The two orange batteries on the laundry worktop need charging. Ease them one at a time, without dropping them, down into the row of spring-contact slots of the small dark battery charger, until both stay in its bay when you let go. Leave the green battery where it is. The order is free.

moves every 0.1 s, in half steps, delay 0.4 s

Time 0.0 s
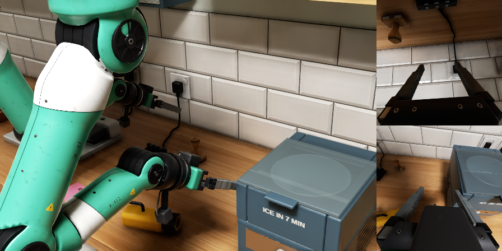C526 R509638453553554565578500437080e437603365 L477647572553554565422500563080e406618485

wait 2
L499494503505500501500
L497486506515502505500
L495472507526502508500
L493458509538504513500
L495442507549506516500
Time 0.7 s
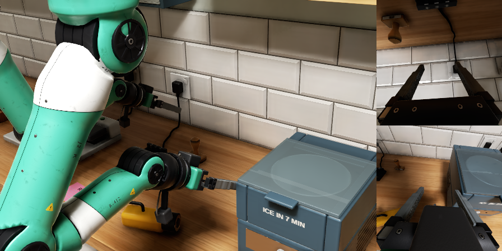C526 R509638453553554565578500437080e437603365 L477647572553554565422500563080e406618484

L499426503560510520500
L504408491571514523500
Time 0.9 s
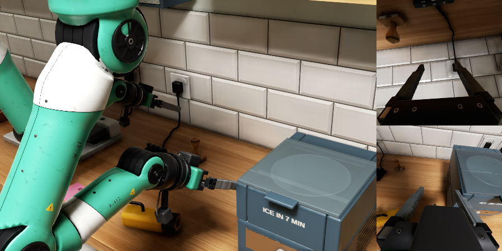C526 R509638453553554565578500437080e437603365 L476645573552550569423493563080e405618484

L511392475581516527500
L521378453589520529500
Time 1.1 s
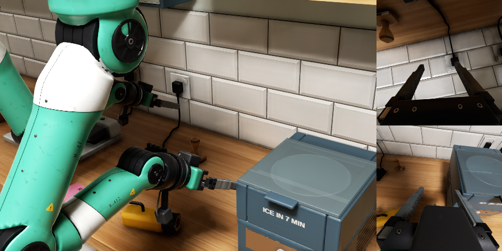C526 R509638453553554565578500437080e437603365 L476640574551543575424481563080e404619482

L533370425595526532500
L542368394602532535500
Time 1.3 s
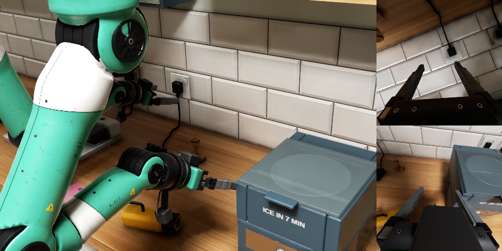C526 R509638453553554565578500437080e437603365 L476632574552530580429463560080e403619479

L551374361608536539500
L558390329612540541500
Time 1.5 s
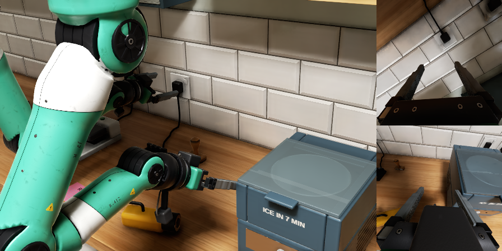C526 R509638453553554565578500437080e437603365 L477622570554513583436442551080e401620476

L560414302614544544500
L557446284613546547500
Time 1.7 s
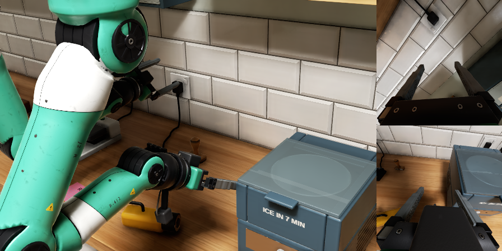C526 R509638453553554565578500437080e437603365 L480613564559499581445427540080e399621474

L548482273613548550500
L533520272610550554500
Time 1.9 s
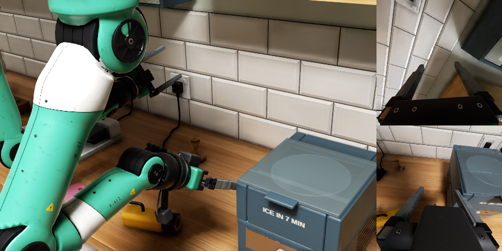C526 R509638453553554565578500437080e437603365 L484602552569482570458411518080e396621470

L516554282606550554500
L498584302600550555500
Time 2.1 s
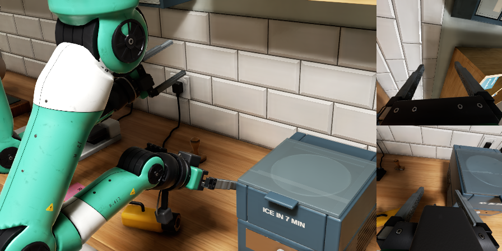C526 R509638453553554565578500437080e437603365 L491594529583469547475405483080e390621465

L481606328593548557500
L461618358588544555500
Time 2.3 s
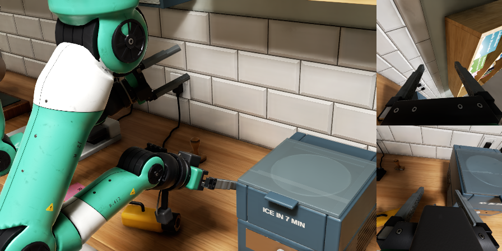C526 R509638453553554565578500437080e437603365 L494594508593472524485412454080e385621463

L447622390580540553500
L438618418571536551500
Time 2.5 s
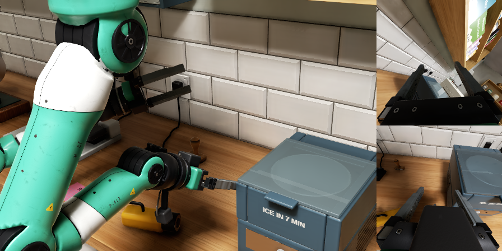C526 R509638453553554565578500437080e437603365 L495599494598480508490424435080e382621461

L433608444562530547500
L434594467553524543500
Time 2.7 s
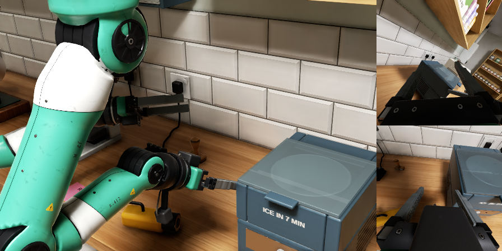C526 R509638453553554565578500437080e437603365 L492611476599502488491449414080e376619459

L436580482545520536500
L447562492534516531500
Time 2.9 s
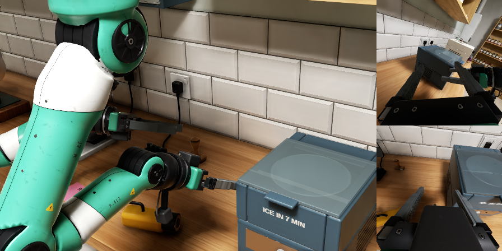C526 R509638453553554565578500437080e437603365 L486622468596521480487469406080e372618458

L457546497526512524500
L472528500516506516500
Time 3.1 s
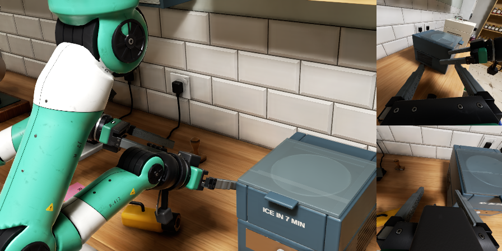C526 R509638453553554565578500437080e437603365 L480631465590538478483484403080e368617457

L485516502510504508500
hold
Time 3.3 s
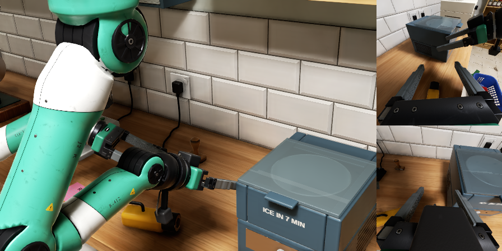C526 R509638453553554565578500437080e437603365 L475637464585549479479494402080e366617457

hold
hold
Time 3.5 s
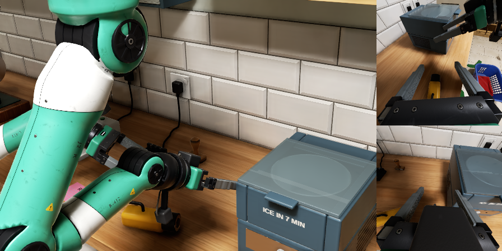C526 R509638453553554565578500437080e437603365 L472640464581555480477499403080e365616457

B500501499
B500505494
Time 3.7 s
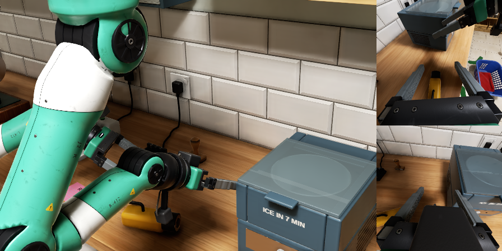C526 R509638453553554565578500437080e437603365 L471641464580557480476500403080e365616457

B500514485
B501524475
B502534464
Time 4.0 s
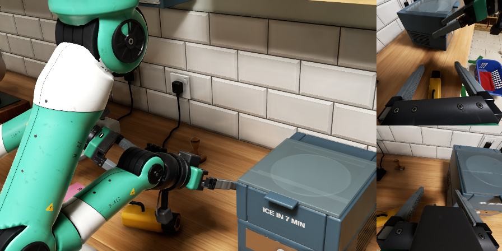C526 R509638453553554565578500437080e437603365 L471641464580557480476500403080e365616457

B503543455
B503551446
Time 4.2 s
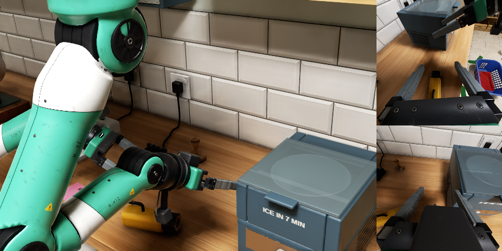C526 R508638453554554565577500436080e434603366 L471641464580556479475500403080e364616460

B504558439
B505563433
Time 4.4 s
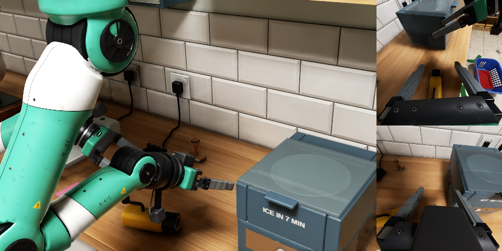C526 R505638453555554563575500434080e431603368 L469641465579557477472500404080e362616463

B506567429
B507570426
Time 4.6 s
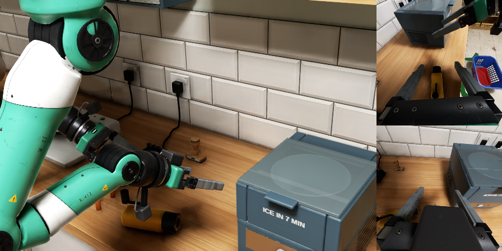C526 R500638454559554560571500430080e420603374 L464641469578557472466500406080e358616473

B507571424
B507571423
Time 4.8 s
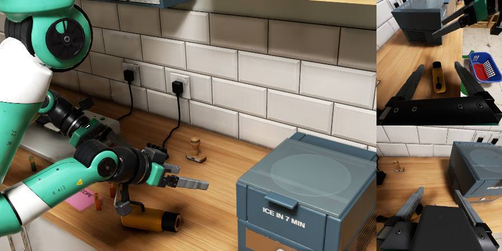C526 R491638456565554553563500422080e399603389 L457641475574557464456500410080e350616495

B506570424
B506568427
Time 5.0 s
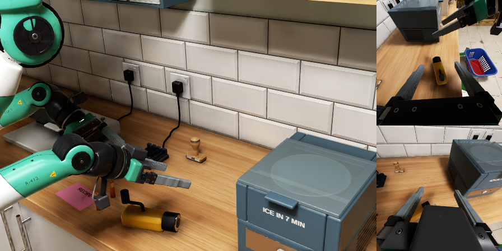C526 R482638460571554546554500416080e383603402 L450641482570557456447500415080e347616514

B505565431
B505560437
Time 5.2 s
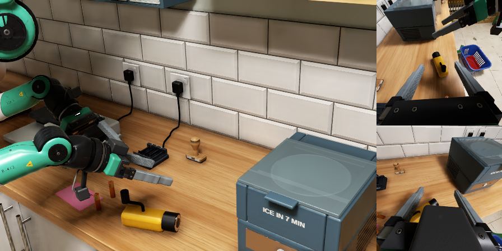C526 R474638464575554537545500410080e369603418 L444641490565557449438500422080e345616533

B504553444
B503545452
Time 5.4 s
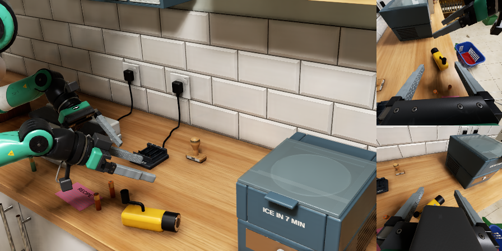C526 R466638469579554529534500406080e357603435 L440641498558557442429500429080e346616551

B502537460
L499500498 B502528470
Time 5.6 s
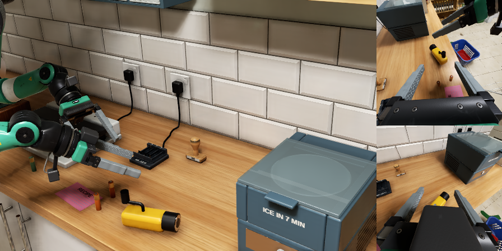C526 R461638473581554523527500404080e352603443 L437641504554557438424500435080e346616560

B501518480
B500508490
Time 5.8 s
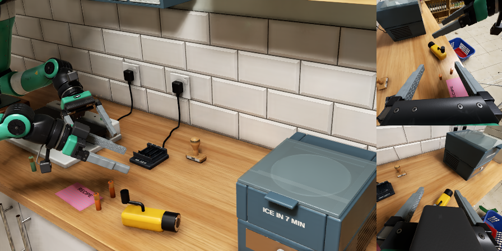C526 R455638480583554514517500401080e342603463 L434641513547557432418500443080e350616580

hold
hold
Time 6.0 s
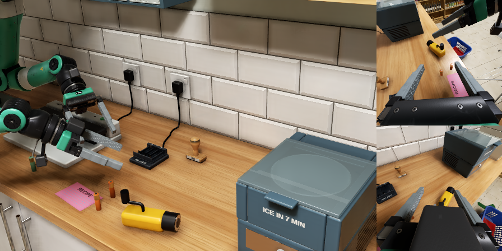C526 R452638482583554511513500401080e340603468 L433641516544557430416500446080e351616584

hold
hold
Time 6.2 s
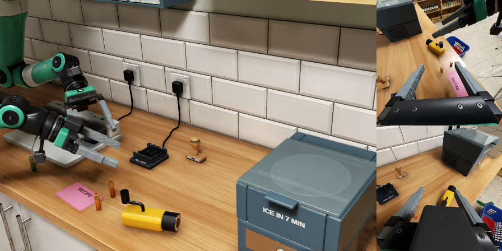C526 R450638485584554508509500400080e338603474 L432641519542557429414500450080e353616591

L504520491
L508542482498502501460
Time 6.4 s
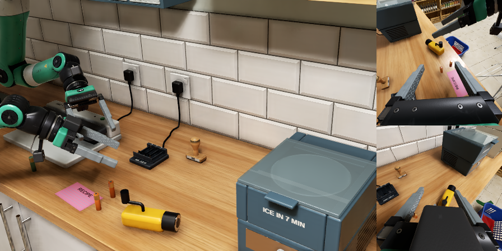C526 R450638484584554507509500400080e338603474 L432641519541556429414500450080e353616590

L513570474
L513586471497502499500
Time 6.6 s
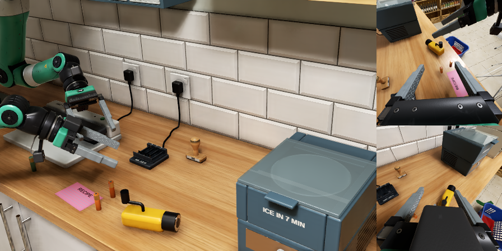C526 R450638484584554508509500400080e338603474 L432641519542557429414500450080e353616590

L512598472
L508600479500500500500
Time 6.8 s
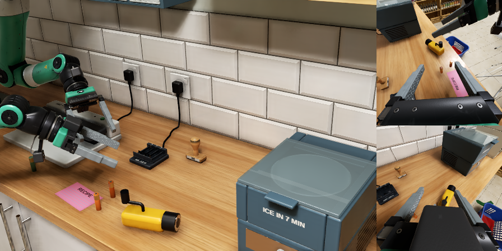C526 R450638484584554507509500400080e338603474 L433644517541556428413500450078e354617591

L505584488503500501500
L501564495
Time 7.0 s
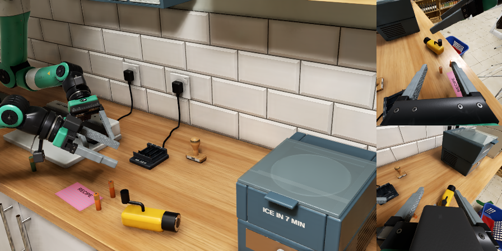C526 R450638484584554507509500400080e338603474 L434649516541556428413499451056e355617590

L501536497
L500516500502498499500
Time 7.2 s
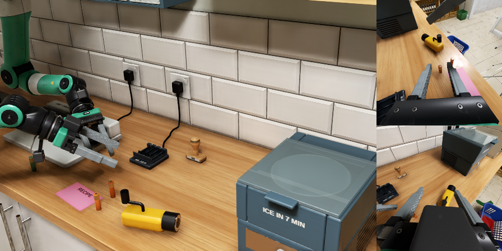C526 R450638484584554507509500400080e338603474 L435660512540555427413499451040e359618590

hold
hold
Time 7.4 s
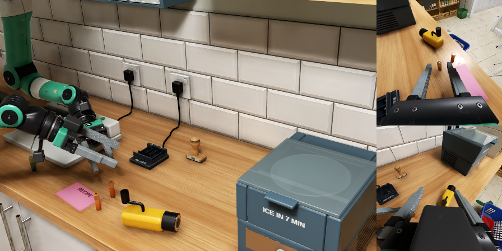C526 R450638484584554507509500400080e338603474 L435665512540556428413499451040e360618590

L500500500
hold
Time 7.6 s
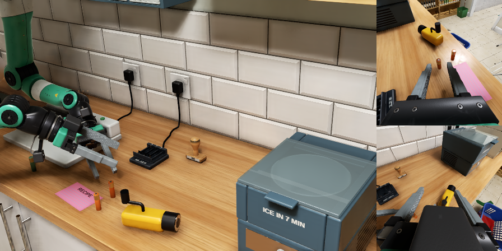C526 R450638484584554507509500400080e338603474 L435669512540556428413499451040e361619589

hold
L507514491
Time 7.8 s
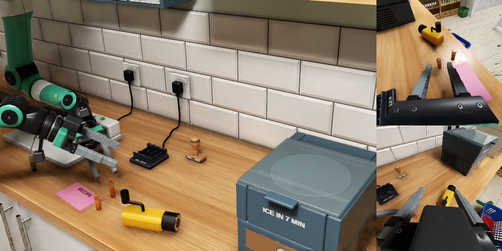C526 R450638484584554507509500400080e338603474 L435669512541556428413500450040e361619590

L511526484500500500492
L515534478
L512530481500500500484
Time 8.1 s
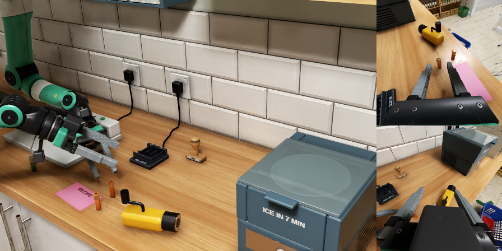C526 R450638484584554507509500400080e338603474 L435669512541556428413500450040e361619590

L508522486
L507514491
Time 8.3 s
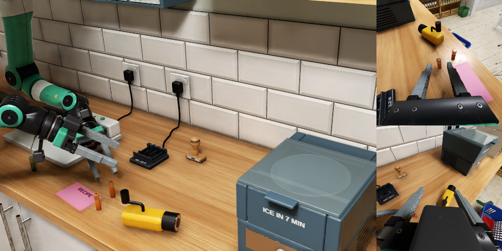C526 R450638484584554507509500400080e338603474 L435670511541557428413500450040e361619589

L502508496
hold
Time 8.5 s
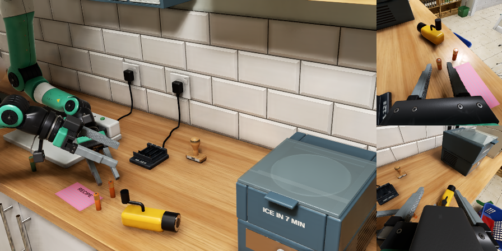C526 R450638484584554507509500400080e338603474 L437674508541556428413500450025e365620587

hold
L500500500500500500476
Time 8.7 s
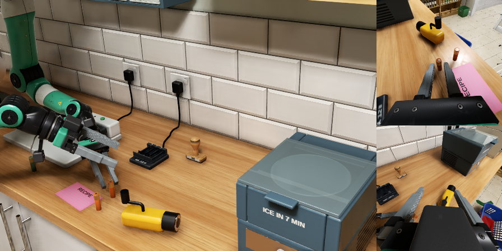C526 R450638484584554507509500400080e338603474 L438675507541556428413500450024e366620587

hold
hold
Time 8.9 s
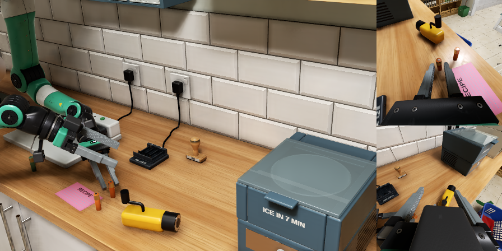C526 R450638484584554507509500400080e338603474 L438676507541556428413500450024e367620587

hold
hold
hold
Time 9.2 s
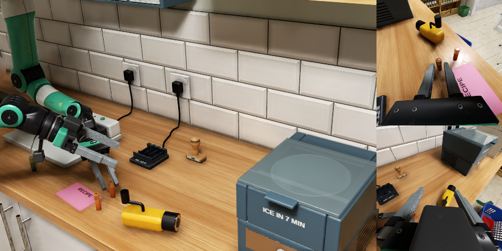C526 R450638484584554507509500400080e338603474 L438676507541556428413500450020e367620587

L500474496499500505500
L502450492497498511500
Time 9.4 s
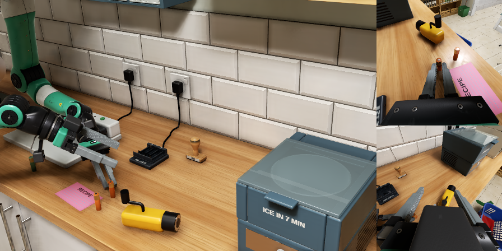C526 R450638484584554507509500400080e338603474 L438676507541556428413500450013e367620586

L510436494498490520500
L519442501498482529500
L528456512499476533500
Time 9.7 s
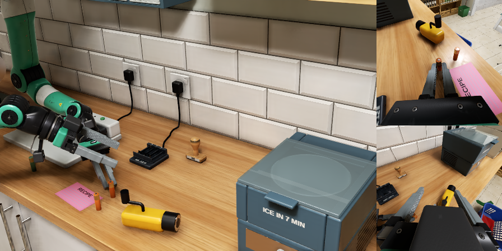C526 R450638484584554507509500400080e338603474 L438675507541557428413499450013e367620587

L532470519500472535500
L532484523501472534500
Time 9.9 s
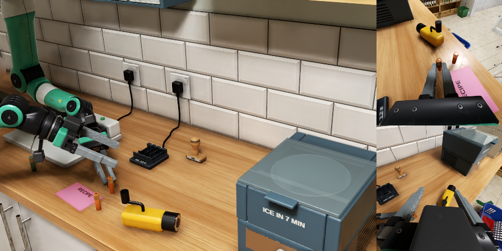C526 R450638484584554508509500400080e338603474 L438669506539558428414494449013e367620586

L533490525501472534500
L532496527502470531500
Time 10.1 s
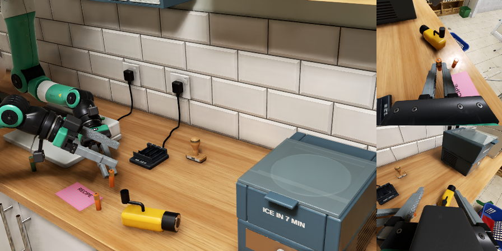C526 R450638484584554508509500400080e338603474 L440664507538562431419485443013e368620585

L531498528502470531500
L529500529502470531500
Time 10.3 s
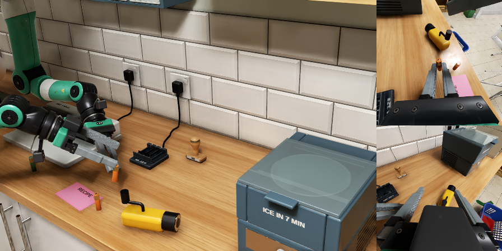C526 R450638484584554508509500400080e338603474 L443662509537566434427477436013e370621583

L530502531500470532500
L528504532500470532500
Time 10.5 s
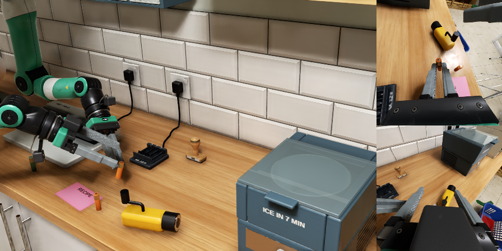C526 R450638484584554507509500400080e338603474 L445662511535569437433472431013e371621582

L526502533501468530500
L526502536501468530500
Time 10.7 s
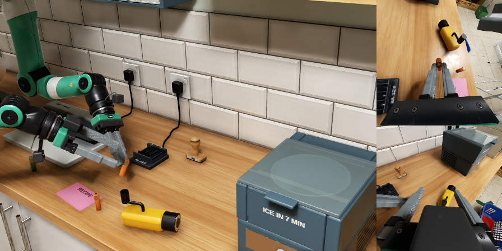C526 R450638484584554507509500400080e338603474 L449662514534573441445465424013e375621580

L526502536501468530500
L526502536500470532500
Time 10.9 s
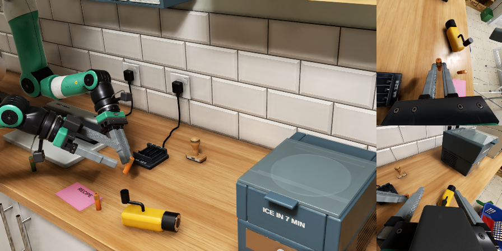C526 R450638484584554507509500400080e338603474 L452662517532577444457459420013e378621578

L524500537502470531500
L522500538502470531500
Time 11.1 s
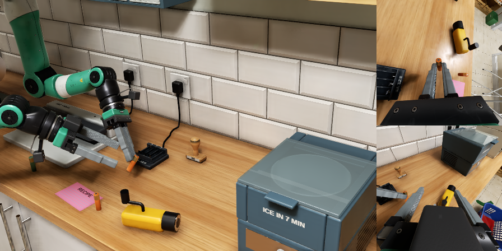C526 R450638484584554507509500400080e338603474 L454662520530580448469456416013e381621577

L521500539501468530500
L520500542501468530500
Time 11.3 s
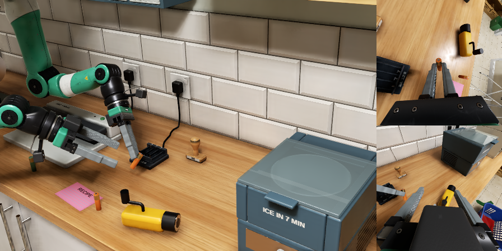C526 R450638484584554508509500400080e338603474 L456663522528582450478454414013e382621576

L520500542503468529500
L518498543504468530500
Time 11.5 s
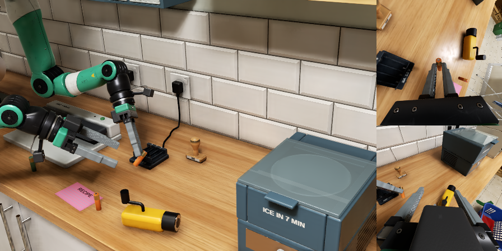C526 R450638484584554508509500400080e338603474 L458663527523585453494453412013e388621575

L518498543504468530500
L516498544504468530500
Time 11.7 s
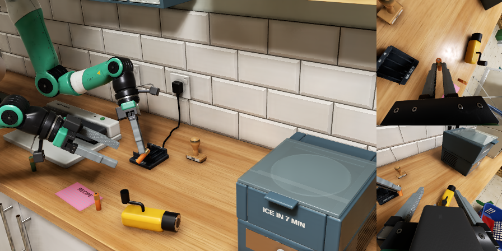C526 R450638484584554508509500400080e338603474 L460663530520587455508453412013e391620574

L516500544506468529500
L515500545506470529500
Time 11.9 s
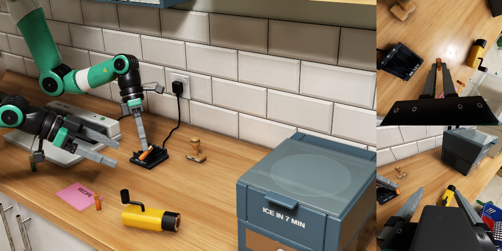C526 R450638484584554508509500400080e338603474 L461663533517589457517454413013e393620574

L513502546506470529500
L513504546507470531500
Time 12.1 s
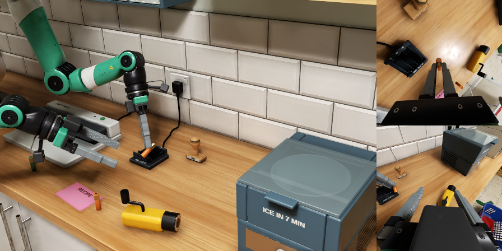C526 R450638484584554508509500400080e338603474 L463662538512591460533458415013e399618574

L513508546507470531500
L512512544508472533500
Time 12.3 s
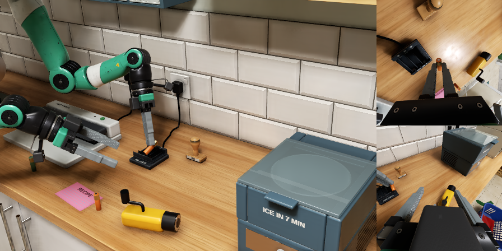C526 R450638484584554508509500400080e338603474 L464663541508592462543462418013e401618574

L510518541508474533500
L508522533507480528500
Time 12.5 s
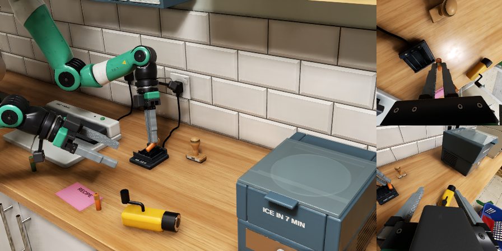C526 R450638484584554508509500400080e338603474 L466663546502593464556469423013e407616575

L504522523506486522500
L501516513
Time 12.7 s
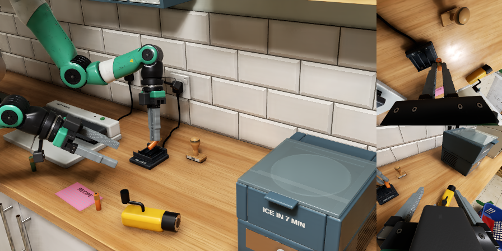C526 R450638484584554508509500400080e338603474 L467664550495594466565477428013e411614576

hold
hold
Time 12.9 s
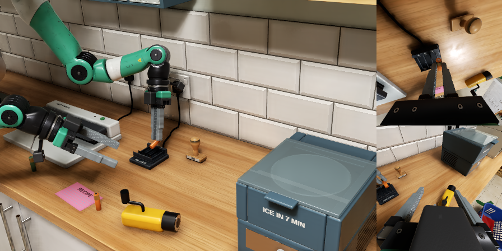C526 R450638484584554508509500400080e338603474 L468666553488594467572485432013e416611577

hold
hold
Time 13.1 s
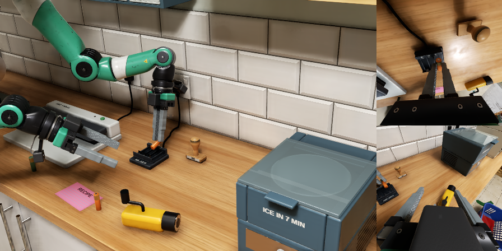C526 R450638484584554507509500400080e338603474 L468667555485594468575489434013e418610577

hold
hold
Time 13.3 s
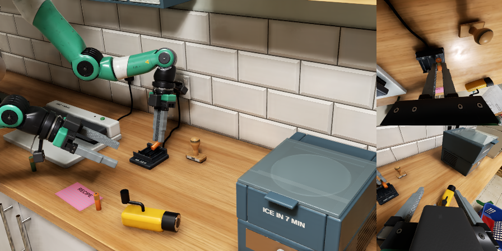C526 R450638484584554507509500400080e338603474 L468668555484594468575490434013e419610577

L493498495500498500500
L485498490
L485506490494498506500
L493516495488498512500
L499518498483498515500
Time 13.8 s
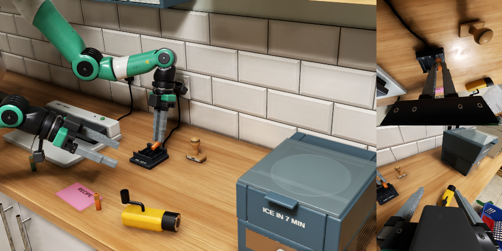C526 R450638484584554507509500400080e338603474 L468668555485594468575490434013e418610577

L499518498480500514500
L498516497480500514500
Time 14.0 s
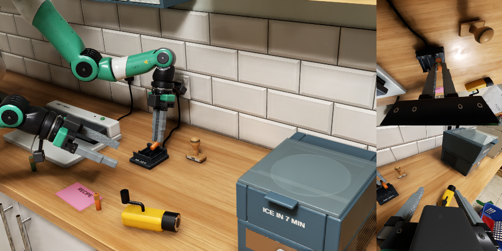C526 R450638484584554507509500400080e338603474 L466668554485594468575490435013e417611577

L498516497482500513500
L498512497485500511500
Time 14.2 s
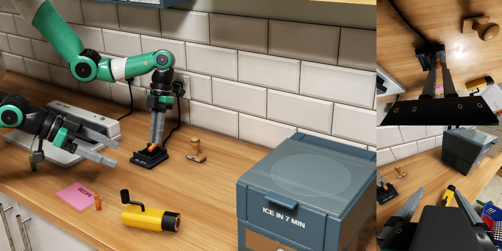C526 R450638484584554508509500400080e338603474 L466669554481591464576491436013e419609578

L498510497491500508500
L498510497
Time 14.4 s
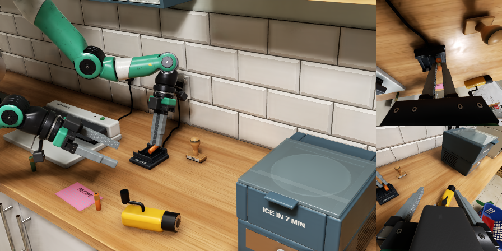C526 R450638484584554508509500400080e338603474 L466671553477588459577490436013e422607579

L497510495
L495508496
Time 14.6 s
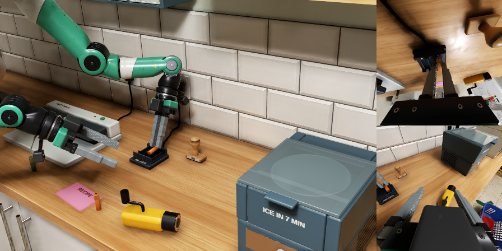C526 R450638484584554508509500400080e338603474 L465672553473584454577490437013e425605580

L496504498500500500510
hold
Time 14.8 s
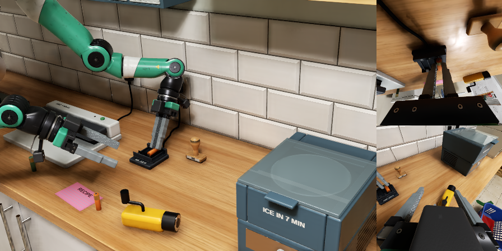C526 R450638484584554508509500400080e338603474 L465673553471582451577490437013e427603581

L499500498
hold
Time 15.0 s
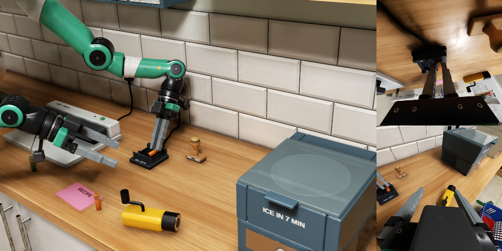C526 R450638484584554508509500400080e338603474 L465674553471582451577490437013e427603581

hold
hold
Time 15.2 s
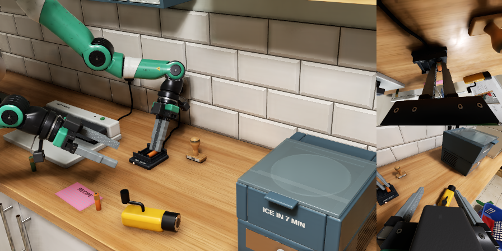C526 R450638484584554507509500400080e338603474 L465674552471582451577490437018e427604580

L503486501511502491500
L503472501520504483477
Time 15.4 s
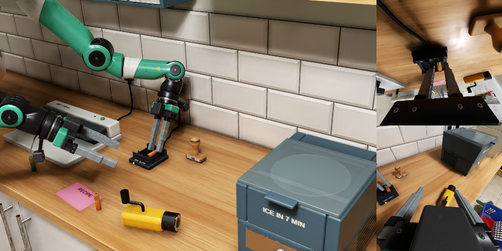C526 R450638484584554507509500400080e338603474 L465674552471582451577490437023e427604580

L500472500519504484500
hold
hold
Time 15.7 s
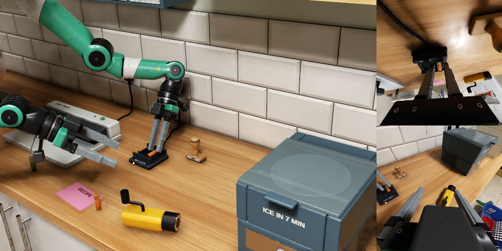C526 R450638484584554507509500400080e338603474 L465674552471582451577490437023e426604580

hold
L500506500500500500500
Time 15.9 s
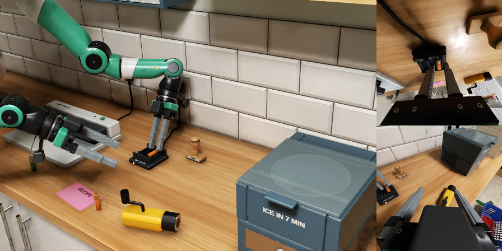C526 R450638484584554507509500400080e338603474 L465672552474586456576490436022e423607579

L497512499
L495516496
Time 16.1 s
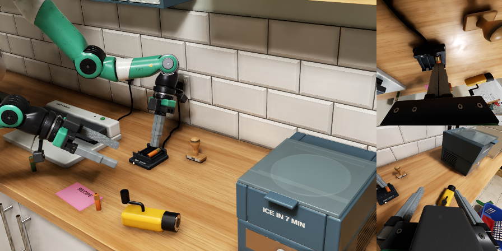C526 R450638484584554507509500400080e338603474 L465670552477589460575490435000e420608578

L493516492
L492516491
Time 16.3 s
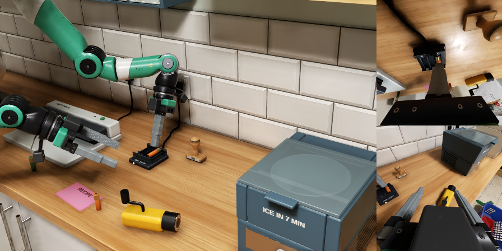C526 R450638484584554507509500400080e338603474 L465670552477589460575490435000e420608578

L493514492
L494508494
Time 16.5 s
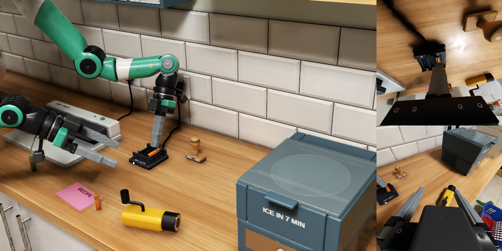C526 R450638484584554507509500400080e338603474 L465672552477589460575490435000e420609578

hold
hold
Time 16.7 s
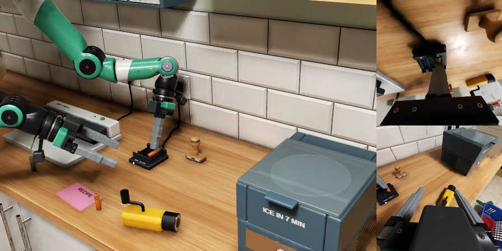C526 R450638484584554507509500400080e338603474 L464673551477589460575490435000e420609577

L499488494499506494500
L501472490496512486540
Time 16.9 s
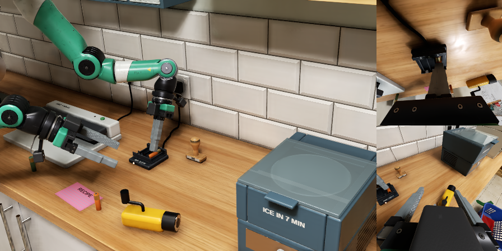C526 R450638484584554507509500400080e338603474 L464674551477589460575490435000e419609577

L502466480494520478500
L497472471494526474500
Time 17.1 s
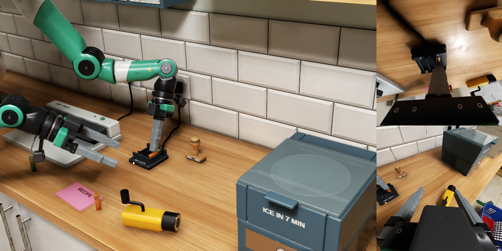C526 R450638484584554508509500400080e338603474 L464674551477589460575490435000e419609577

L493484460493530472500
L489492458493532469500
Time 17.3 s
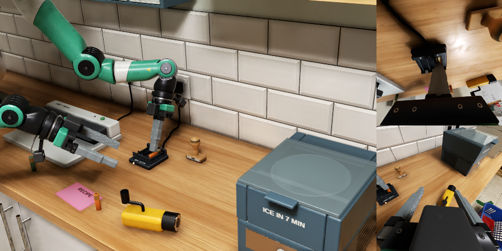C526 R450638484584554508509500400080e338603474 L464674551478589460575489434000e419610577

L488498456492532470500
L485500455492530470500
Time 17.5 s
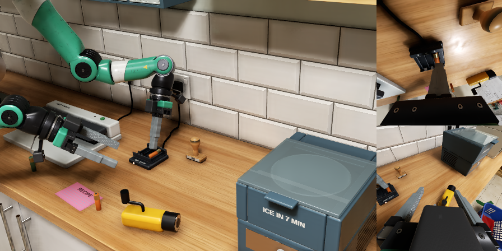C526 R450638484584554508509500400080e338603474 L464670549483590460568482429009e415612576

L483502455493530472500
L481502456494530471500
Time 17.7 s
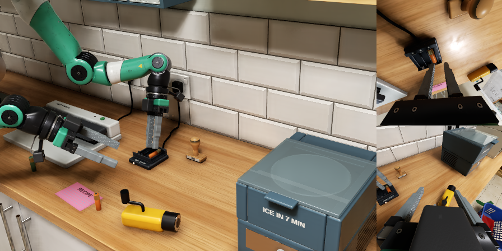C526 R450638484584554507509500400080e338603474 L463668546486590460562476425031e413613576

L481502456494532471500
L478502455494532471500
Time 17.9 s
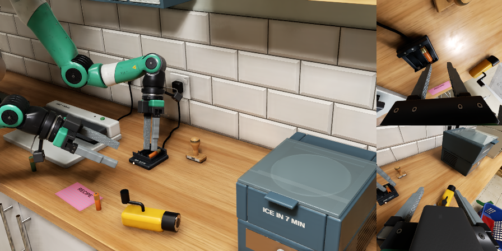C526 R450638484584554507509500400080e338603474 L462668541492591459548468419040e408615574

L476502456494532471500
L475502457493530469500
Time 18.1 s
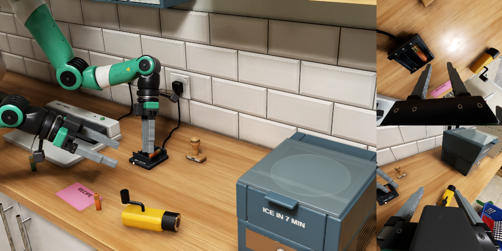C526 R450638484584554507509500400080e338603474 L461668538495590458540463416040e406616574

L473500458492530470500
L473500458492530470500
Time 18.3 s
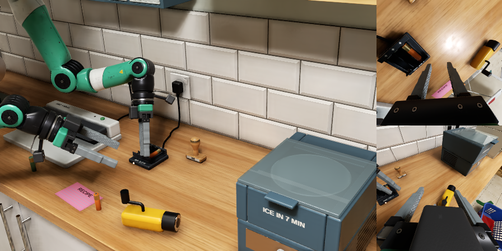C526 R450638484584554507509500400080e338603474 L459668534499590457528459413040e402617573

L472498461494532471500
L471496462496532470500
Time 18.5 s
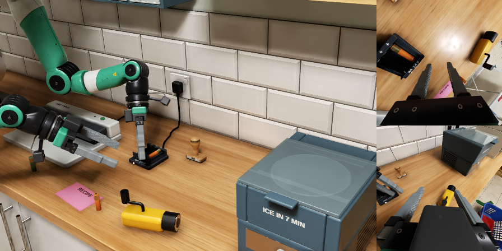C526 R450638484584554507509500400080e338603474 L457669530503590456516456412040e398618573

L469494463494530471500
L467494464493530469500
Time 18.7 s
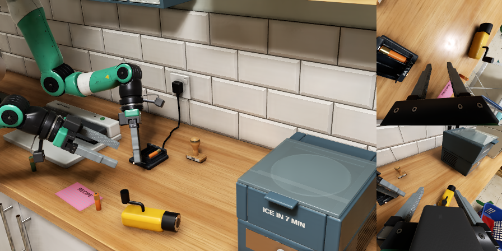C526 R450638484584554507509500400080e338603474 L454669525508588452500452412040e392620573

L468492465493530469500
L466492466493530469500
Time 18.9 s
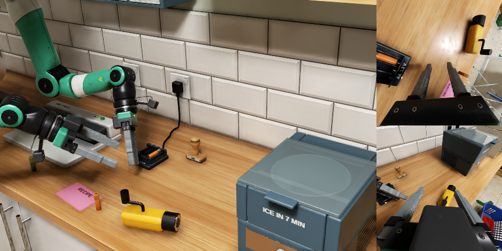C526 R450638484584554507509500400080e338603474 L451669522511586450486452413040e388621574

L467490468493530469500
L466490469493530469500
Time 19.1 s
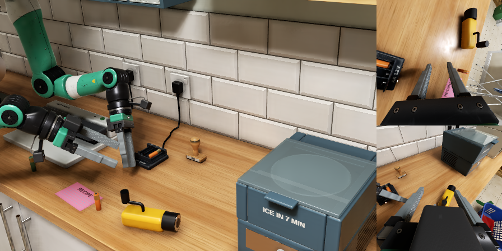C526 R450638484584554507509500400080e338603474 L449668518514584448474452416040e384621575

L467488471493530469500
L465488472493530469500
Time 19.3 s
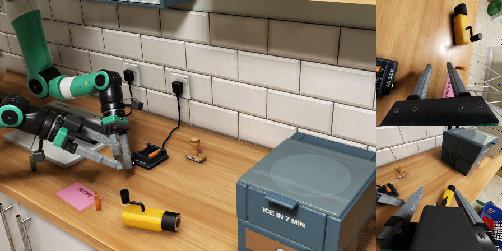C526 R450638484584554507509500400080e338603474 L446667515517582445461454420040e381621577

L466488474493530469500
L467490475493530469500
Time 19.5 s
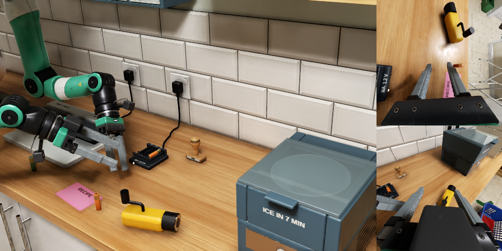C526 R450638484584554508509500400080e338603474 L443666512520579442450457425040e377621578

L468490477493530469500
L468490477493528469500
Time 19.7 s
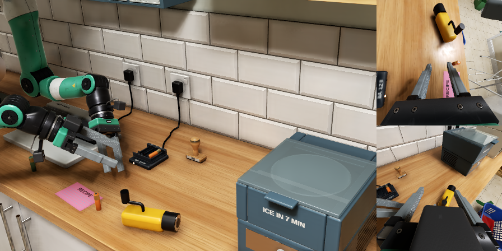C526 R450638484584554508509500400080e338603474 L440665510522576438439461431040e375621580

L469496479492528467500
L472500479492528467500
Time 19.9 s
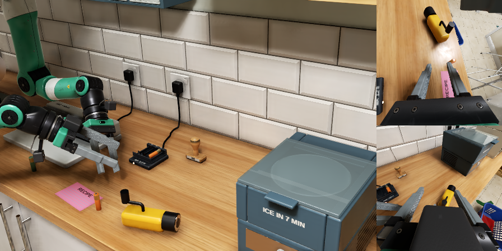C526 R450638484584554508509500400080e338603474 L437665508523573436432465436040e373621581

L475508482494528466500
L481516483494526466500
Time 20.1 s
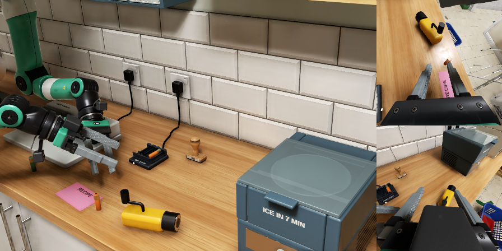C526 R450638484584554508509500400080e338603474 L434663505524569432421473445040e370621584

L488524488495520473500
L496526493497514479500
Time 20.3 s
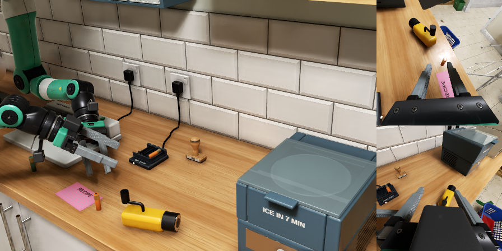C526 R450638484584554508509500400080e338603474 L431663503525565428414480453040e368620586

L501518497
hold
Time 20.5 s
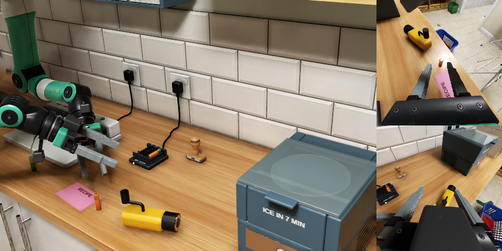C526 R450638484584554508509500400080e338603474 L429664502525561425409489461040e367620587

hold
L500502500500500500500
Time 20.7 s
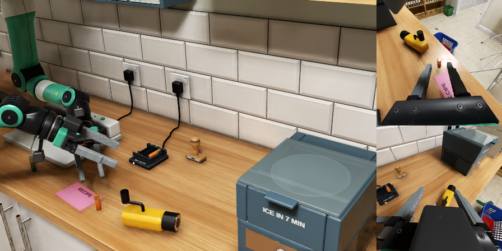C526 R450638484584554507509500400080e338603474 L428665501525558423406495466040e367620588

hold
hold
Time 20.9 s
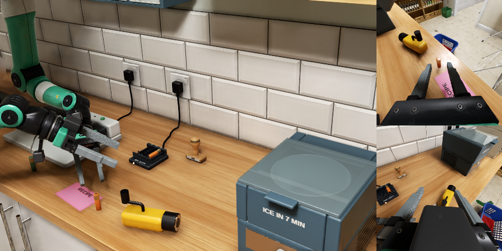C526 R450638484584554507509500400080e338603474 L428668500526557422405500468040e367620587

hold
L505514488
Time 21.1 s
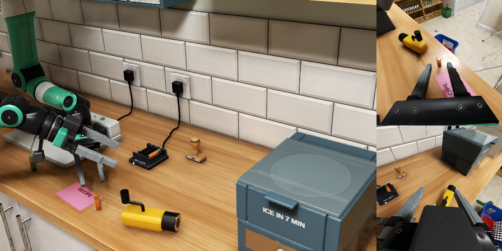C526 R450638484584554507509500400080e338603474 L428668500526557422405500468040e367620587

L511530475500500500492
L515538466
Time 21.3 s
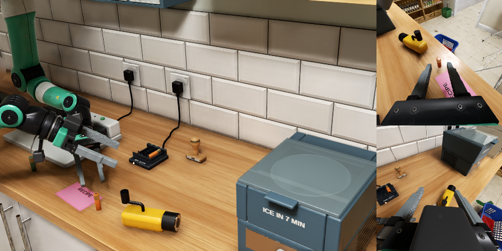C526 R450638484584554507509500400080e338603474 L428668500526556422405500469040e367620587

L512536470500500500484
L507526477
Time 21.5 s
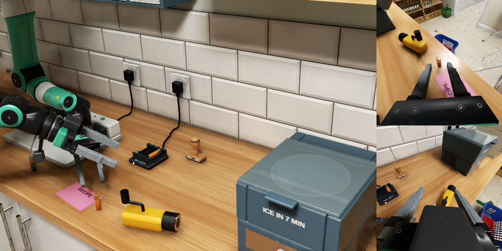C526 R450638484584554507509500400080e338603474 L428668500526556422405500469040e367620587

L504516486
L501508495
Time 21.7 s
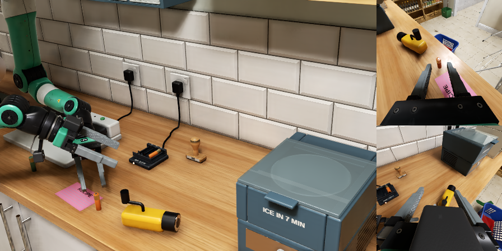C526 R450638484584554507509500400080e338603474 L429672497526556422405500469032e370621585

hold
hold
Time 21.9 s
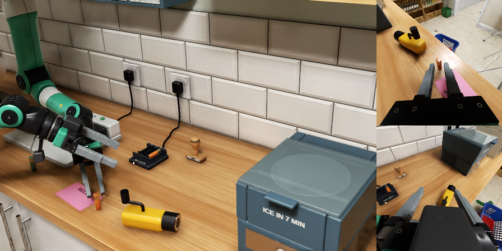C526 R450638484584554507509500400080e338603474 L430675494526556421405500469024e373621583

L502500499500500500476
hold
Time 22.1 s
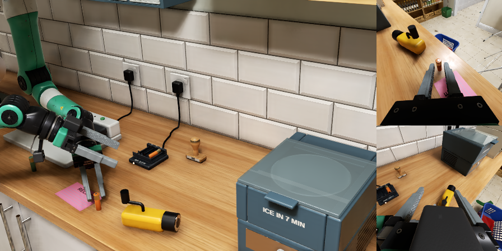C526 R450638484584554507509500400080e338603474 L430676493526556422405500469024e373621583

hold
hold
hold
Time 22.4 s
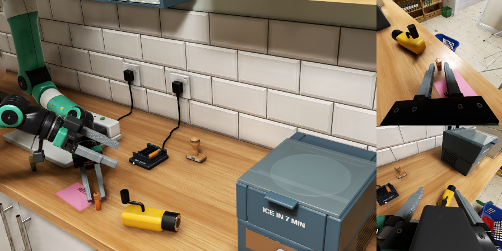C526 R450638484584554507509500400080e338603474 L431676493526556422405500469024e373621582

hold
hold
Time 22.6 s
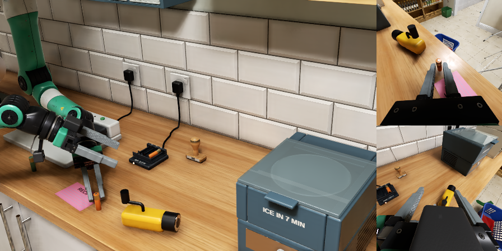C526 R450638484584554507509500400080e338603474 L431676493526556422405500469014e373621582

hold
L502476499501498506500
L504452500501494513500
L516442507501484522500
L526448517501478530500
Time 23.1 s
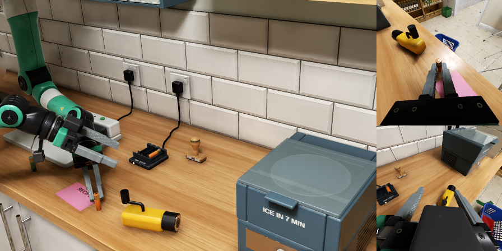C526 R450638484584554507509500400080e338603474 L431676493526556422405500469013e374621582

L533462525503472533500
L535474533506470534500
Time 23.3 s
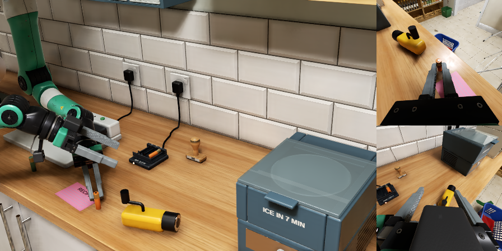C526 R450638484584554508509500400080e338603474 L431672493525558422406497467013e373621583

L536486537506468534500
L537490539505468532500
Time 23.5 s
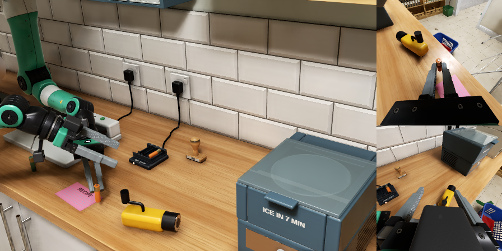C526 R450638484584554508509500400080e338603474 L432668494525559423407491463013e373621583

L536494542505468532500
L532498544507468531500
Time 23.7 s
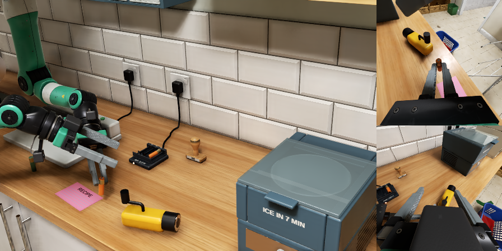C526 R450638484584554508509500400080e338603474 L436665497525564427414480453013e374621581

L532500546507468531500
L531500545507468531500
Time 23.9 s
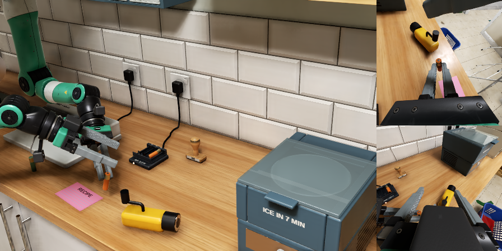C526 R450638484584554508509500400080e338603474 L439664501525567431422472445013e375621580

L530502547504466530500
L528502548504466530500
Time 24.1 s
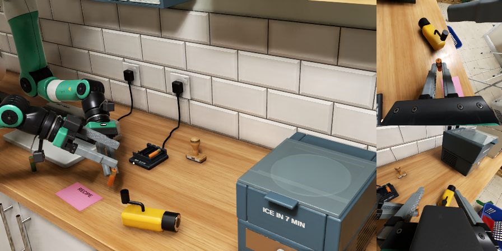C526 R450638484584554508509500400080e338603474 L442663504525570433428467439013e376621580

L525502550504466530500
L523500551506466529500
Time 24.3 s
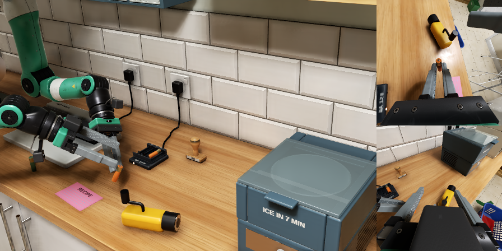C526 R450638484584554508509500400080e338603474 L445663509524575438441461430013e378621578

L520502551506466529500
L519502552504466530500
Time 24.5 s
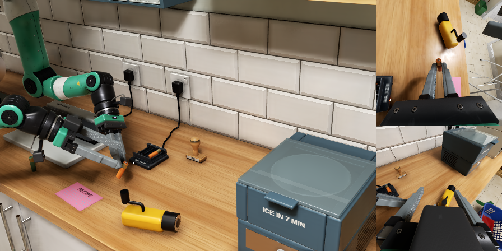C526 R450638484584554508509500400080e338603474 L448663513523577441453456424013e380621577

L519502552504466530500
L518500554504466530500
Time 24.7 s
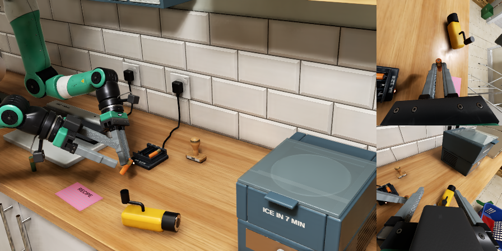C526 R450638484584554508509500400080e338603474 L450663518522580445465453419013e382621576

L515500554506466529500
L513500555506466529500
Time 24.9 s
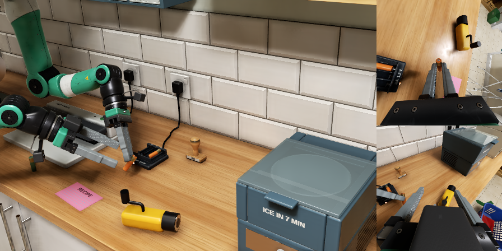C526 R450638484584554508509500400080e338603474 L452664522520583448479452415013e384621576

L512502556506466529500
L509502555506466529500
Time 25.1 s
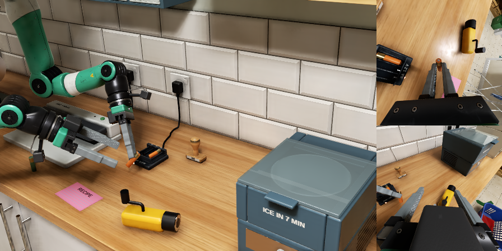C526 R450638484584554508509500400080e338603474 L453664527518585451493451413013e386621576

L507502556506466529500
L506502554507466528500
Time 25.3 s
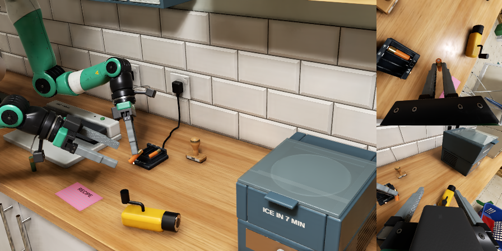C526 R450638484584554508509500400080e338603474 L455664532515587454506452412013e389621575

L506502554507466528500
L506502554507466528500
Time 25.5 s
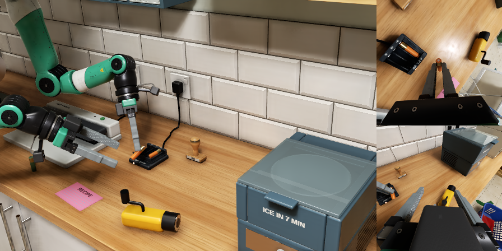C526 R450638484584554508509500400080e338603474 L456664537512589456520455413013e391620576

L505504553506466529500
L503506552507466531500
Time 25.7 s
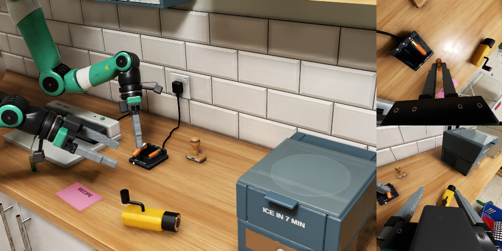C526 R450638484584554508509500400080e338603474 L456664542508591459533458415013e394620576

L503510549508468533500
L505512548509470532500
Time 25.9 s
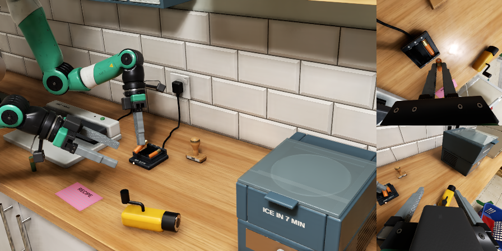C526 R450638484584554508509500400080e338603474 L457664547504592461545464419013e396619577

L506516538507478528500
L503516526505484520500
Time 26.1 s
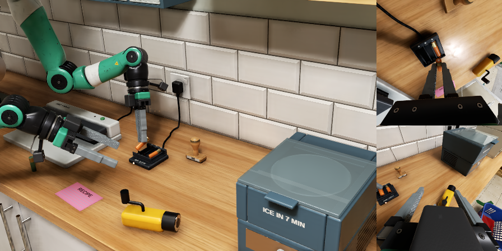C526 R450638484584554508509500400080e338603474 L457665551501593462554468422013e398619577

L503510512503492512500
L500504504
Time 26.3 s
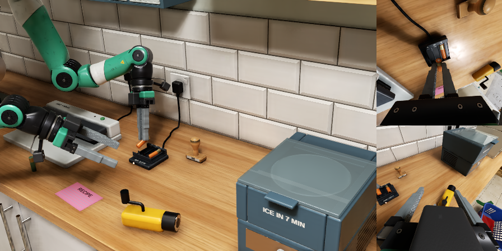C526 R450638484584554508509500400080e338603474 L457666555495593464565476428013e401618578

hold
hold
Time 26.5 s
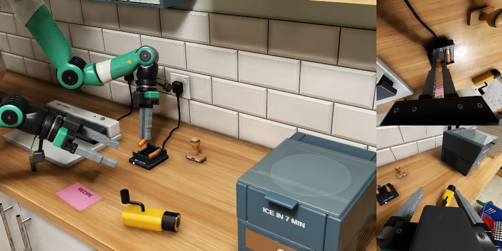C526 R450638484584554508509500400080e338603474 L458667558489593466571483432013e405616579

hold
hold
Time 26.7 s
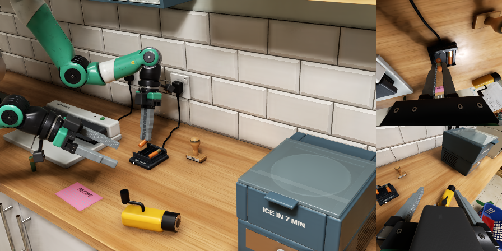C526 R450638484584554508509500400080e338603474 L458668559487593466574486434013e407616579

hold
L500508500494500506500
L500516500487502510500
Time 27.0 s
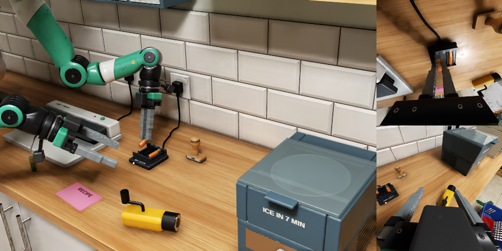C526 R450638484584554507509500400080e338603474 L458668559487593466574486434013e407615579

L500520500483502515500
L499518498483500515500
L498516497483500515500
L495516496483500515500
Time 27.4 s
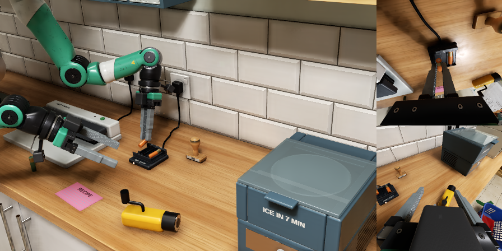C526 R450638484584554507509500400080e338603474 L458668559486593466574487434013e408615579

L496512498485500511500
L498510497491500508500
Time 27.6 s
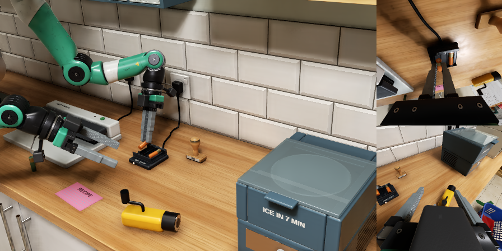C526 R450638484584554508509500400080e338603474 L458671559480589460574486434013e412613581

L496510498495500503500
L495510496
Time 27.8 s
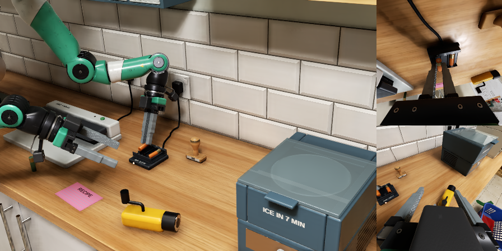C526 R450638484584554508509500400080e338603474 L458672559476586455575486435013e415612582

L495508496
L497504495500500500510
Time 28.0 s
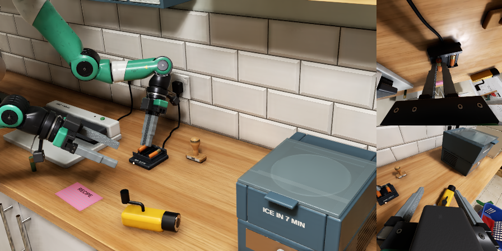C526 R450638484584554508509500400080e338603474 L457673559473583451575486435013e416611583

hold
hold
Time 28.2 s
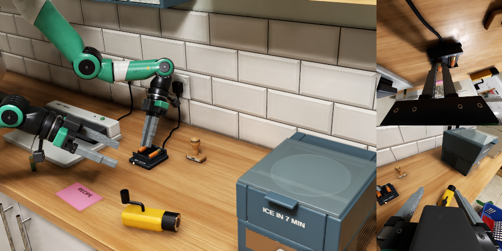C526 R450638484584554508509500400080e338603474 L457674559472582450575486436013e417611583

hold
hold
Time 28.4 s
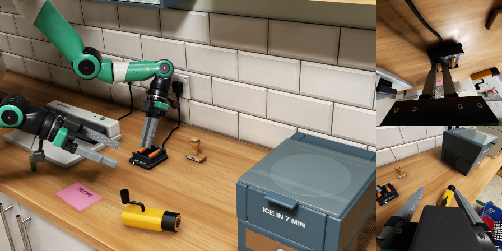C526 R450638484584554508509500400080e338603474 L457675558472582450575486436013e416611583

hold
hold
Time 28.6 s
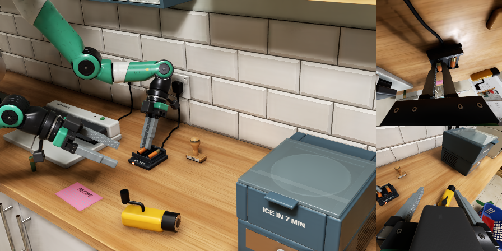C526 R450638484584554507509500400080e338603474 L456675558472582450575486436013e416611583

hold
hold
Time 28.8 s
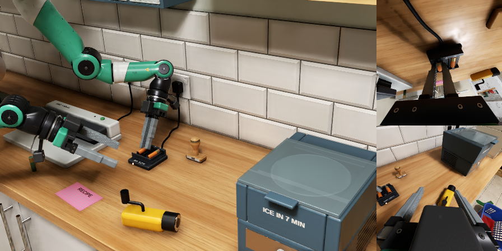C526 R450638484584554507509500400080e338603474 L456675558472582450575486436013e416611583

hold
L499486503511494491500
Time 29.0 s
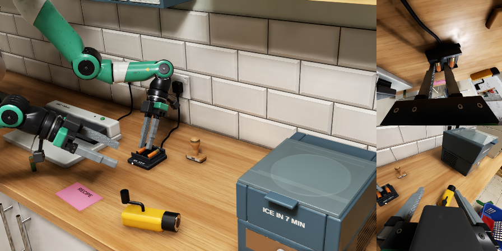C526 R450638484584554507509500400080e338603474 L457675558472582450575486435023e416611583

L498470504520492483477
L495470503519492484500
hold
L501496502
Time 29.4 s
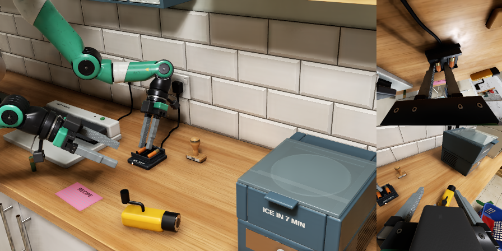C526 R450638484584554507509500400080e338603474 L457675558473582450575486436023e415611582

hold
L500506500
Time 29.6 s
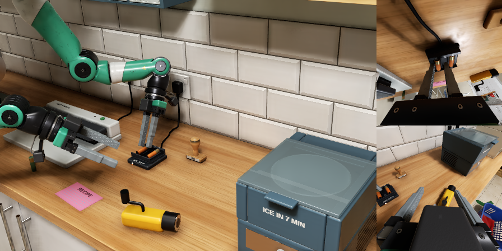C526 R450638484584554508509500400080e338603474 L457673558477586454576486437019e412613582

L498512497
L494516494
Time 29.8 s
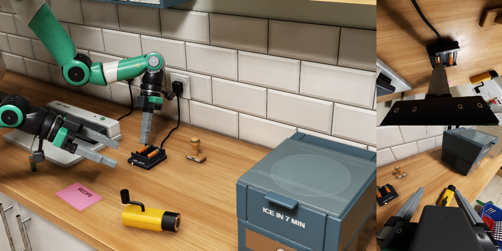C526 R450638484584554507509500400080e338603474 L456671558481588457577486437000e409615581

L493516492
L492514491
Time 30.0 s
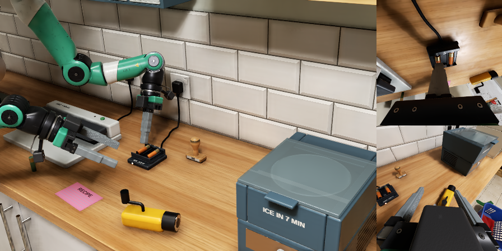C526 R450638484584554507509500400080e338603474 L456671558481588457577486437000e409615581

L495512491
L496508493
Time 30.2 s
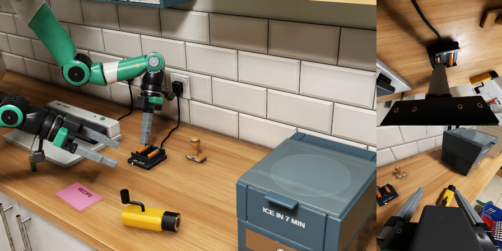C526 R450638484584554507509500400080e338603474 L456672558481588457577486437000e409615581

hold
hold
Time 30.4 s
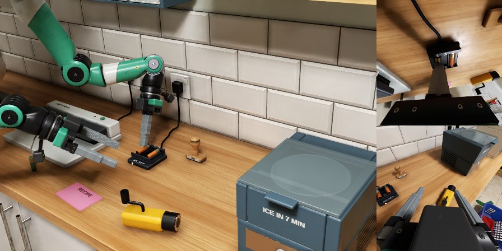C526 R450638484584554507509500400080e338603474 L455673557481588457577486437000e408615580

L498484497499496494500
L500458496496492489540
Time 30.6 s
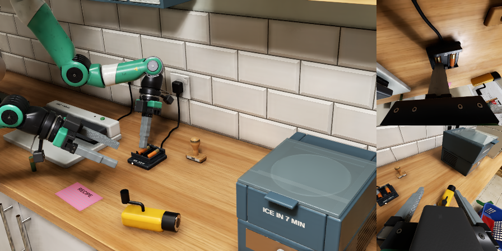C526 R450638484584554508509500400080e338603474 L455674557481588457577486437000e408615580

L498428489492486479540
L495412484490484471540
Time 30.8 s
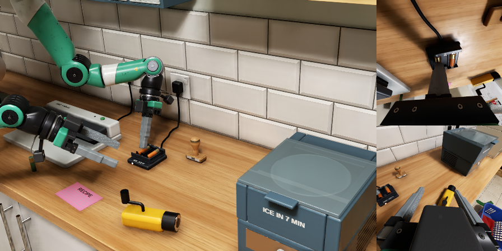C526 R450638484584554508509500400080e338603474 L455674557482588457577486437000e408615580

L484408477489482469540
L476408475487484470540
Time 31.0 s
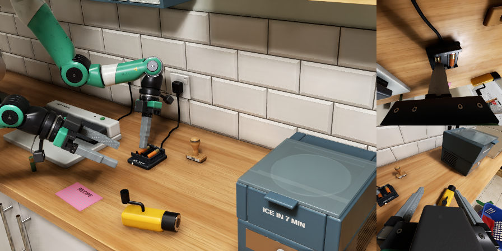C526 R450638484584554507509500400080e338603474 L455673556484589456577484439000e405616580

L474422476488486475540
L477438481489490481539
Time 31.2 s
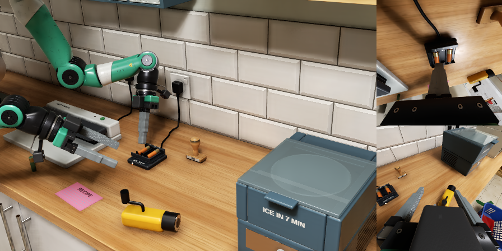C526 R450638484584554508509500400080e338603474 L455668556489588455578479441000e403617580

L486464487
hold
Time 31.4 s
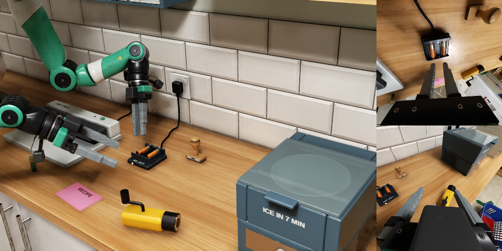C526 R450638484584554508509500400080e338603474 L454657554503587451579468448034e393620579

hold
hold
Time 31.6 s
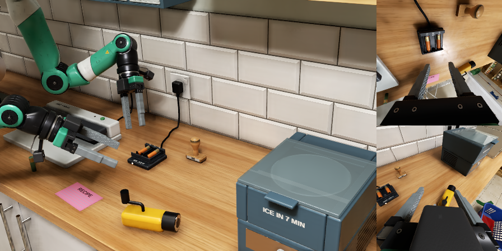C526 R450638484584554508509500400080e338603474 L451651552513585449578460452062e388621579

hold
hold
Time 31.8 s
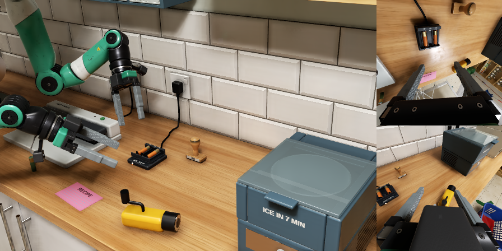C526 R450638484584554508509500400080e338603474 L450647551516584447578457454080e387621579

hold
hold
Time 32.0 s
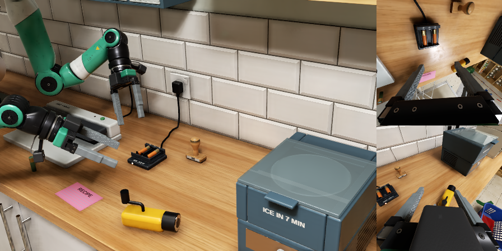C526 R450638484584554508509500400080e338603474 L450647551516583447578456454080e387621579

hold
hold
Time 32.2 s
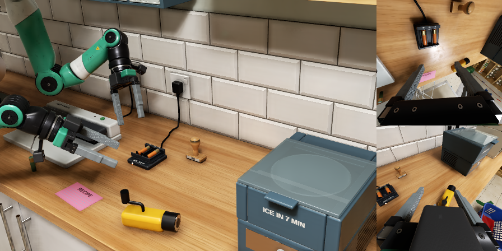C526 R450638484584554507509500400080e338603474 L450647551515583447578457454080e387621579

hold
hold
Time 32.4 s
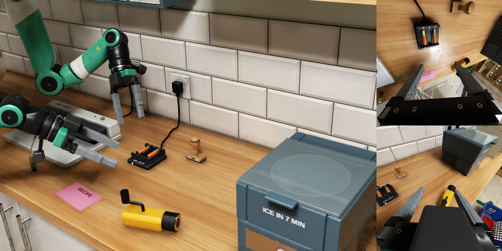C526 R450638484584554507509500400080e338603474 L450647551515583447578457454080e387621579

hold
hold
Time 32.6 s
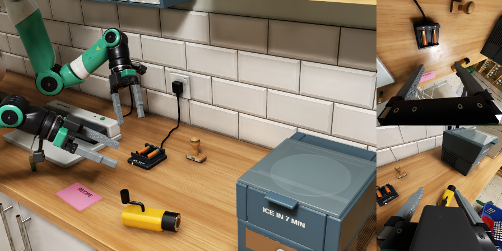C526 R450638484584554507509500400080e338603474 L450647551515583447578457454080e387621579

done
